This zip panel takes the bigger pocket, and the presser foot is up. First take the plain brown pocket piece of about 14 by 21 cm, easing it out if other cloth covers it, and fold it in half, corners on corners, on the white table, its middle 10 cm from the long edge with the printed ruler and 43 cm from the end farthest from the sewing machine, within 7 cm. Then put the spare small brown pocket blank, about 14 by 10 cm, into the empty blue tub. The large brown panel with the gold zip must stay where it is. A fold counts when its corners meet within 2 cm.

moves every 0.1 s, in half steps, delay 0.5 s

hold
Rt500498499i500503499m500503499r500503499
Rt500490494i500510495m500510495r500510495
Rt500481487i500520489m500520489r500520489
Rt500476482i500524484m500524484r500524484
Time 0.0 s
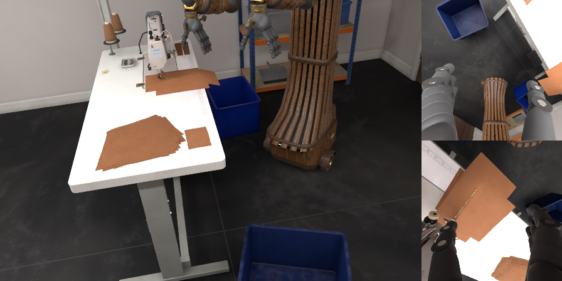C535 R469661677500600500580500440126t500425645i523574647m500574647r477574647e518631741 L536636589500600500420500560126t500576645i523426647m500426647r477426647e593606646

Rt500480484i500519486m500519486r500519486
Ri500511491m500511491r500511491
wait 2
R501506504500504500500t500501501i500499501m500499501r500499501
R507538525500520502500t500510509i500489507m500489507r500489507
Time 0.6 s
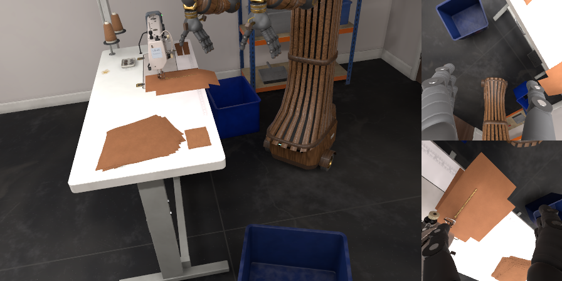C535 R469661677500600500580500440126t500410636i523591637m500591637r477591637e518631741 L536636589500600500420500560126t500576645i523426647m500426647r477426647e593606646

R511570545502540502500t500512510i500487508m500487508r500487508
R509574551503548504500t500513511i500488508m500488508r500488508
R498564547501550504500t500513510i500490507m500490507r500490507
R469564539498550502500t500513509i500487509m500487509r500487509
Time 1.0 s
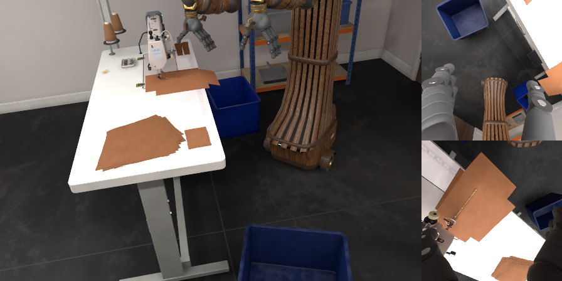C535 R469661677500600500580500440126t500398625i523601629m500601629r477601629e518631741 L536636589500600500420500560126t500576645i523426647m500426647r477426647e593606646

R444568534498550498500t500515508i500486508m500486508r500486508
R439570539498550498500t500515506i500485506m500485506r500485506 L500500500
R447564542496546499500i500493503m500493503r500493503
R471538528496528501500i500496501m500496501r500496501
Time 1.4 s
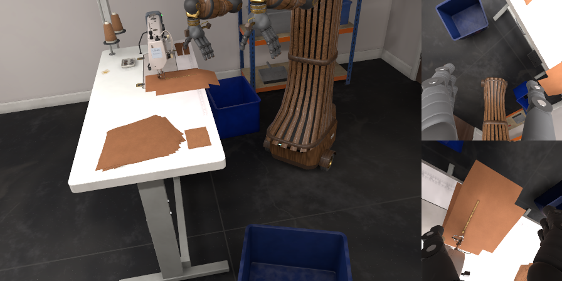C535 R470674685499600502562502421126t500407634i523590637m500590637r477590637e522634750 L536636589500600500420500560126t500576645i523426647m500426647r477426647e593606646

R492510510i500496500m500496500r500496500
Rt500501500i500498500m500498500r500498500
Rt500502502i500494501m500494501r500494501
R500498500t500499500i500499500m500499500r500499500
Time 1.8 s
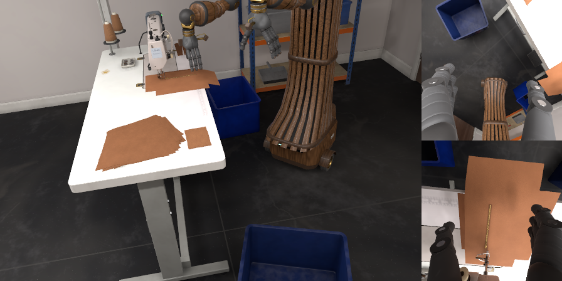C535 R460689693500600502526502404126t500423643i523575646m500575646r477575646e517632757 L536636588500600500420500560126t500576645i523426647m500426647r477426647e593607646

Rt500505502i500498501m500498501r500498501
Rt500514503i500495502m500495502r500495502
R500498502t500501498i500501499m500501499r500501499
Rt500501500i500499500m500499500r500499500
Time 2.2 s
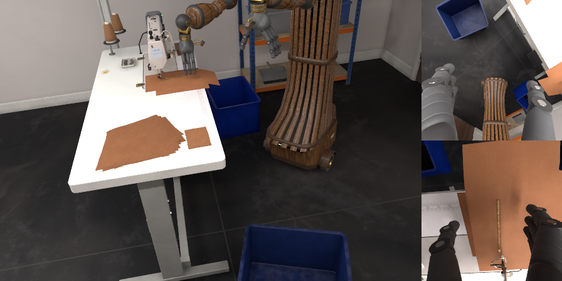C535 R456694697500600500514500401122t500429645i523569647m500569647r477569647e516631759 L536636589500600500420500560126t500576645i523426647m500426647r477426647e593607646

Rt500494497i500503498m500503498r500503498
hold
Ri500502499m500502499r500502499
R500510498
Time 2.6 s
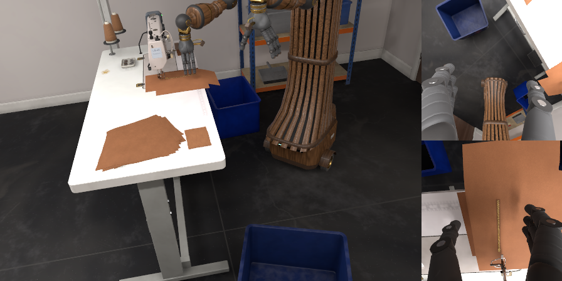C535 R456694697500600500514500401115t500433647i523566648m500566648r477566648e516631759 L536636589500600500420500560126t500576645i523426647m500426647r477426647e593607646

R499528494t500499500
R498534492500498500500
R499528496
R500518500500500500500
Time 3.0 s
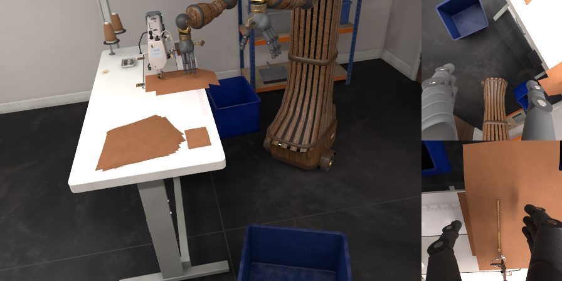C535 R456694697499600500514500401117t500432646i523567647m500567647r477567647e515631759 L536636589500600500420500560126t500576645i523426647m500426647r477426647e593607646

hold
hold
hold
hold
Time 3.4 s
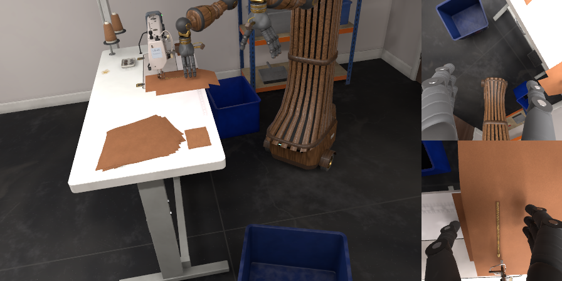C535 R456699696500600500515500401119t500431645i523567647m500567647r477567647e516631757 L536636589500600500420500560126t500576645i523426647m500426647r477426647e593607646

R500502500
R500504500
hold
hold
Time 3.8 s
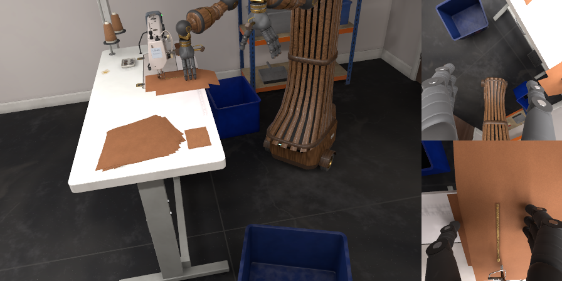C535 R456701696500600500515500401119t500430645i523567647m500567647r477567647e516631756 L536636589500600500420500560126t500576645i523426647m500426647r477426647e593607646

R500502502i500501500m500501500r500501500
R499508515t500491498i500510499m500509499r500509499
R497512525t500483493i500519493m500518493r500517494
R498512521t500482491i500518492m500517492r500516493
Rt500486492i500513493m500513493r500512493
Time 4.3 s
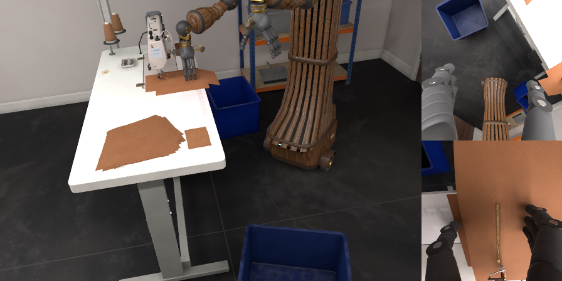C535 R456702696500600500515500401119t500430645i523568647m500568647r477568647e516631756 L536636589500600500420500560126t500576645i523426647m500426647r477426647e593606646

Rt500493496i500504498m500503499r500507496
Rt500499500i500497502m500497502
Rt500504503i500494503
Ri500494502m500495502r500496502
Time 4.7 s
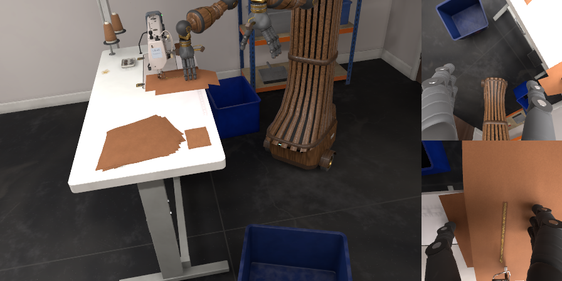C535 R455702699500600500515500401126t500420642i523581643m500580643r477579643e516631758 L537636589500600500420500560126t500576645i523426647m500426647r477426647e593606646

R501502504i500495502m500496502r500495503
Ri500496502m500497502r500495503
Rt500502501m500497501
Ri500496502m500497501
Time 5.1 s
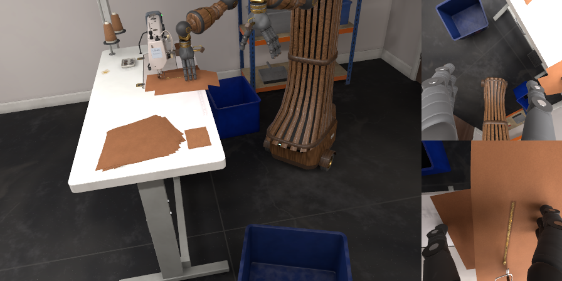C535 R455703699500600500515500401126t500411637i523588640m500586640r477589638e516631759 L536636589500600500420500560126t500576645i523426647m500426647r477426647e593607646

Rt500502501m500497501
Rt500502501
R501506504t500495496i500504496m500505496r500506495
R499512513t500490492i500510492m500511492r500512491
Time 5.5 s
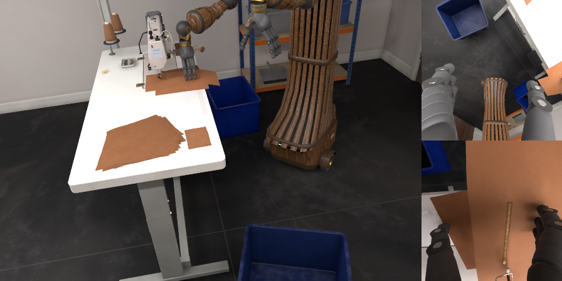C535 R455703700500600499515500401126t500414639i523584641m500583641r477584641e516631759 L536636589500600500420500560126t500576645i523426647m500426647r477426647e593606646

R498516519t500488491i500511492m500512492r500512491
Rt500490492i500509493m500510493r500506496
R501504504m500506495r500501499
Rt500499498m500502498
Rt500502502m500501500
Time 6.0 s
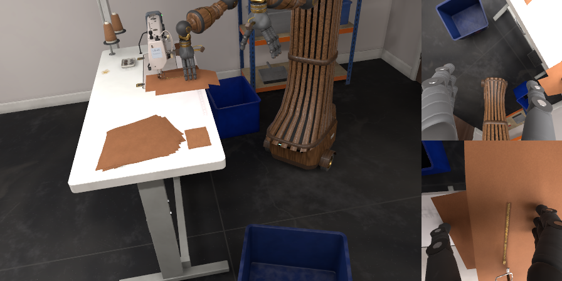C535 R455703700500600499515500401126t500414639i523584641m500583641r477584641e516631759 L536636589500600500420500560126t500576645i523426647m500426647r477426647e593607646

Rt500499499i500509493m500506496r500505497
R498508511t500494495i500515489m500511493r500509494
R498514519t500494495i500517488m500508495r500509495
R499512515i500515488
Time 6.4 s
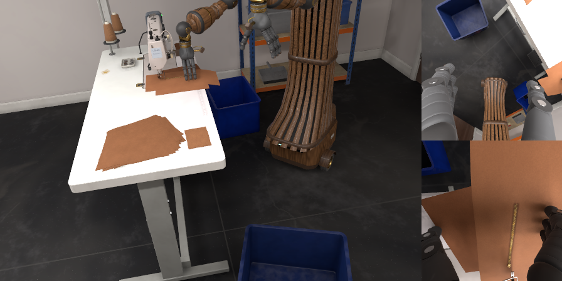C535 R455705702500600499515499401126t500403630i523592634m500593634r477594634e516631761 L536636589500600500420500560126t500576645i523426647m500426647r477426647e593607646

R499506506t500498498i500507494r500503498
Ri500496504
hold
Ri500495505m500499501
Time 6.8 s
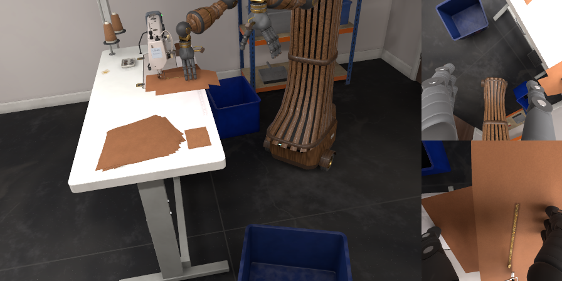C535 R455705703500600499515499401126t500402629i523596633m500597632r477596632e516631761 L536636589500600500420500560126t500576645i523426647m500426647r477426647e593607646

R500490502i500496502r500499500
R500474500i500497502r500499501
R500464498
R502464500
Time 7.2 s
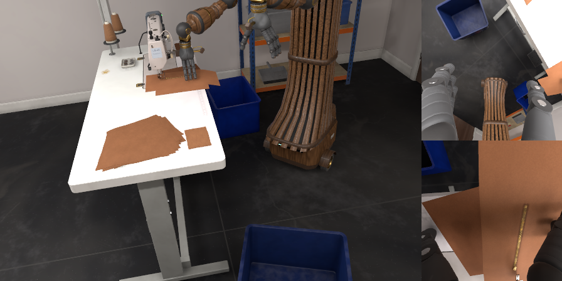C535 R455707705500600499515499401126t500398625i523609623m500603628r477604628e516631763 L536636589500600500420500560126t500576645i523426647m500426647r477426647e593607646

R500476502
R500490500
hold
hold
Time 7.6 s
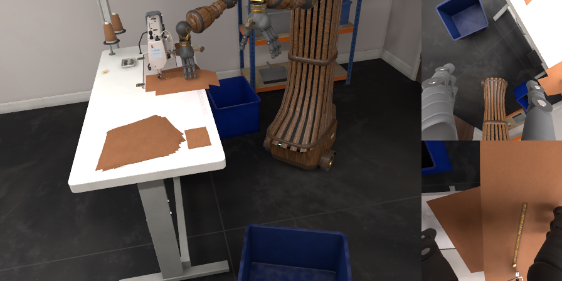C535 R455704705500600500515500401126t500398625i523601629m500603628r477602629e516631764 L536636589500600500420500560126t500576645i523426647m500426647r477426647e593607646

hold
hold
R498498498500498500500t500507507i500492505m500492505r500492505
R497498495500494500500t500512511i500487509m500486509r500486509
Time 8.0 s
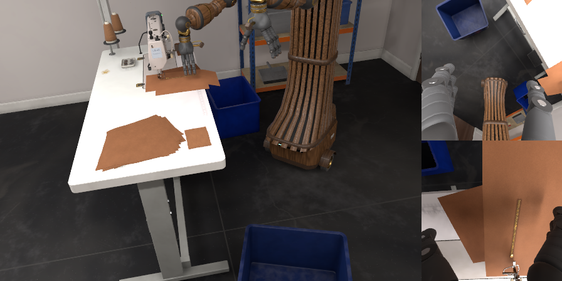C535 R455699705500600500515500401126t500398625i523602629m500603629r477603629e515630765 L536636589500600500420500560126t500576645i523426647m500426647r477426647e593606646

R496498493500492500500t500513510i500487508r500488507
R496498493500494500500t500515511i500489507m500489507r500489506
R496496493500494500500t500514510i500491506m500490507r500490507
R498496492500494500500t500511508i500488508m500487509r500488508
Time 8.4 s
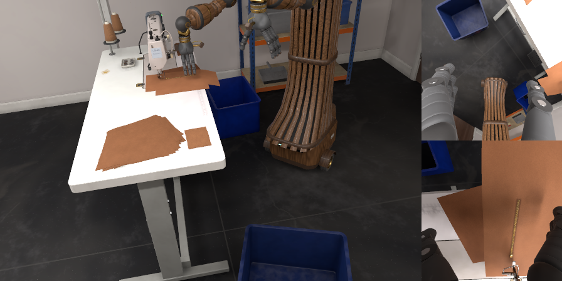C535 R455699705500600500515500401126t500398625i523602629m500602629r477602629e515630765 L536636589500600500420500560126t500576645i523426647m500426647r477426647e593607646

R498498492500494500500t500513506i500488507m500487507r500489507
R496498493500494500500t500515504i500487505m500485505r500487505
R497500495500496500500t500511502i500487502m500485502r500488503
Rt500503501i500488501m500488500r500490501
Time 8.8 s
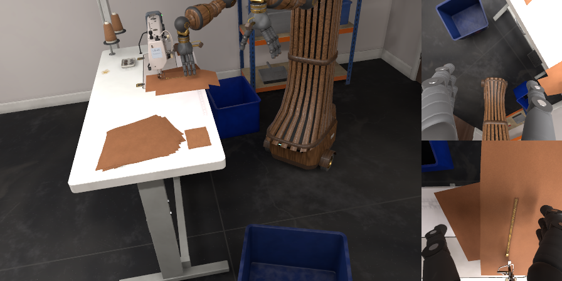C535 R454699703500600500520500402126t500412637i523587639m500587638r477587638e515630763 L536636589500600500420500560126t500576645i523426647m500426647r477426647e593607646

R502502502t500498500i500488500m500489500r500487500
Rt500498500i500488500m500489500r500489500 L500498502
R502500498t500506500i500491500m500495500r500489500 L500498500
Rt500512500m500496500r500495500
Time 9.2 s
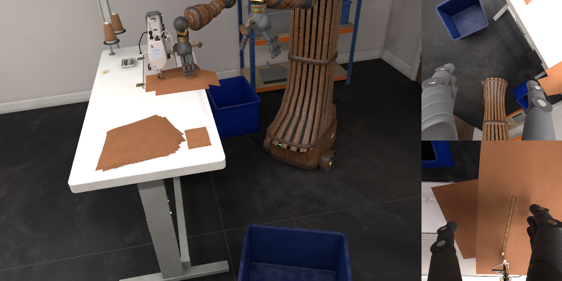C535 R453698701500600500525500403125t500428645i523572646m500571647r477573646e514630761 L536636589500600500420500560126t500576645i523426647m500426647r477426647e593607646

Rt500513500m500498500r500496500 L502500498
Rt500512500 L502500500
R501498504t500502500i500497500m500498500r500497500 L500498502
Rt500511501i500491500m500491500r500492500
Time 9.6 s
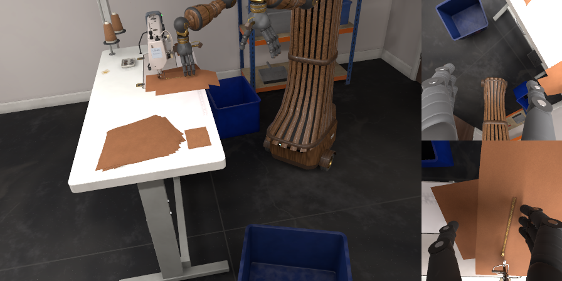C535 R453699701500600500525500403111t500428645i523557647m500556647r477558647e514630761 L536636589500600500420500560126t500576645i523426647m500426647r477426647e593607646

Rt500504500i500499500m500499500r500499500
R500500500t500510500i500497500m500496500r500497500
Rt500500499i500504500m500504500r500504500 L500500500
hold
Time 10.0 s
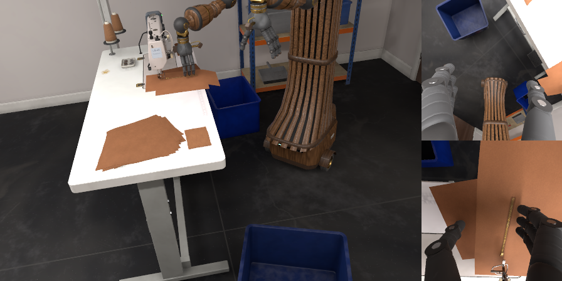C535 R453699701500600500525500403095t500441645i523554647m500554647r477554647e514630760 L536636588500600500420500560126t500576645i523426647m500426647r477426647e593606646

hold
R500506500
R500514500
R500516500
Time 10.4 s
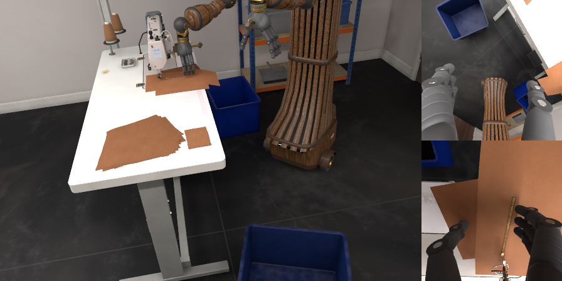C535 R453699701500600500525500403084t500448646i523549647m500550647r477550647e514630761 L536636589500600500420500560126t500576645i523426647m500426647r477426647e593606646

R500514500
hold
hold
hold
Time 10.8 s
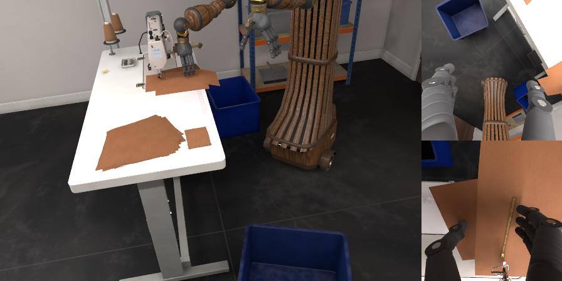C535 R453700701500600500525500403089t500446645i523552647m500553647r477553647e514630760 L536636589500600500420500560126t500576645i523426647m500426647r477426647e593606646

R494504522t500496500i500504500m500503500r500503500
R492504540t500486500i500514500m500513500r500513500
R494504532t500475497i500521499m500521499r500520499
Rt500479498i500523498m500523498r500523498
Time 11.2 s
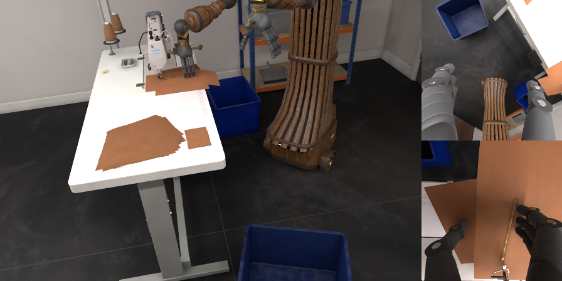C535 R453701701500600499525499403089t500446645i523553647m500553647r477553647e514630760 L536636589500600500420500560126t500576645i523426647m500426647r477426647e593606646

Rt500489499i500513498m500516497r500517497
Ri500502500m500508497r500509498
Rt500502501i500495501m500497501r500497501
Rt500503502i500494502m500494502r500493503
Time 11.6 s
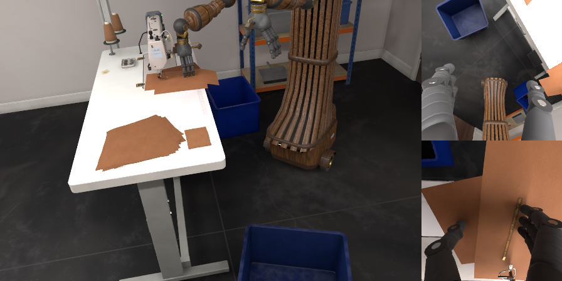C535 R452702706500600500525500403106t500439645i523562647m500562647r477561647e514630763 L536636588500600500420500560126t500576645i523426647m500426647r477426647e593606646

R499504506t500499499i500499499m500498500r500499499
R496514519t500490493i500510492m500508493r500509492
R494522530t500483488i500517487m500515489r500514488
R497520523t500483488i500517487m500514489r500515487
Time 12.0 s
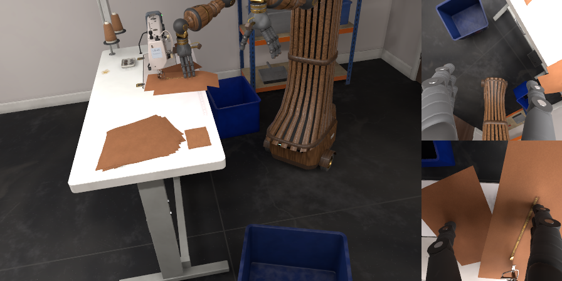C535 R452702706500600500525500403126t500423644i523579645m500582644r477583644e514629764 L536636588500600500420500560126t500576645i523426647m500426647r477426647e593606646

R498512511t500488490i500513489m500510491r500512489
Rt500494495i500504497m500506495r500506496
Rt500498499i500505497m500503498r500506496
Rt500501503
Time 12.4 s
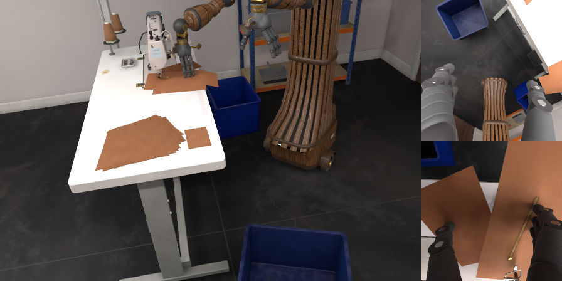C535 R451703709500600500525500403126t500419641i523582641m500583642r477583642e513629765 L536636589500600500420500560126t500576645i523426647m500426647r477426647e593606646

Rt500503503
hold
R500494500t500503502m500501499
R500482500i500503498r500504497
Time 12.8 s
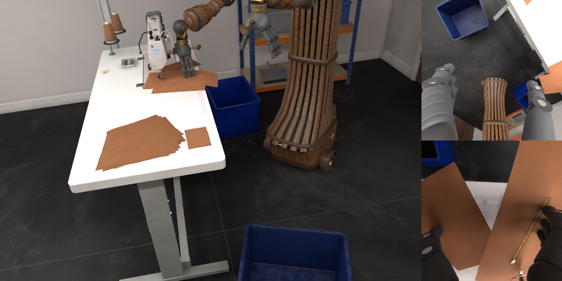C535 R451705710500600499525499403126t500405630i523590635m500591635r477590635e513629767 L536636589500600500420500560126t500576645i523426647m500426647r477426647e593606646

R500470500i500501500m500499500r500502499
R500466500i500499501m500499501r500501500
R500472502r500500501
R500486502r500499501
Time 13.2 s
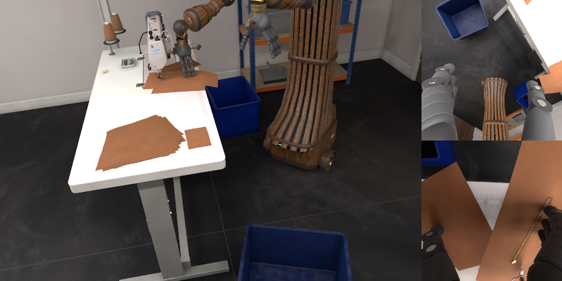C535 R451705711500600500525500403126t500406633i523592634m500592634r477591635e513629767 L536636589500600500420500560126t500576645i523426647m500426647r477426647e593606646

hold
hold
Rr500499500
hold
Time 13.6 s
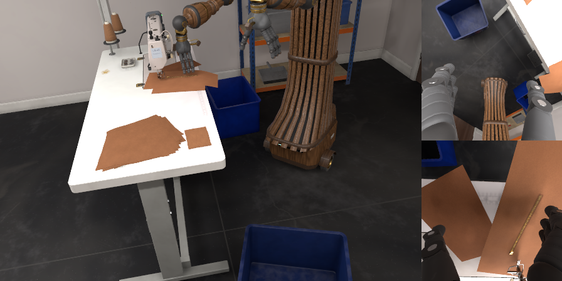C535 R451698710500600500525500403126t500408634i523593635m500591635r477592634e512628769 L536636589500600500420500560126t500576645i523426647m500426647r477426647e593606646

R500498498
hold
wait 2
R504494522500516500500t500507505i500492506m500493505r500494505
R509488541500532500500t500511508i500487509m500488508r500489508
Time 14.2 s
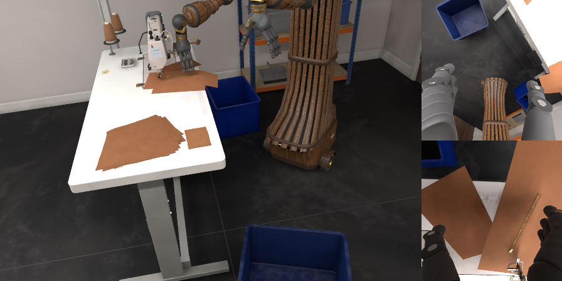C535 R451698711500600500525500403126t500408634i523592635m500591635r477591635e512628770 L536636589500600500420500560126t500576645i523426647m500426647r477426647e593606646

R505488544498536500500t500511508i500487509m500488508r500489508
R501492535498536500500t500512507i500487507m500489507r500488507
R495496524500536500500t500513505i500487504m500489505r500488505
R491498516502536500500t500512503i500487502m500489503r500488503
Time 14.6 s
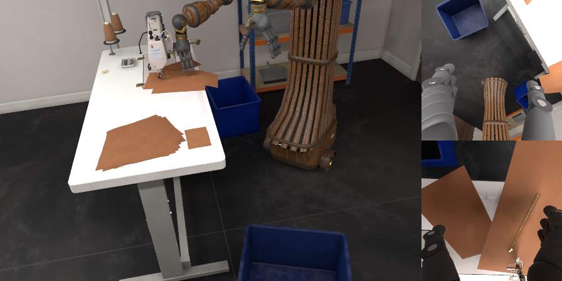C535 R451697711500600500523500403126t500408634i523591635m500591636r477590635e512628769 L536636588500600500420500560126t500576645i523426647m500426647r477426647e593606646

R490500510500536498500t500507501i500489500m500489501r500490501
R488500509500536500500t500502500i500488500m500488500r500487500
R486500509500534500500i500488500m500489500r500488500
R486500509500534500500t500506500i500488500m500488500r500488500
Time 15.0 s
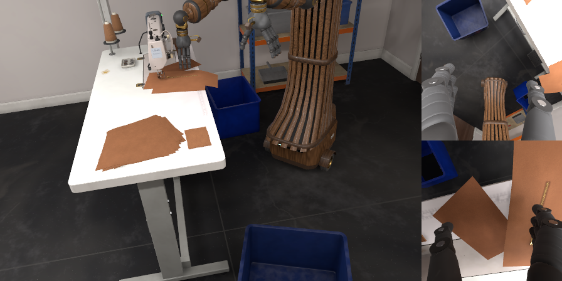C535 R451695720499600500495500400126t500420643i523576645m500577645r477578644e511625780 L536636589500600500420500560126t500576645i523426647m500426647r477426647e593606646

R487500507500534500500t500511500i500488500m500488500r500488500
R487502507500534500500t500512500i500488500m500488500r500488500
R487502507500536500500t500511500i500488500m500488500r500488500
R488500509500536500500t500511500i500488500m500488500r500488500
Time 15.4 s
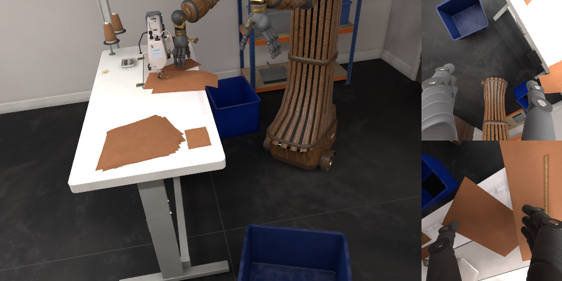C535 R449695722500600500468500405115t500429645i523560646m500562647r477562647e510623781 L536636588500600500420500560126t500576645i523426647m500426647r477426647e593606646

R488500509500534500500t500511500i500495500m500489500r500495500
R488500509500534500500t500511500i500495500m500495500r500495500
R487500507500534502500t500512500m500496500r500496500
R487500507500532502500t500512500r500496500
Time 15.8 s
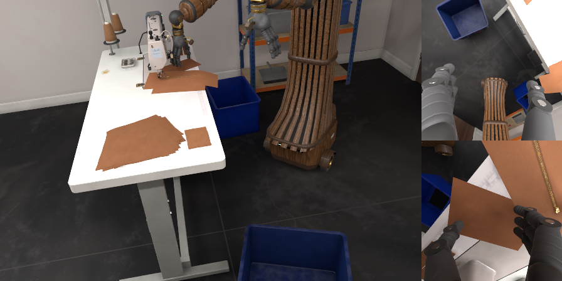C535 R445696724500600500444500417091t500439645i523545646m500548647r477547646e508622780 L536636589500600500420500560126t500576645i523426647m500426647r477426647e593606646

R493500506500520500500t500506500i500499500m500499500r500499500
Rt500506500i500496500m500495500r500495500
Rt500503500i500499500m500499500r500499500
Rt500505500i500498500m500498500r500497500
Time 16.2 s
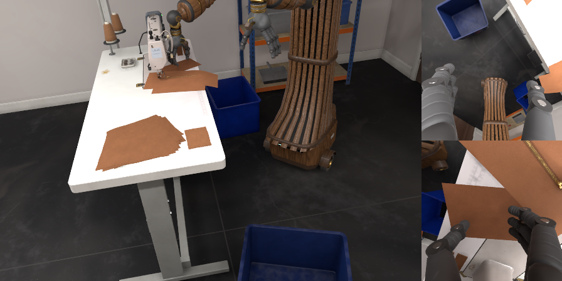C535 R443696725500600500423500436069t500450645i523537647m500537647r477539647e507621780 L536636589500600500420500560126t500576645i523426647m500426647r477426647e593606646

R500502500t500503500i500502500m500502500r500501500
R502514500
R502526500
R502526500
R502518498
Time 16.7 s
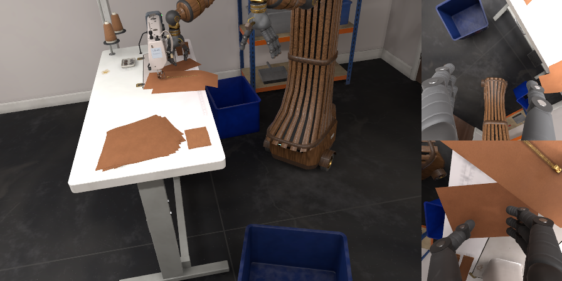C535 R441696726500600500416500446057t500460645i523534647m500534647r477535647e506621780 L536636589500600500420500560126t500576645i523426647m500426647r477426647e593606646

R500508500
R500506502500502500500
hold
hold
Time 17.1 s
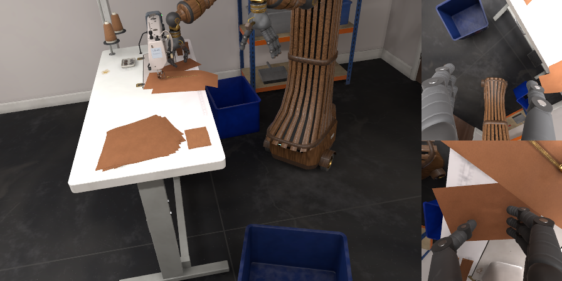C535 R441699726500600500416500446055t500462645i523535647m500535647r477535647e507622778 L536636589500600500420500560126t500576645i523426647m500426647r477426647e593606646

Ri500489500m500489500r500489500
Ri500491502r500491502
R503504504t500519499i500491501m500489500r500491501
Rt500519500i500491501m500489500r500491501
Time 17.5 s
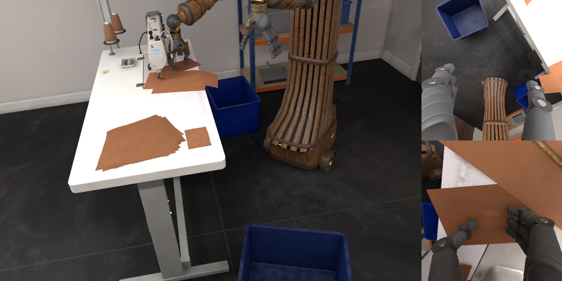C535 R441701726500600500416500446055t500462645i523535646m500535647r477535646e507623777 L537636589500600500420500560126t500576645i523426647m500426647r477426647e593606646

Ri500489500m500489499r500489500
Rt500508500i500489500m500489499r500489500
Ri500491499m500488498r500492499
Rm500488498
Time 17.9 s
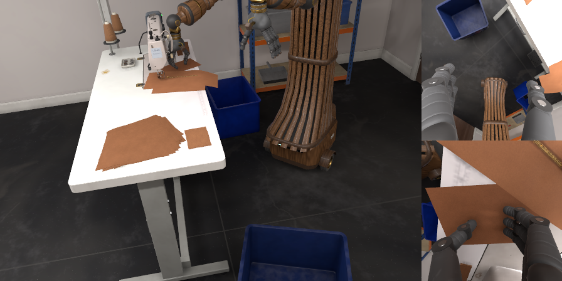C535 R441701725499600500416499446047t500463645i523528647m500527647r477528647e507623777 L536636589500600500420500560126t500576645i523426647m500426647r477426647e593606646

Rm500490497
R500506502
Rr500499500
hold
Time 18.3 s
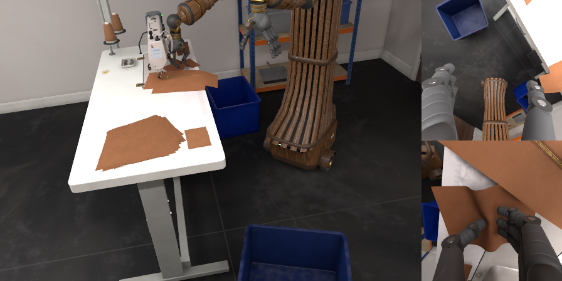C535 R441701726499600500416499446017t500479645i523517647m500515646r477516647e507623777 L536636589500600500420500560126t500576645i523426647m500426647r477426647e593606646

hold
Rm500499500
hold
hold
hold
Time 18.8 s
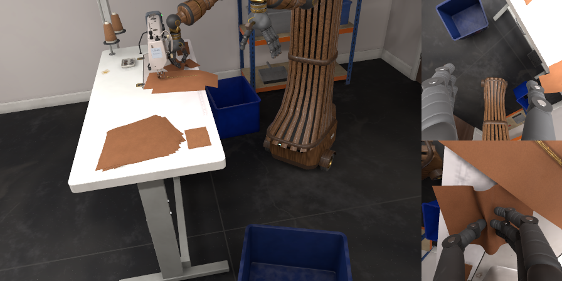C535 R441701726500600500416500446005t500480645i523513647m500503643r477513647e507623777 L536636589500600500420500560126t500576645i523426647m500426647r477426647e593606646

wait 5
R500502502
R500500502
hold
Rt500502500
hold
Rt500506499
R500500500t500509499
Rt500509498
hold
hold
R502498502
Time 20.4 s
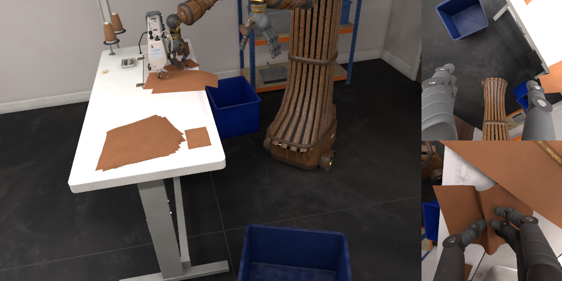C535 R441701726500600500416500446004t500481645i523513647m500503643r477513647e507622777 L536636589500600500420500560126t500576645i523426647m500426647r477426647e593606646

R508490509
R515480515
R520470516
R524464515
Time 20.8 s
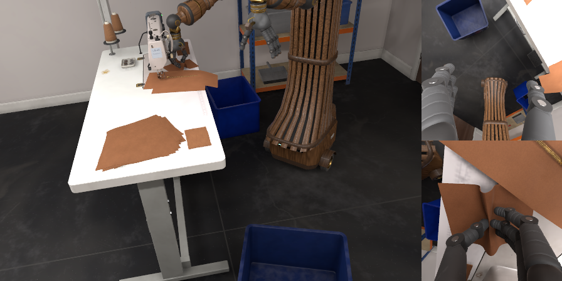C535 R441701726500600500416500446000t500487645i523513647m500504644r477513647e507622777 L536636589500600500420500560126t500576645i523426647m500426647r477426647e593606646

R530458508500504500500
R537452502500508500500
R543446499500512498500
R546442496500512498500
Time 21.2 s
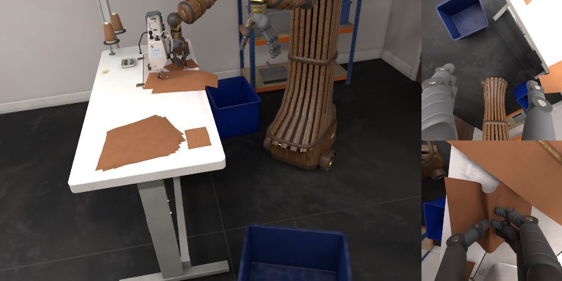C535 R443699727500600500416500446000t500487645i523513647m500505644r477513647e507621781 L536636588500600500420500560126t500576645i523426647m500426647r477426647e593606646

R548442496500512498500
R551444489498510500500
R561454461496498503500
R571464430493484506500
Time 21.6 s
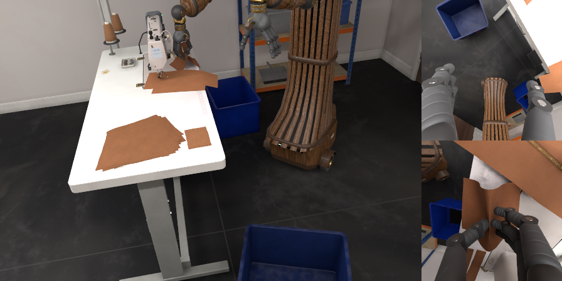C535 R450690730499600500414499449000t500487645i523513647m500505644r477513647e507617792 L536636589500600500420500560126t500576645i523426647m500426647r477426647e593606646

R566462413488480511500
R556456407484482513500 L502500500
R541452404483488516500 L500498502
R522452401481494516500
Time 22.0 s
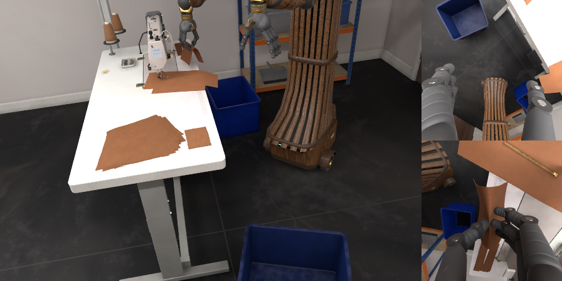C535 R461677728499600500410499457000t500488645i523513647m500505644r477513647e505609801 L536636589500600500420500560126t500576645i523426647m500426647r477426647e593606646

R503454397479498517500 L496500501
R489458396477502517500
R478464394477504515500
R470472394479506515500
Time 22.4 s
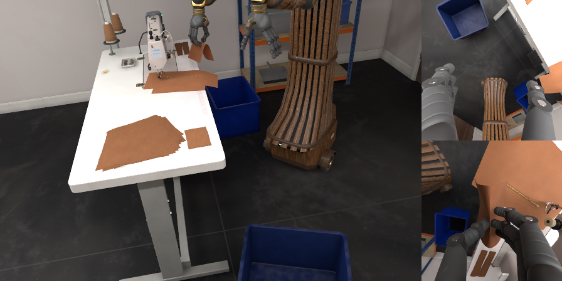C535 R475668710492599491417488446000t500488645i523513647m500505644r477513647e514621794 L537636588500600500420500560126t500576645i523426647m500426647r477426647e593606646

R463480393482508514500
R461488394484508513500 L502500500
R460496394484506513500
R458504394489504515500
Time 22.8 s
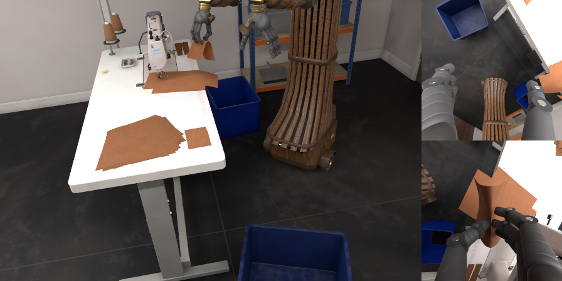C535 R476658687480595475420469448000t500488645i523513647m500505644r477513647e524633773 L536636589500600500420500560126t500576645i523426647m500426647r477426647e593606646

R460512394491504516500
R465520393491504516500
R472530394493502518500
R477542399498498521500
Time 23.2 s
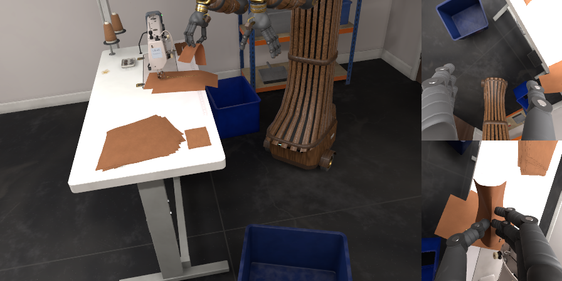C535 R468653662469588463422454458000t500488645i523513647m500505644r477513647e530637749 L536636589500600500420500560126t500576645i523426647m500426647r477426647e593606646

R485556407501496522500
R493568420499494525500
R504584440499492525500
R512590461501490522500
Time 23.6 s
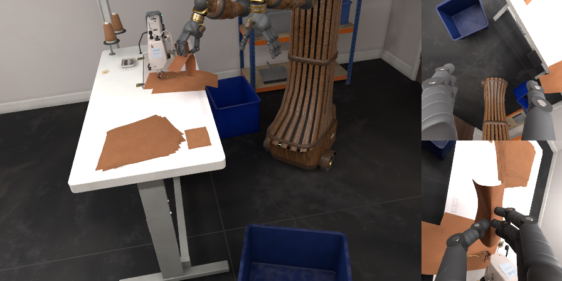C535 R459655638459581458426443464000t500488645i523513647m500505644r477513647e533633728 L536636589500600500420500560126t500576645i523426647m500426647r477426647e593607646

R511560483501492514500
R504522499
hold
hold
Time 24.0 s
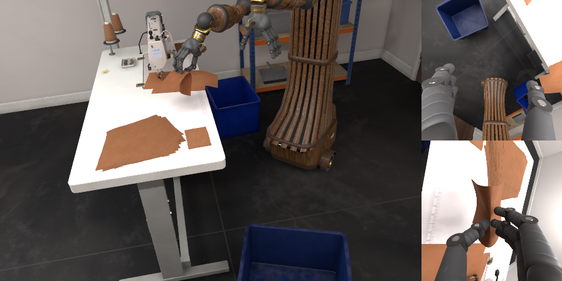C535 R456667616447573456438432462000t500488645i523513647m500505644r477513647e536627712 L536636588500600500420500560126t500576645i523426647m500426647r477426647e593607646

hold
hold
R500502502
hold
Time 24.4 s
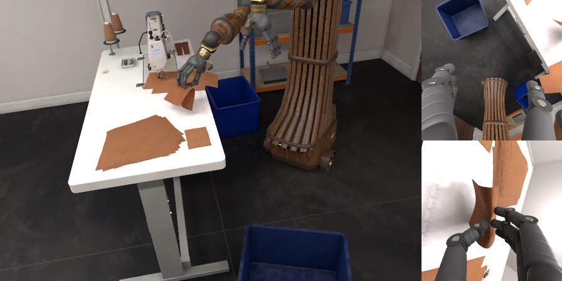C535 R457679610442567454447426459000t500488645i523513647m500505644r477513647e537625709 L536636588500600500420500560126t500576645i523426647m500426647r477426647e593607646

R498500502
hold
hold
hold
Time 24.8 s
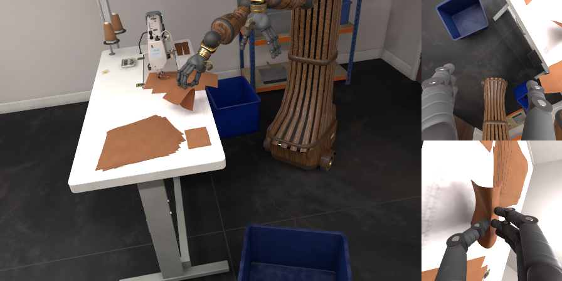C535 R457679611442567454447426459000t500488645i523513647m500505644r477513647e537625709 L536636589500600500420500560126t500576645i523426647m500426647r477426647e593607646

hold
L500502502
Re504510501 L500508502e500508500
R500498502e504518501 L500512500e500516500
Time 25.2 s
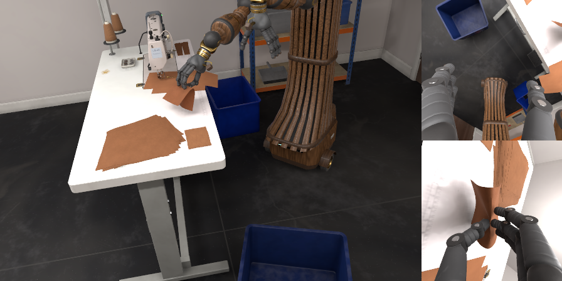C535 R457679611442567454447426459000t500488645i523513647m500505644r477513647e537625709 L536636589500600500420500560126t500576645i523426647m500426647r477426647e593606646

Re507524503 L500516500e500518500
Re504524501 L500520500e500522500
R502498500e506528501 L500526500e500528500
Re506532499 L500530500e500532500
R500498500e504536499 L500532500e500534500
Re504538499 L500534502e500538500
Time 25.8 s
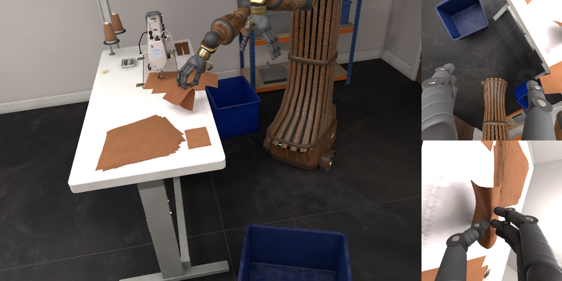C535 R457679611442567454447426459000t500488645i523513647m500505644r477513647e537627710 L536638589500600500420500560126t500576645i523426647m500426647r477426647e593608646

Re504540499 L500538502e500540500
Re504540497 L500540500e500542500
Re504540497 L502540500e500542500
Re503538495 L502540500e500542500
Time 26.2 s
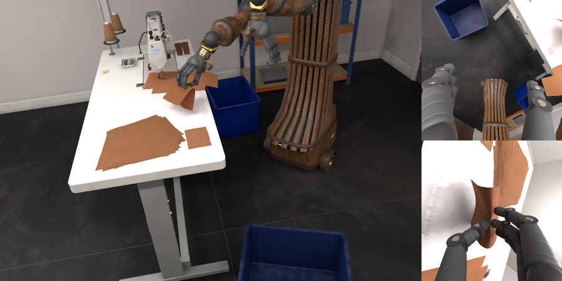C535 R457679611442567454447426459000t500488645i523513647m500505644r477513647e538634710 L536644589500600500420500560126t500576645i523426647m500426647r477426647e593614646

Re501538496 L500542500e500542500
Re501538494 L500542500e500542500
Re501538494 L500540502e500542500
Re501536494 L500536502e500540500
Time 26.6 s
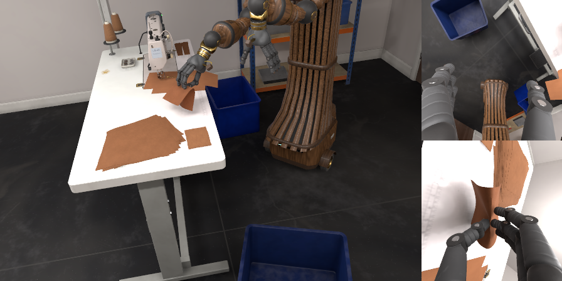C535 R457679611442567454447426459000t500488645i523513647m500505644r477513647e539643710 L536653589500600500420500560126t500576645i523426647m500426647r477426647e593623646

Re500532492 L500534500e500536500
Re499528494 L500532500e500534500
R500500500e499526494 L500528500e500530500
Re499522494 L500524502e500526500
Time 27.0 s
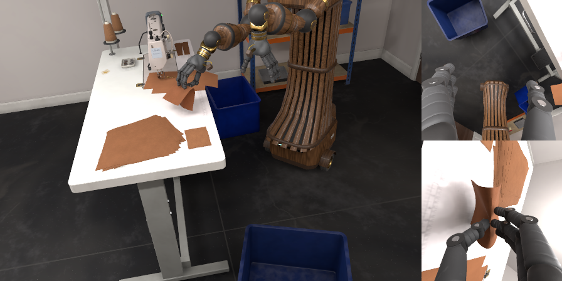C535 R457679611442567454447426459000t500488645i523513647m500505644r477513647e539651709 L536662588500600500420500560126t500576645i523426647m500426647r477426647e593632646

Re501518496 L500520502e500522500
L500516500e500516500
L502512500e500512500
L502506500
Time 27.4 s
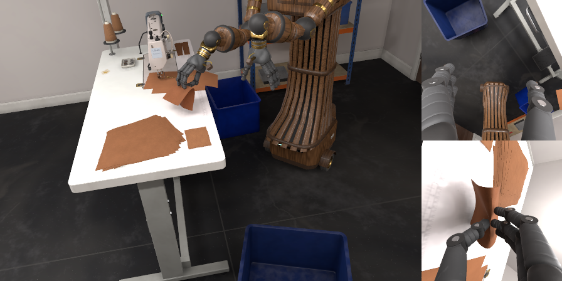C535 R457679611442567454447426459000t500488645i523513647m500505644r477513647e538659707 L536670589500600500420500560126t500576645i523426647m500426647r477426647e593641646

hold
hold
hold
R512518510
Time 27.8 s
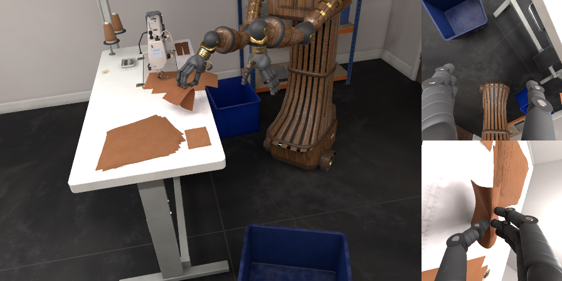C535 R457679611442567454447426459000t500488645i523513647m500505644r477513647e538663706 L536675589500600500420500560126t500576645i523426647m500426647r477426647e593646646

R524538517502502500500
R529544521 L500500502
R527540521502500500500
R523540520503500495500
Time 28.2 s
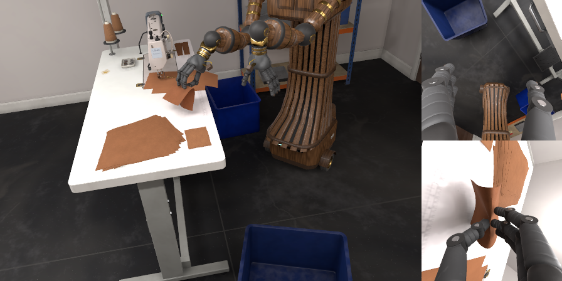C535 R457679611442567454447426459000t500488645i523513647m500505644r477513647e538663706 L536676589500600500420500560126t500576645i523426647m500426647r477426647e593646646

R520540516506500491500
R517540513510500488500
R514536509511500485500
R508528507515500483500
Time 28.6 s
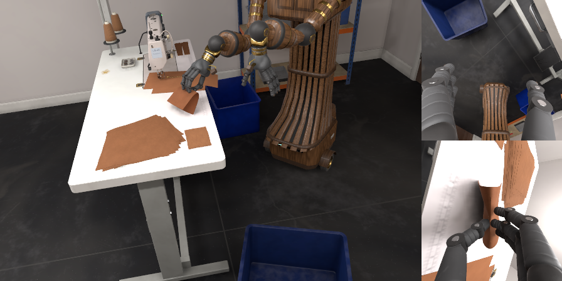C535 R462687615442568455447426458000t500488645i523513647m500505644r477513647e543667709 L536676589500600500420500560126t500576645i523426647m500426647r477426647e593646646

R503520504516500478500
R496512499517500476500
R492506493519500474500
R490502492521500473500
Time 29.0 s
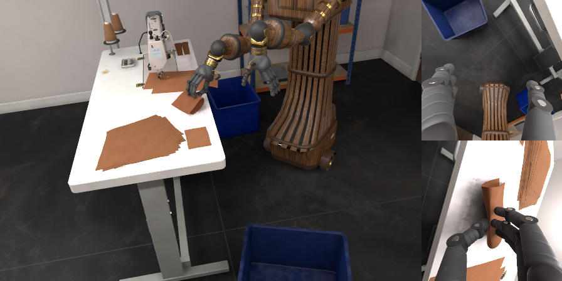C535 R466696618447574459441433454000t500488645i523513647m500505644r477513647e545669712 L536676589500600500420500560126t500576645i523426647m500426647r477426647e593646646

R490504492521500473500
R490504492521500473500
R489506494521500473500
R489506494517500476500
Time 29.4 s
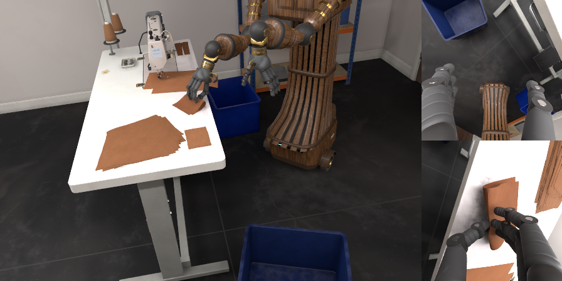C535 R467700619461587469432450447000t500488645i523513647m500505644r477513647e539665708 L536676589500600500420500560126t500576645i523426647m500426647r477426647e593647646

R491506494514500481500
R493506495513500483500
R498506498508500490500
hold
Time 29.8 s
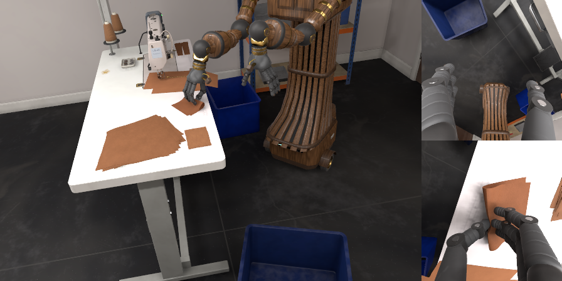C535 R465701617479597485424474440000t500489644i523513647m500506644r477513647e526652698 L536676589500600500420500560126t500576645i523426647m500426647r477426647e593647646

Rt500504499
hold
Rt500493500m500505502
R500504500t500483501
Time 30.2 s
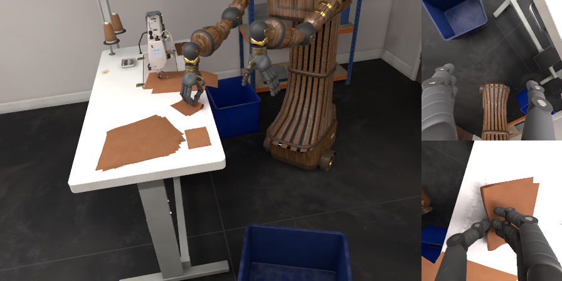C535 R463701616494600496421492439000t500488644i523513647m500506644r477513647e515634690 L536676589500600500420500560126t500576645i523426647m500426647r477426647e593647646

Rt500474505
Rt500474504
Rt500474502m500501501
Rt500473500
Rt500473499
Rt500473497
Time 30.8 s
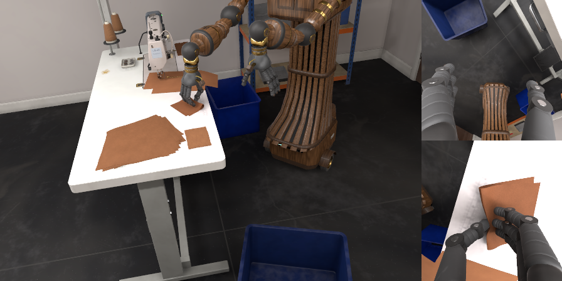C535 R463701616494600496421493439006t500485644i523513646m500509645r477513647e515632689 L536676589500600500420500560126t500576645i523426647m500426647r477426647e593647646

Rt500473495
Rt500476494
Rt500485497
Rt500498502
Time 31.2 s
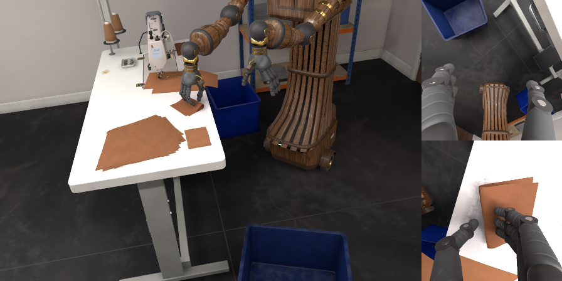C535 R463700616494600496421493439031t500463647i523513646m500511647r477513647e514631689 L536676589500600500420500560126t500576645i523426647m500426647r477426647e593646646

Rt500507505
R502502500t500512507
R500490500t500512506
R498478500500500500500t500512506
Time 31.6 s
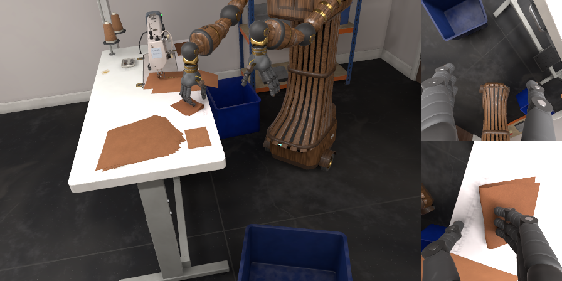C535 R463701616495600496421494439059t500434643i523513646m500511647r477513647e514631689 L536676589500600500420500560126t500576645i523426647m500426647r477426647e593647646

R499474523505504493500t500506504
R498478547509508486500t500491498
R497498544508506488500t500482494
R499514525t500480492 L500498502
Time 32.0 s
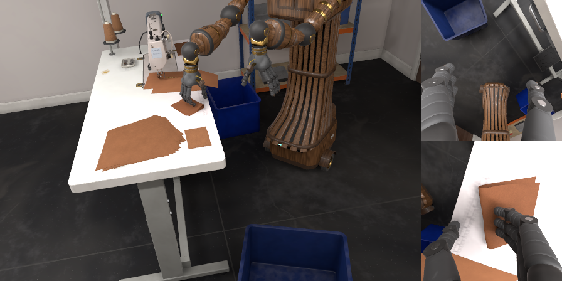C535 R464701616494600496421493439063t500431645i523513646m500511647r477513647e514632689 L536676589500600500420500560126t500576645i523426647m500426647r477426647e593647646

R502524508t500484493
R502530498502500500500t500488494
R501520496t500491496
R502504500t500493496
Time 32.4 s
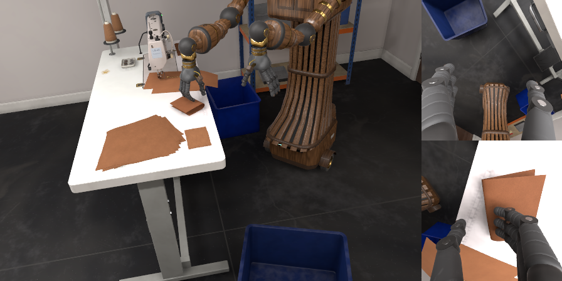C535 R463697622500600500419500441055t500439650i523513646m500511647r477513647e513634691 L536676588500600500420500560126t500576645i523426647m500426647r477426647e593647646

R503484504
R502460500498500500500
R513464485492500512500t500498499
R527488472485500524500
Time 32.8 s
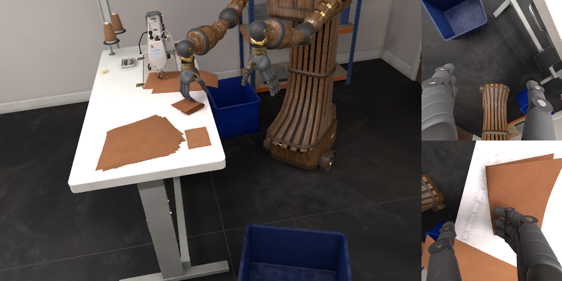C535 R463701625502600502419503442074t500419642i523512646m500510646r477512646e512635692 L536676589500600500420500560126t500576645i523426647m500426647r477426647e593646646

R533502464481500526500
R533504464481500528500t500501501
R531506465481500528500
R528510468481500526500
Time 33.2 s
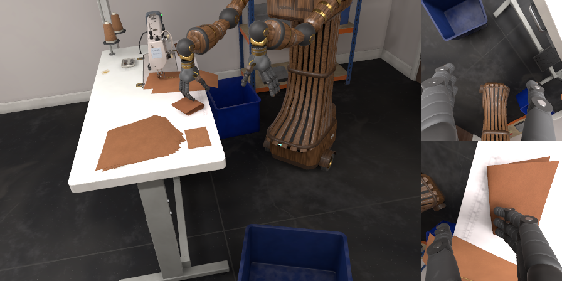C535 R463697624502600501419503442081t500412639i523513646m500511647r477513647e513636693 L536676588500600500420500560126t500576645i523426647m500426647r477426647e593646646

R518516480487500517500t500501501
R511524492495500507500
R504528497
R500530500
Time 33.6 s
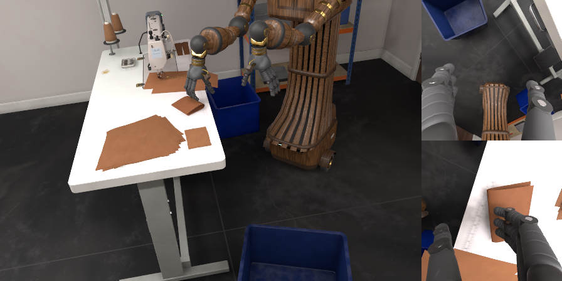C535 R469696617483598488421479443082t500411638i523513646m500511647r477513647e526649695 L536676589500600500420500560126t500576645i523426647m500426647r477426647e593646646

R498518500
R502506502t500500499
R500484502 L500500500
R500460502t500499499
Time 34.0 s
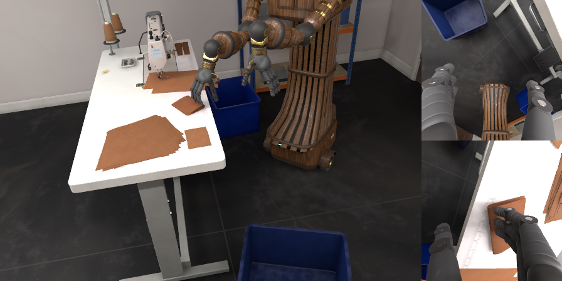C535 R473699612470593479424464446080t500413639i523513646m500511647r477513647e535655697 L536676589500600500420500560126t500576645i523426647m500426647r477426647e593646646

R500462500t500498499
R500484502t500499500 L500498502
Rt500499500 L500500500
R498500500
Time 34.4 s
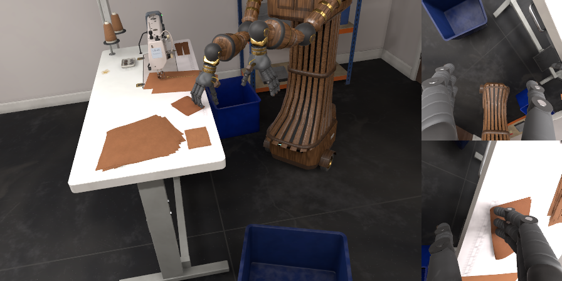C535 R473703611470593479424463446080t500413639i523513646m500511646r477513647e535655697 L536676589500600500420500560126t500576645i523426647m500426647r477426647e593646646

R500498502t500501501 L498498498500502500500
R511480524t500502501 L489496488493520506500
R522464548 L480494473486540511500
R528456557 L477494468484548512500
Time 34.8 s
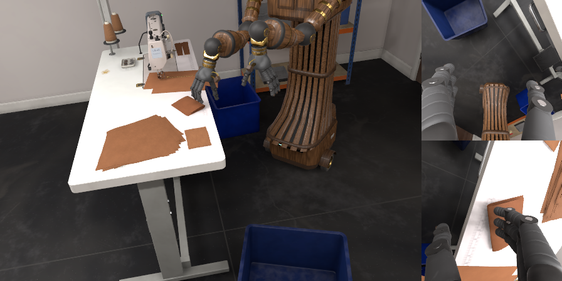C535 R474697612470593479424464446082t500411638i523513647m500511647r477513647e535655696 L536676589500600500420500560126t500576645i523426647m500426647r477426647e593646646

R531456561500500498500t500499499 L477494466484550510500
R550466565492494483500 L478494464483550508500
R573478566483488469500t500498499 L479494466483550508500
R586482570477484468500 L479494470485550507500
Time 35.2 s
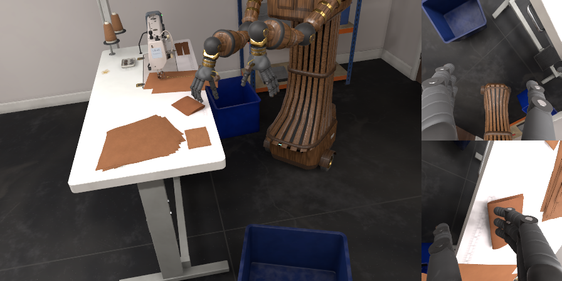C535 R474695614470593479424464446082t500412639i523513647m500511647r477513647e536656698 L535676587498600498424500566126t500576645i523426647m500426647r477426647e593646646

R590484571473484471500 L482494471485550507500
R592486571470484474500t500501501 L484494471483552508500
R594488568465486477500 L484494471483552508500
R592488569463490479500 L482494471483550508500
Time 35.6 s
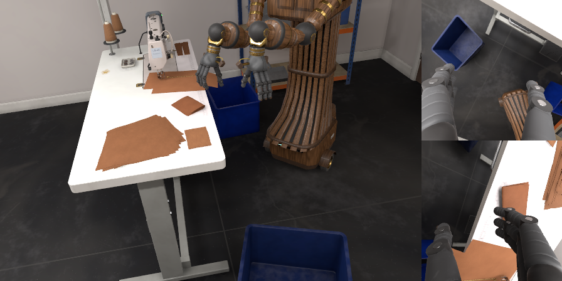C535 R483686627475594475424466445081t500412638i523513647m500511647r477513647e543665706 L529675579489599488455505589126t500576645i523426647m500426647r477426647e593645644

R594488570463490479500t500501501 L483494475483550508500
R594486570465486481500 L483494477481550508500
R589484565470484484500 L481494477481550508500
R558488541481490490500 L477492480482548510500
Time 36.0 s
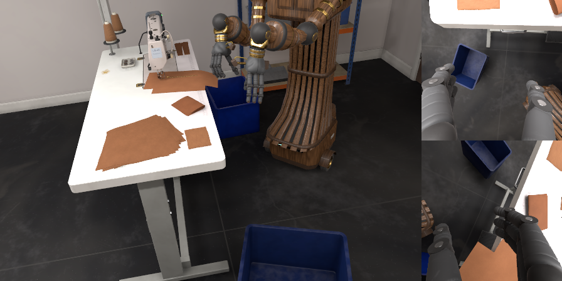C535 R503683642499589455424471443082t500411638i523513647m500511647r477513647e549676725 L525674572478596484492515599126t500576645i523426647m500426647r477426647e594644640

R521496514493496495500 L476490481482548512500
L472492481481548514500
L466488485479546517500
L461482488477544519500
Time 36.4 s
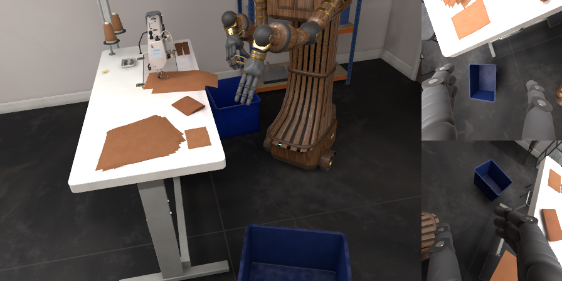C535 R523679657516573433424466445081t500413639i523513647m500511647r477513647e559682754 L520673566466592482529529591126t500576645i523426647m500426647r477426647e596643637

L455476491474540522500
L450472496472538524500
L444466495471536527500
L438462495467530529500
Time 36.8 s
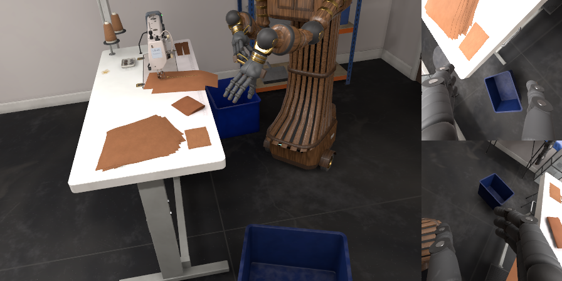C535 R531678663522566429425465444081t500412639i523513647m500511647r477513647e562681765 L514671562452586484557544569126t500576645i523426647m500426647r477426647e598640633

R500500498t500499500 L436460495467524529500
L457472499479514519500
L486488501491504508500
Rt500501500
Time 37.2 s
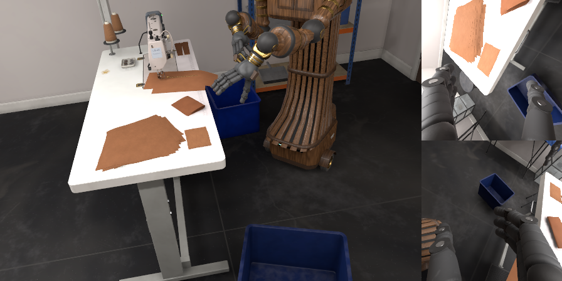C535 R531678663522566428425465444081t500413639i523513647m500511647r477513647e562681765 L504666560435575487566565538126t500576645i523426647m500426647r477426647e598638630

Rt500501500
Rt500499500 L498500502
hold
R500502502 L500502502
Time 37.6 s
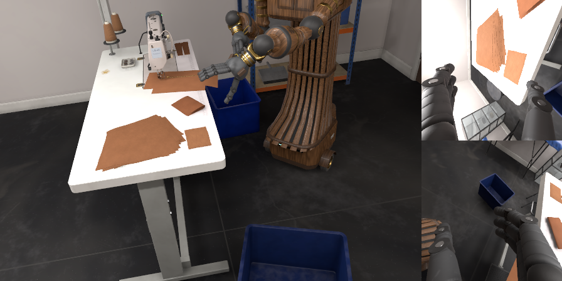C535 R531678663522566429425465444081t500413639i523513647m500511647r477513647e562681765 L491658559420558486557581511126t500576645i523426647m500426647r477426647e596633629

R500508500e498510502 L502508500e500508498
R500518500e498522500 L502518500e500520498
R500528500e498532500 L500528500e500530498
R500536500e500538502 L500538500e500536500
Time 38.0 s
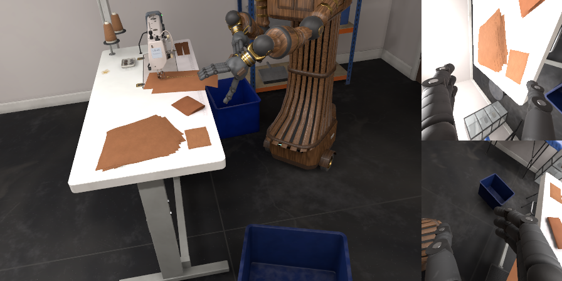C535 R531678663522566429425465444081t500413639i523513647m500511647r477513647e562681765 L491658559419557485556582510126t500576645i523426647m500426647r477426647e596634630

R500546500e503538504 L500546500e500540500
R500548500e505538505 L500546500e500540500
R500542500e503538504 L500540500e500538500
R500538500e500538502 L500538502e500538500
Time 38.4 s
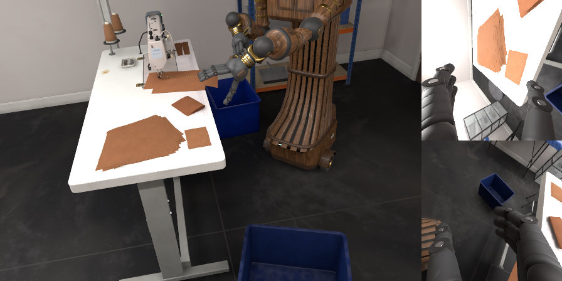C535 R531680663522566428425465444082t500412638i523513647m500511647r477513647e562684765 L491660559419557485556582510126t500576645i523426647m500426647r477426647e596636630

R500534500e500538500 L500534502e500538500
R502536502e500538500 L500536502e500536498
R502534502e500538500 L502534502e500536498
R500534500e500538500 L502534500e500536498
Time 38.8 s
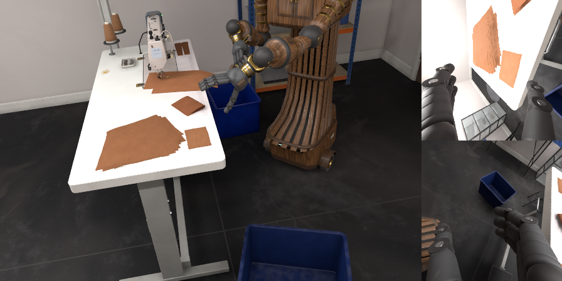C535 R531690663522566428425465444082t500412638i523513647m500511647r477513647e562692766 L491670559419557485556582510126t500576645i523426647m500426647r477426647e596645630

R498536500e496538501 L498536498e500534498
R498538500e496540503 L496538501e498536498
R500536500e498540500 L498536502e498538500
R500538500e500538500 L500536502e500538500
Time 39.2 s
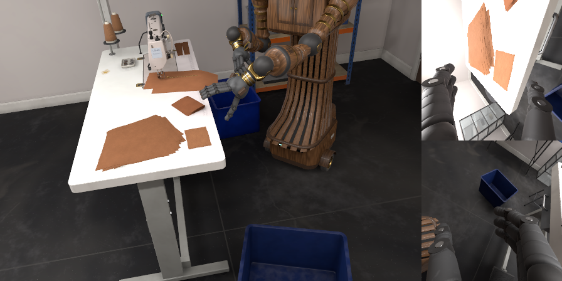C535 R531699663522566429425465444082t500412638i523513647m500511647r477513647e562700766 L491678559419557485556582510126t500576645i523426647m500426647r477426647e596653630

R502536500e500538500 L502536500e500538500
R502536500e500538500 L502536500e500538500
R502536500e502538500 L504536499e502538500
R500536500e500538500 L502534500e502538500
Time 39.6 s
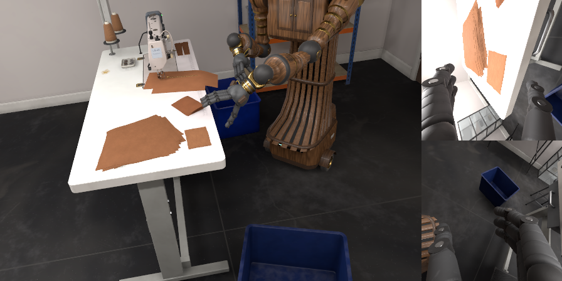C535 R531707663522566429425465444082t500412638i523513647m500511647r477513647e562709766 L491687559419557485556582510126t500576645i523426647m500426647r477426647e596661630

R500536500e498538500 L500536500e500538498
R500536500e500540500 L500538500e500538500
R500538502e500540502 L500538500e500538500
R500536502e500540500 L500534500e500538500
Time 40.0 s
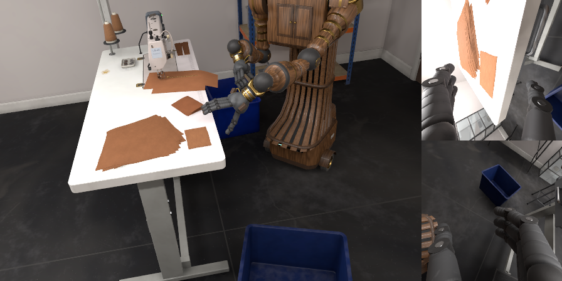C535 R531716663522566428425465444082t500412638i523513647m500511647r477513647e562717766 L491695559419557485556582510126t500576645i523426647m500426647r477426647e596670630

R500528500e497540496 L500526502e500538498
R500516500e497530495 L500516502e500526498
hold
hold
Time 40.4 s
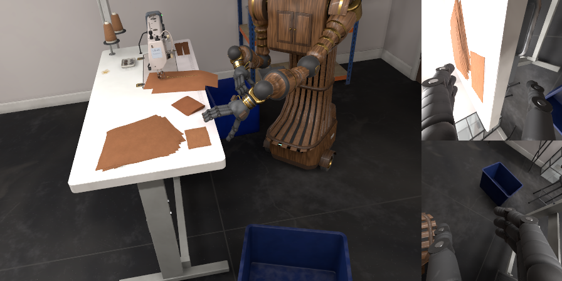C535 R531724663522566428425465444082t500412638i523513647m500511647r477513647e562726766 L491704559419557485556582510126t500576645i523426647m500426647r477426647e596679630

hold
R500502500
hold
L498502498
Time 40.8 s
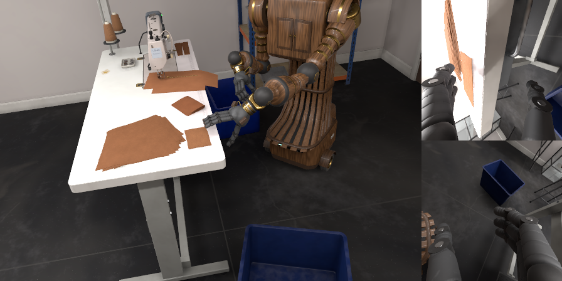C535 R531730663522566429425465444082t500412638i523513647m500511647r477513647e561734765 L491710559419557485556582510126t500576645i523426647m500426647r477426647e596687630

L485512497
L473522496
L473528496502500500500
L482526493
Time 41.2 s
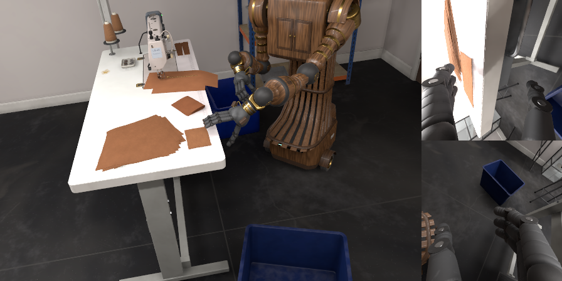C535 R531730663522566429425465444082t500412638i523513647m500511647r477513647e561734765 L491710559419557485556582510126t500576645i523426647m500426647r477426647e596687630

L493522495
L500518500
L500512502
hold
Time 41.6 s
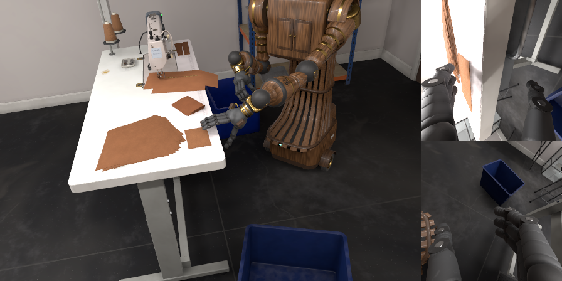C535 R531730663522566428425465444082t500412638i523513647m500511647r477513647e562734765 L487713559419557485556582510126t500576645i523426647m500426647r477426647e594682628

R500500502 L498504502
Li500502501
R500500500 Lm500502501r500502501
L502504502
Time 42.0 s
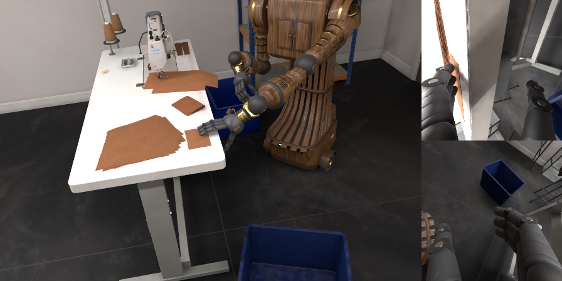C535 R531730663522566429425465444082t500412638i523513647m500511647r477513647e562734765 L485718557419557486556582510126t500576645i523426646m500426646r477426646e592674626

L515502503i500503501m500503501r500503501
L532502506
L542504508i500503501m500503501
L546504507i500503501m500503501
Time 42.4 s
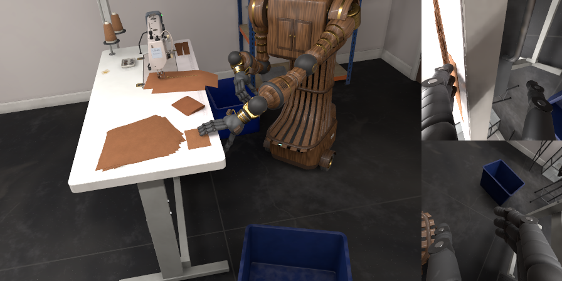C535 R531730663522566429425465444082t500412638i523513647m500511647r477513647e561734765 L485718557419557486556582510126t500576645i523424646m500425646r477425646e592674626

L549504508r500503501
L551504510
L545498509i500503501
L525482503
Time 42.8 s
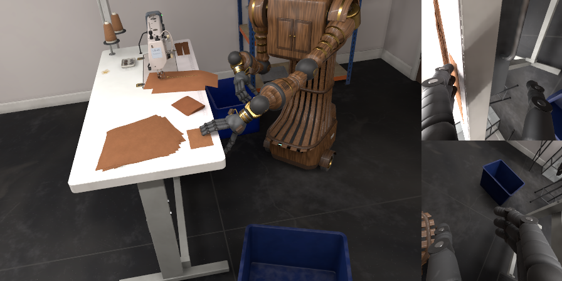C535 R531730663522566429425465444082t500412638i523513647m500511647r477513647e561734765 L488718558419557486556582510126t500576645i523425646m500425646r477425646e595682628

L502466500
L484456499i500499500m500499500r500499500
L475456497
L473458496
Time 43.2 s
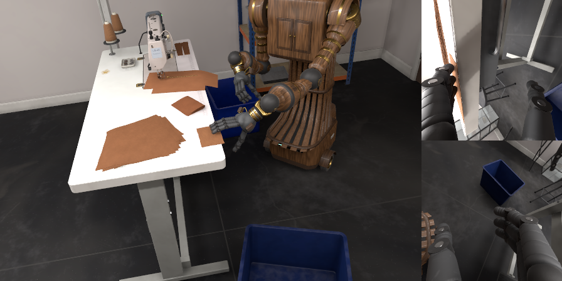C535 R531730663522566429425465444082t500412638i523513647m500511647r477513647e561734765 L498718560419557486556582510126t500576645i523426646m500426646r477426646e601696632

L477466497i500499500r500499500
L487482499
hold
hold
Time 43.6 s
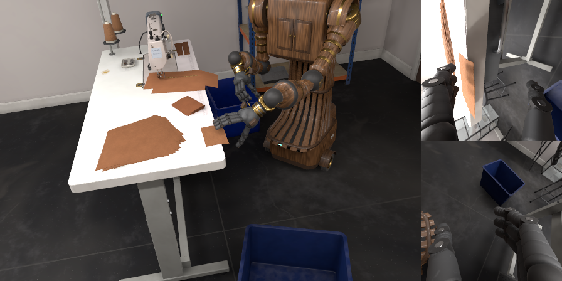C535 R531730663522566429425465444082t500412638i523513647m500511647r477513647e562734765 L500712560419557486556582510126t500576645i523428647m500427647r477428647e602696632

L502498502
hold
R500500500 L500500500t500502498i500499499m500500499r500500499
R498500500 L496500501t500496501i500510503m500511503r500510503
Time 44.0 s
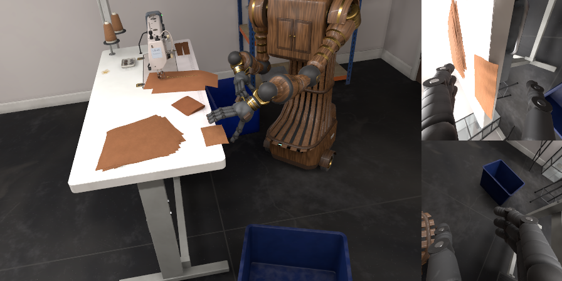C535 R531730663522566429425465444082t500412638i523513647m500511647r477513647e562734765 L495705559419557486557582510126t500576645i523426647m500426647r477426647e598689630

Lt500474508i500518505m500518505r500518505
Lt500473508i500518505m500518505r500518505
Lt500472506i500518503m500518503r500518503
Lt500472503i500518502m500518502r500518502
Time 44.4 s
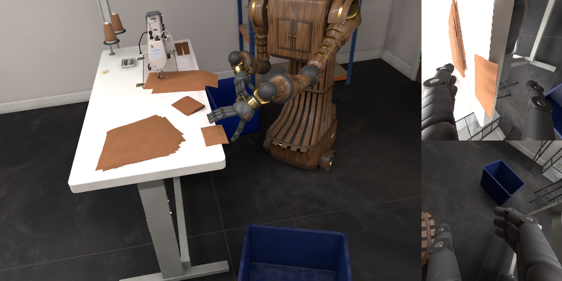C535 R531730663522566429425465444082t500412638i523513647m500511647r477513647e562734765 L496705559419557486556582511126t500576645i523426647m500426647r477426647e598690630

L504500499t500472501i500518501m500518501r500518501
Lt500476499i500518500m500518500r500518500
Lt500481498i500518499m500518499r500518499
L500498500t500485496i500518498m500518498r500518498
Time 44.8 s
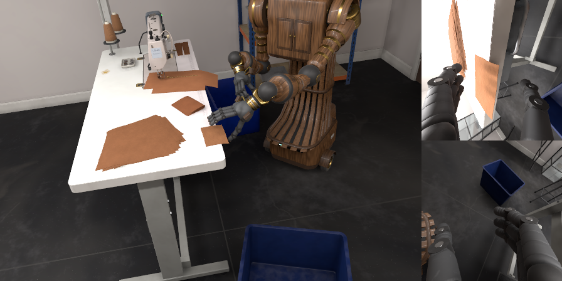C535 R531730663522566428425465444082t500412638i523513647m500511647r477513647e561734765 L495705559419557486556582510101t500560650i523440651m500441651r477440651e598689630

Lt500487495i500517497m500517497r500517497
Lt500489495i500514497m500517496r500514497
Lt500489493i500510496m500515495r500510496
Li500507497m500512496r500507497
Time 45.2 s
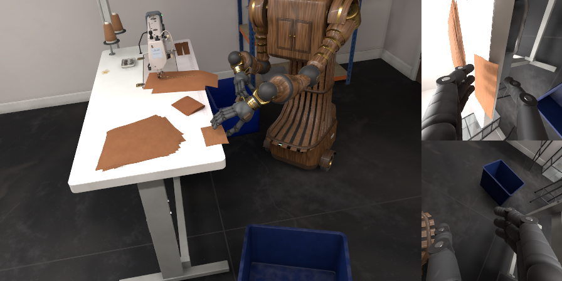C535 R531730663522566429425465444082t500412638i523513647m500511647r477513647e562734765 L495705559419557486556582510050t500530653i523461653m500462653r477462653e598690630

Lm500508496
Lm500507496
hold
hold
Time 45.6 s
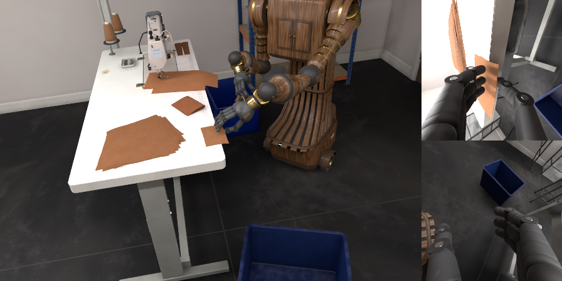C535 R531730663522566429425465444082t500412638i523513647m500511647r477513647e562734765 L495705559419557486556582510013t500514649i523482650m500483650r477482650e598689630

L517494503
L536488505
L544488507m500506497
L548486506
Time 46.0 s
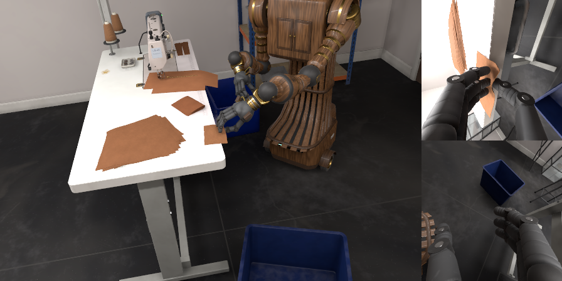C535 R531730663522566429425465444082t500412638i523513647m500511647r477513647e562734765 L495705559419557486556582510000t500509644i523488647m500492646r477488647e598689630

L557488507
R500498500 L566486511
L575490509
L582496501500500498500
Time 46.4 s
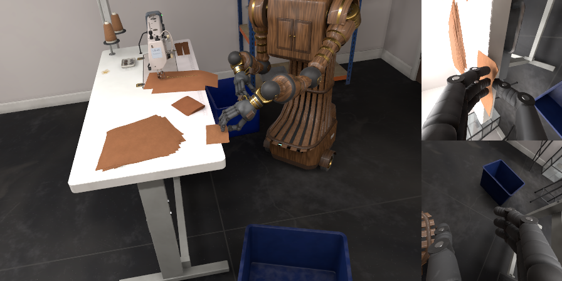C535 R531730663522566429425465444082t500412638i523513647m500511647r477513647e562734765 L499704560419557486556582510000t500508644i523488647m500491646r477489647e600693631

L574520472503492493500
L563544442506482489500
L559554429507478486500
L560554426505476487500
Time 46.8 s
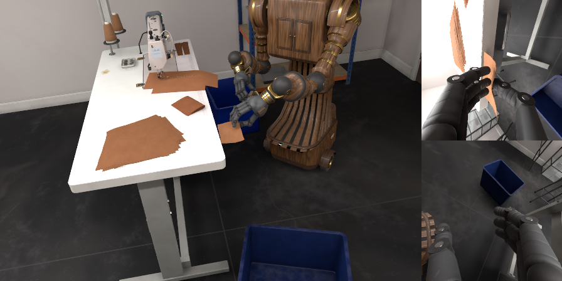C535 R531730663522566428425465444082t500412638i523513647m500511647r477513647e562734765 L511701562419557486556582510000t500508644i523488647m500491646r477489647e607701632

L565550429505476485500
L566550433505476485500
L566548433505474485500t500497499
L568548433505472485500
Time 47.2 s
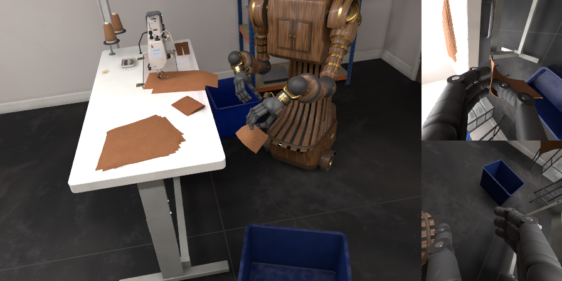C535 R531730663522566429425465444082t500412638i523513647m500511647r477513647e562734765 L528705556423561481559579516000t500509644i523488647m500492646r477489647e618706630

L568548435505472485500
L568548435503470485500
L568550433503468485500
L566550433503468487500
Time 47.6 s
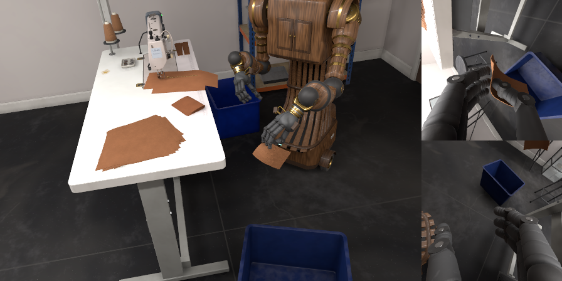C535 R531730663522566429425465444082t500412638i523513647m500511647r477513647e561734765 L542717540435570471563571531000t500509644i523488647m500492646r477489647e625705624

L566550435501466487500
L567552437498464490500
L569552439496464491500
L572552442496466493500
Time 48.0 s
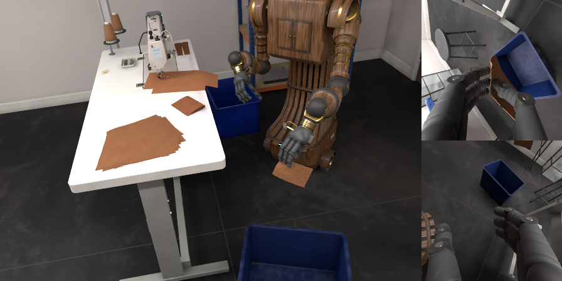C535 R531730663522566429425465444082t500412638i523513647m500511647r477513647e561734765 L558729525451578462562562547000t500509644i523488647m500492646r477489647e629701619

L571548450493470495500
L569544459491474496500
L550530473495480497500
L520512490
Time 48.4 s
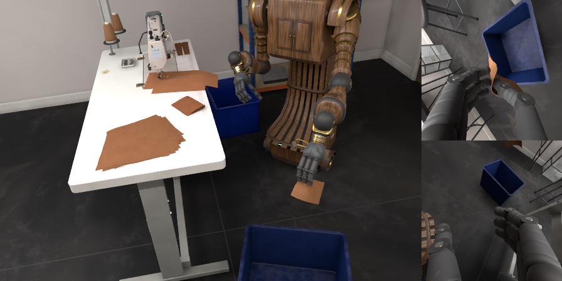C535 R531730663522566429425465444082t500412638i523513647m500511647r477513647e561734765 L574741510469583453553556564000t500509644i523488647m500492646r477489647e629695614

hold
L500498500
hold
hold
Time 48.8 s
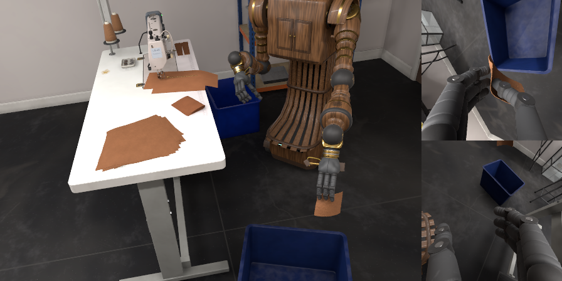C535 R531730663522566429425465444082t500412638i523513647m500511647r477513647e561734765 L590752498485582444540557572000t500509644i523488647m500492646r477489647e629687609

L500498502498500500500
hold
R500500500 L500500500
R498500500 L496500499
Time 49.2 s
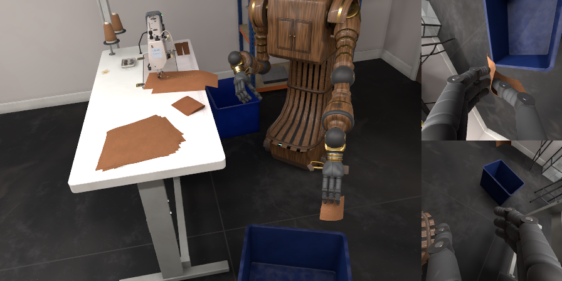C535 R531730663522566429425465444082t500412638i523513647m500511647r477513647e561734765 L593754497487582443537557574000t500509644i523488647m500492645r477489647e628684608

hold
hold
hold
hold
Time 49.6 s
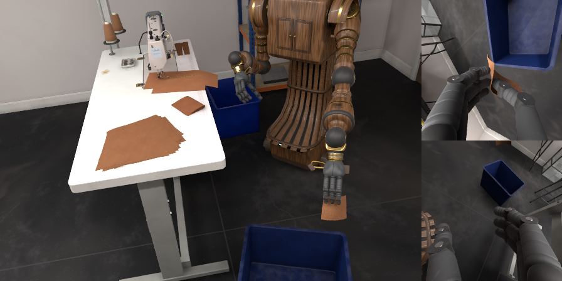C535 R531730663522566429425465444082t500412638i523513647m500511647r477513647e562734765 L594754497488581443537557573000t500509644i523488647m500492645r477489647e629685609

L504498501
hold
hold
L500500500
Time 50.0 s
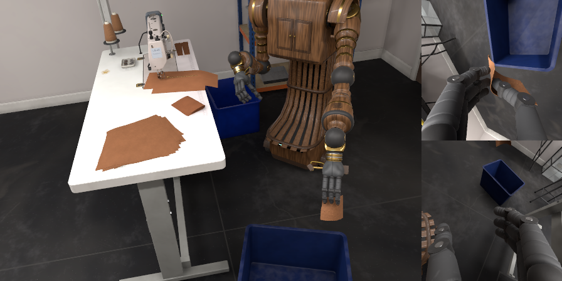C535 R531730663522566428425465444082t500412638i523513647m500511647r477513647e561734765 L593754497487581443537557573000t500509644i523488647m500492645r477489647e628684608

hold
hold
hold
hold
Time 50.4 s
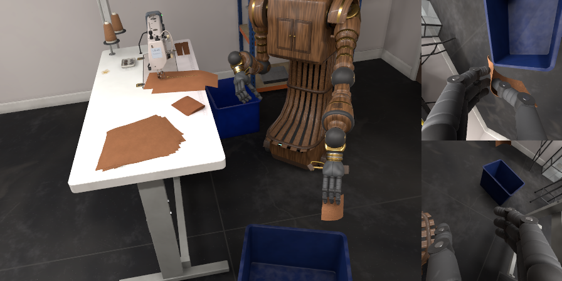C535 R531730663522566429425465444082t500412638i523513647m500511647r477513647e561734765 L593753497487581443537557573000t500509644i523488647m500492645r477489647e629685608

hold
hold
hold
hold
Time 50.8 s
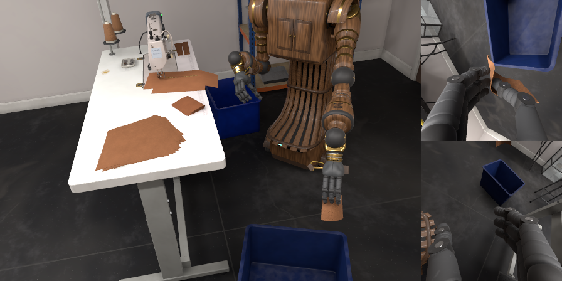C535 R531730663522566429425465444082t500412638i523513647m500511647r477513647e562734765 L593754497487581443537557573000t500509644i523488647m500492645r477489647e629685608

hold
hold
hold
hold
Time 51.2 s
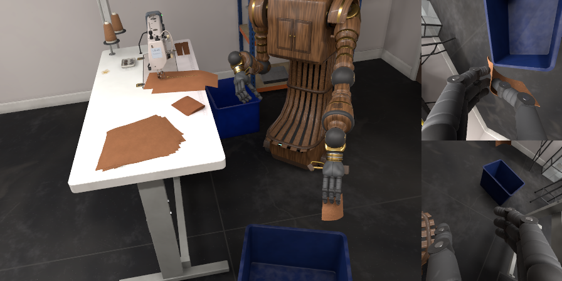C535 R531730663522566429425465444082t500412638i523513647m500511647r477513647e562734765 L593754497487581443537557573000t500509644i523488647m500492645r477489647e629685608

hold
hold
hold
hold
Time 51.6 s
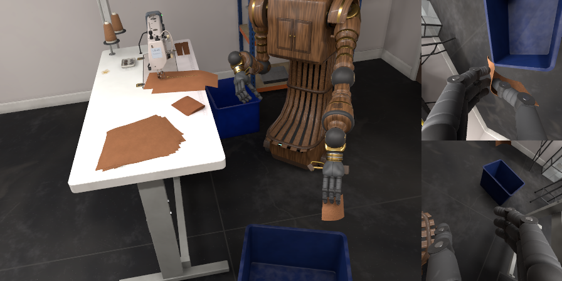C535 R531730663522566429425465444082t500412638i523513647m500511647r477513647e562734765 L593754497487581443537557573000t500509644i523488647m500492645r477489647e629685608

hold
R500498500
hold
R500500498 L502500500
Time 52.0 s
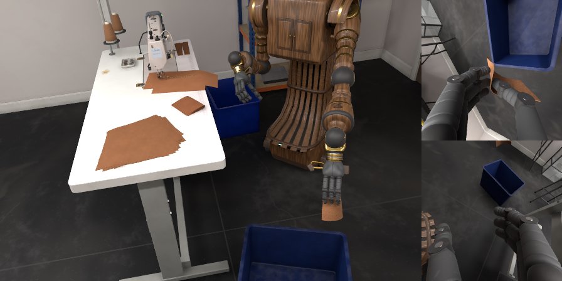C535 R531730663522566429425465444082t500412638i523513647m500511647r477513647e562734765 L593754497487581443537557573000t500509644i523488647m500492645r477489647e629685608

hold
hold
hold
L500500500
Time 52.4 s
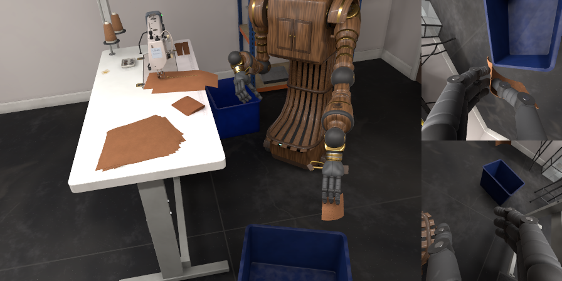C535 R531730663522566428425465444082t500412638i523513647m500511647r477513647e562734765 L593753497487581443537557573000t500509644i523488647m500492645r477489647e629685608

hold
L498498500
hold
hold
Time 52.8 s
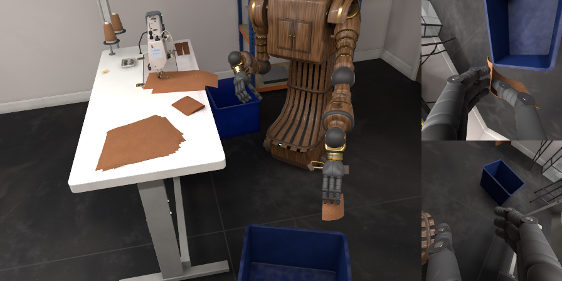C535 R531730663522566429425465444082t500412638i523513647m500511647r477513647e562734765 L593753497487581443537557573000t500509644i523488647m500492645r477489647e629685608

hold
hold
hold
hold
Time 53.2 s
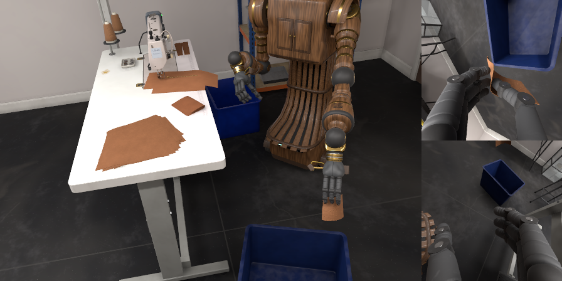C535 R531730663522566429425465444082t500412638i523513647m500511647r477513647e561734765 L593754497487581443537557573000t500509644i523488647m500492645r477489647e629685608

hold
hold
hold
hold
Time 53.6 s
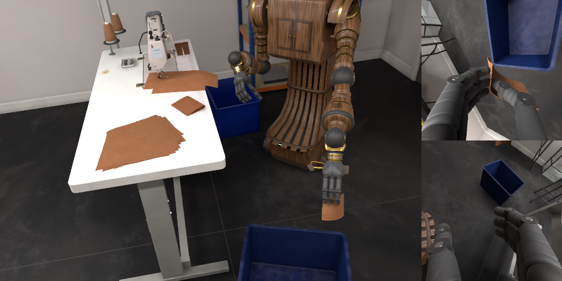C535 R531730663522566429425465444082t500412638i523513647m500511647r477513647e561734765 L593754497487581443537557573000t500509644i523488647m500492645r477489647e629685608

hold
hold
hold
hold
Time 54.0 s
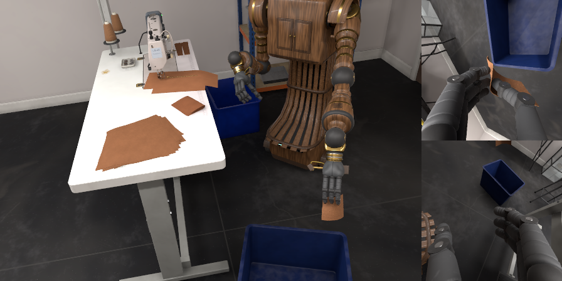C535 R531730663522566429425465444082t500412638i523513647m500511647r477513647e561734765 L593753497487581443537557573000t500509644i523488647m500492645r477489647e629685608

hold
hold
hold
L500498502
R500500500
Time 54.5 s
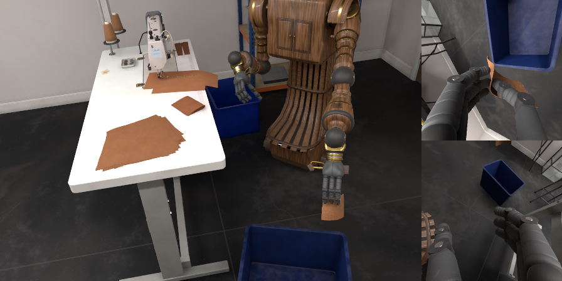C535 R531730663522566429425465444082t500412638i523513647m500511647r477513647e561734765 L593753497487581443537557573000t500509644i523488647m500492645r477489647e629685608

R500500500
hold
L500496498
L491484486491502504500
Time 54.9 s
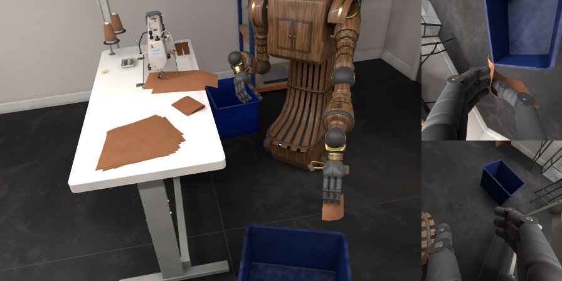C535 R531730663522566429425465444082t500412638i523513647m500511647r477513647e561734765 L594753497487581443537557573000t500509644i523488647m500492645r477489647e629685608

R500500500 L484470471479502508500
L489478476483502508500
L498490488
L502496498498500500500
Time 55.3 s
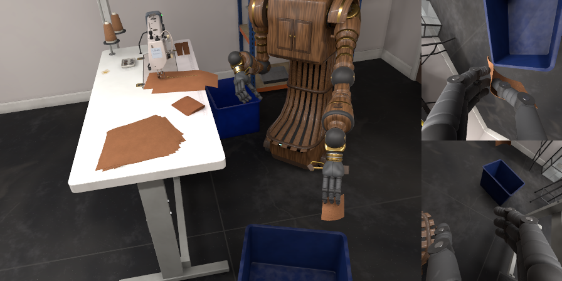C535 R531730663522566429425465444082t500412638i523513647m500511647r477513647e561734765 L593754497487581443537557573000t500509644i523488647m500492645r477489647e629685608

hold
hold
hold
hold
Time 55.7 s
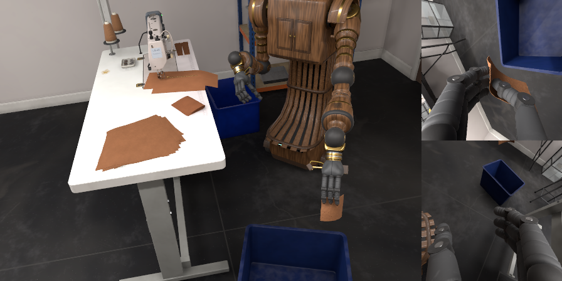C535 R531730663522566429425465444082t500412638i523513647m500511647r477513647e561734765 L590749492483574435535566566000t500509644i523488647m500492645r477489647e628684608

hold
R500502500 L500504500e502506502
R500510500 L500510500e502514502
R500518500e498518502 L500518500e502522502
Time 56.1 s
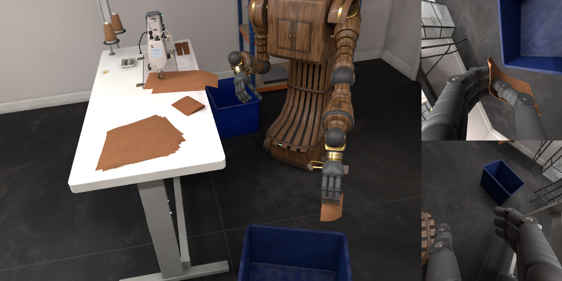C535 R531730663522566429425465444082t500412638i523513647m500511647r477513647e562734765 L590749492483574435535566566000t500509644i523488647m500492645r477489647e629684608

R500524500e498524502 L502524500e500526502
R500530500e500532502 L502530500e500532500
R500536500e500538502 L500536500e500538500
R500542500e501540504 L500544500e498538498
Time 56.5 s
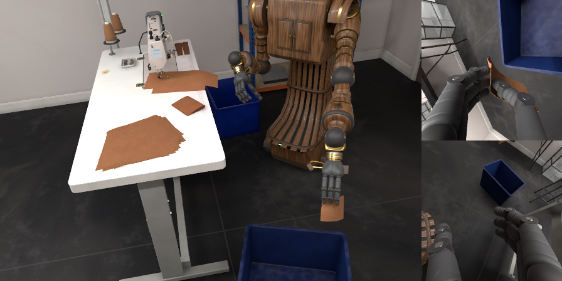C535 R531731663522566429425465444082t500412638i523513647m500511647r477513647e561734765 L590749492483574435535566566000t500509644i523488647m500492645r477489647e629685608

R500550500e503540505 L500550500e495530497
R500550500e505540505 L500546500e495528495
R500542500e502538502 L498540500e498534498
R502536502e500540500 L500536500e500540500
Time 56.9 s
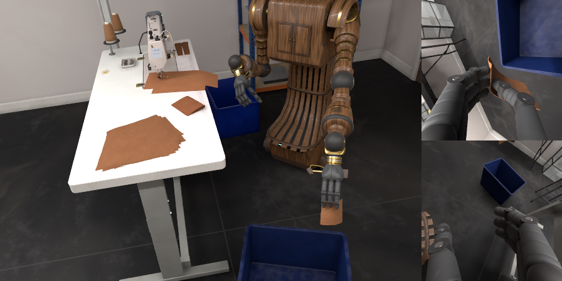C535 R531736663522566428425465444082t500412638i523513647m500511647r477513647e561740765 L591755492483574435535566566000t500509644i523488647m500492645r477489647e629691608

R500540500e500542502 L500540500e500540500
R500542498e500540500 L502544500e500538498
R500538500e502540498 L502538500e502540500
R500538500e502540500 L502536498e500538500
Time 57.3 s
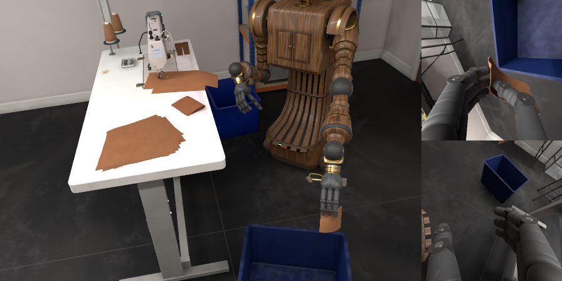C535 R531747662522566429425465444082t500412638i523513647m500511647r477513647e562749766 L590766492483574435535566566000t500509644i523488647m500492645r477489647e628698608

R500538500e500542500 L500538500e502544502
R500540500e500540500 L500540500e500544502
R500538500e500540502 L500540500e500542502
R500540502e501540504 L498540500e498538500
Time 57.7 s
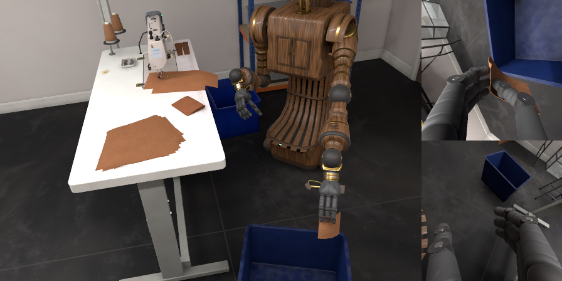C535 R531756663522566428425465444082t500412638i523513647m500511647r477513647e562758766 L590775492483574435535566566000t500509644i523488647m500492645r477489647e628707608

R500540502e499540504 L498540500e500540500
R500542500e500540502 L498540500e500540500
R500540500e500540500 L500540500e500542500
R500538500e500540500 L500536500e502546502
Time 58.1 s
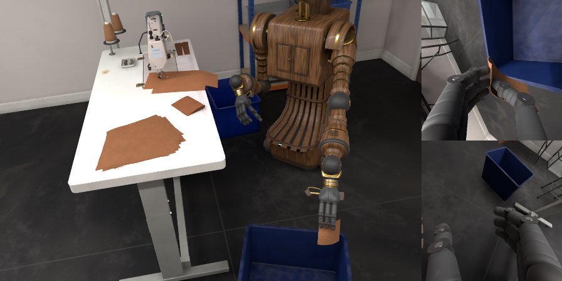C535 R531765663522566428425465444082t500412638i523513647m500511647r477513647e562767765 L591784492483574435535566566000t500509644i523488647m500492645r477489647e628716608

R500538500e500540502 L500540500e500540500
R500538500e500540500 L500540500e500540500
R500540500e500540502 L500540500e500540500
R500538500e500540500 L500538500e500542500
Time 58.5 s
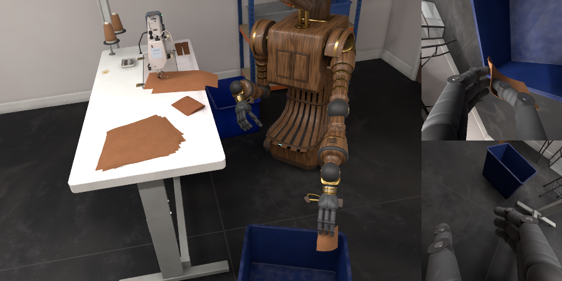C535 R531775663522566428425465444082t500412638i523513647m500511647r477513647e562776766 L590793492483574435535566566000t500509644i523488647m500492645r477489647e628725607

R500540500e500540502 L500538500e500542500
R500540500e500540502 L500540500e500540500
R500540500e500540502 L500538500e500540500
R500538500e500540502 L500536500e500542500
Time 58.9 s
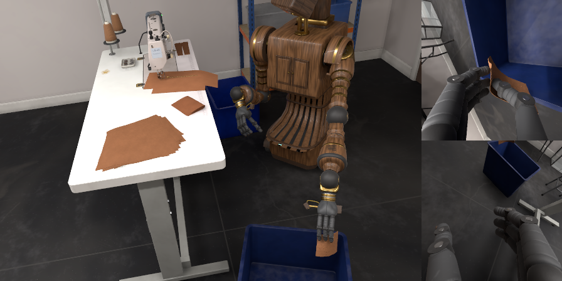C535 R531784663522566428425465444082t500412638i523513647m500511647r477513647e562786766 L590802492483574435535566566000t500509644i523488647m500492645r477489647e628734608

R500538500e500540502 L500540500e500538500
R500540500e500540502 L502542500e500538500
R500538500e500540502 L500538500e500542500
R500538500e500540502 L500536500e500542500
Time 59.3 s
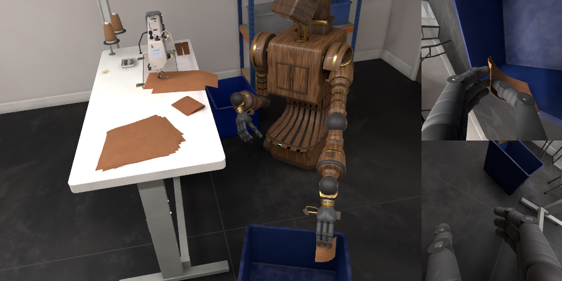C535 R531793663522566428425465444082t500412638i523513647m500511647r477513647e562795766 L590812492483574435535566566000t500509644i523488647m500492645r477489647e628743608

R500538500e500540502 L500538500e500540500
R500538500e500540502 L500540500e500540500
R500536500e500540500 L500536500e502546502
R500530500e497540496 L500528500e505554505
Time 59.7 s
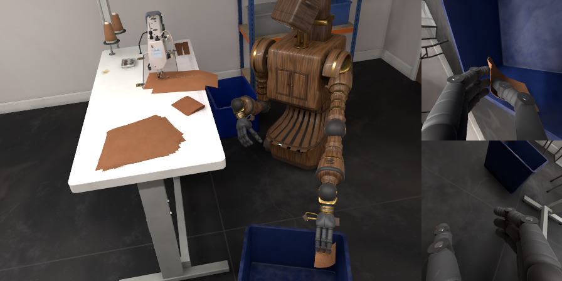C535 R531802663522566428425465444082t500412638i523513647m500511647r477513647e562804766 L590821492483574435535566566000t500509644i523488647m500492645r477489647e628752607

R502520500e497534496 L500522500e507546505
R502514500e498520498 L500514500e502526502
R500506500e500508502 Le500508500
hold
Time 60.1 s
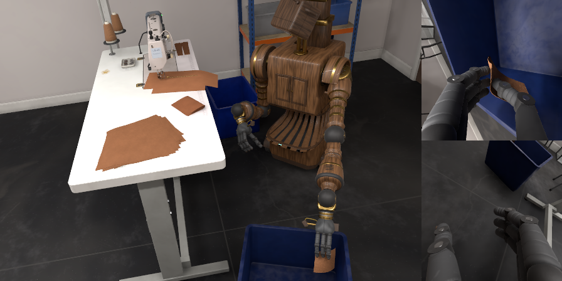C535 R531811663522566428425465444082t500412638i523513647m500511647r477513647e562812766 L590829492483574435535566566000t500509644i523488647m500492645r477489647e628761608

hold
L500502500
hold
hold
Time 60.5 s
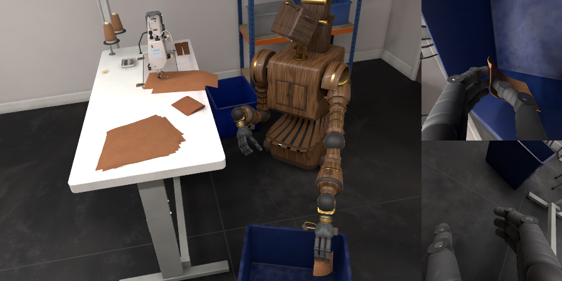C535 R531816663522566428425465444082t500412638i523513647m500511647r477513647e561820765 L590834492483574435535566566000t500509644i523488647m500492645r477489647e629771608

hold
Lt500509501i500496500m500491502r500496500
Lt500520501i500488500m500480502r500487500
Lt500530500i500482500m500475501r500479500
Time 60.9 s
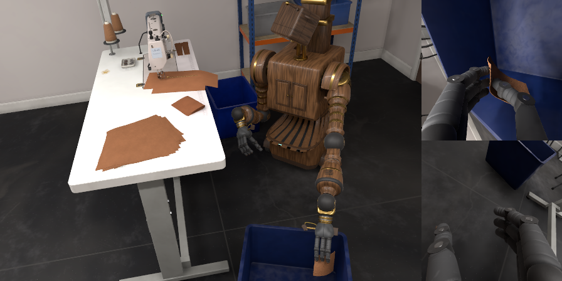C535 R531816663522566429425465444082t500412638i523513647m500511647r477513647e561820765 L590835492483574435535566566000t500509644i523488647m500492645r477489647e629770608

Lt500526500i500480500m500475500r500477500
Lt500516499i500483499m500485499
hold
Li500495500m500498500
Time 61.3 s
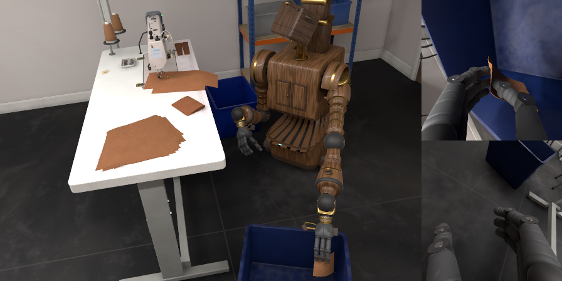C535 R531816663522566429425465444082t500412638i523513647m500511647r477513647e561820765 L590835492483574435535566566001t500510644i523488647m500492645r477488647e629770608

Lt500501500i500498500
hold
hold
hold
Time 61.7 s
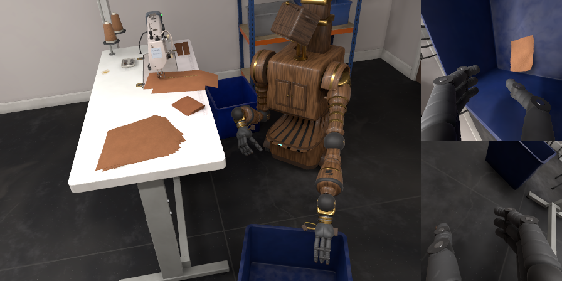C535 R531816663522566429425465444082t500412638i523513647m500511647r477513647e562820765 L590835492483574435535566566055t500537645i523467647m500464647r477465647e629770608

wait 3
L500488500
L500460500
L502432500
L502418500
L498416500
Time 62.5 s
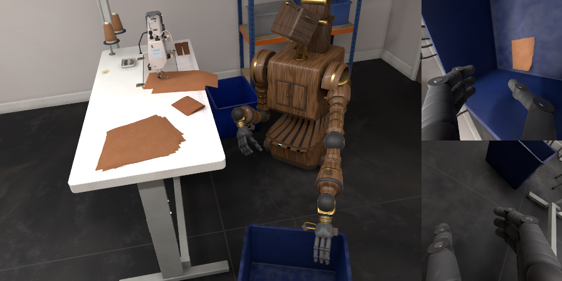C535 R531816663522566429425465444082t500412638i523513647m500511647r477513647e562820765 L590835492483574435535566566060t500540645i523462647m500462647r477462647e629770608

L496414501
L498410500
L500410500
L500416500
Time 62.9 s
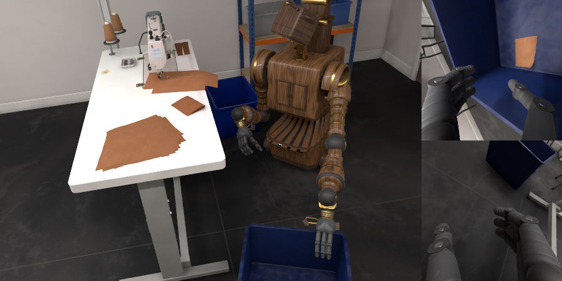C535 R531816663522566429425465444082t500412638i523513647m500511647r477513647e562820765 L591824492483574435535566566060t500540645i523462647m500462647r477462647e631774610

L500448500
L500482500
L504500499
hold
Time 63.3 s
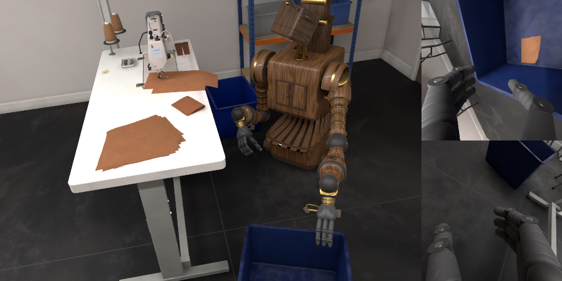C535 R531816663522566429425465444082t500412638i523513647m500511647r477513647e561820765 L590805492483574435535566566060t500540645i523462647m500462647r477462647e633774609

hold
L498500500
hold
hold
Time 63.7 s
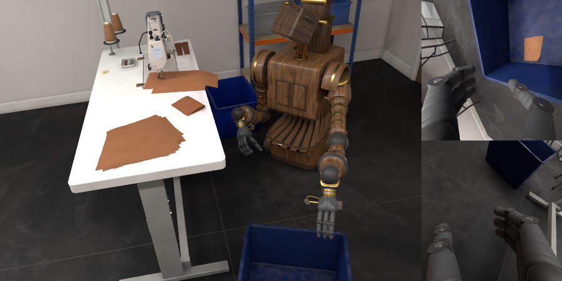C535 R531816663522566429425465444082t500412638i523513647m500511647r477513647e561820765 L590795492483574435535566566060t500540645i523462647m500462647r477462647e633771607

hold
R500500500
hold
hold
hold
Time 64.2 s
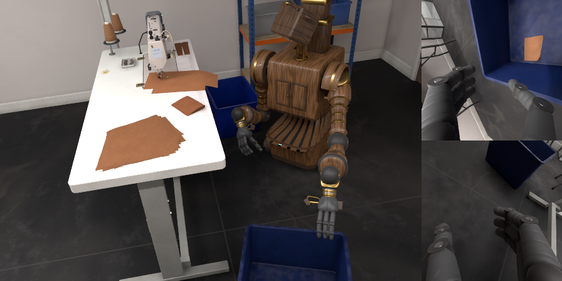C535 R531816663522566429425465444082t500412638i523513647m500511647r477513647e561820765 L590795492483574435535566566060t500540645i523462647m500462647r477462647e633771607

hold
hold
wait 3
L500496502
hold
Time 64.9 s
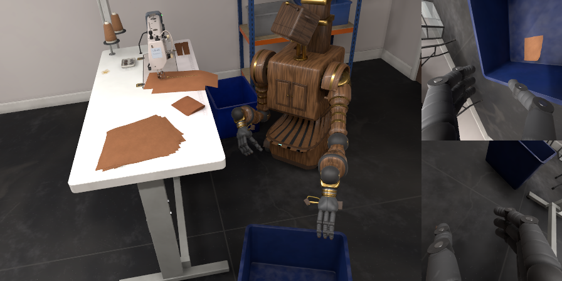C535 R531816663522566429425465444082t500412638i523513647m500511647r477513647e562820765 L590796492483574435535566566060t500540645i523462647m500462647r477462647e633771607

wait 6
R500500500
hold
hold
L500500500
done
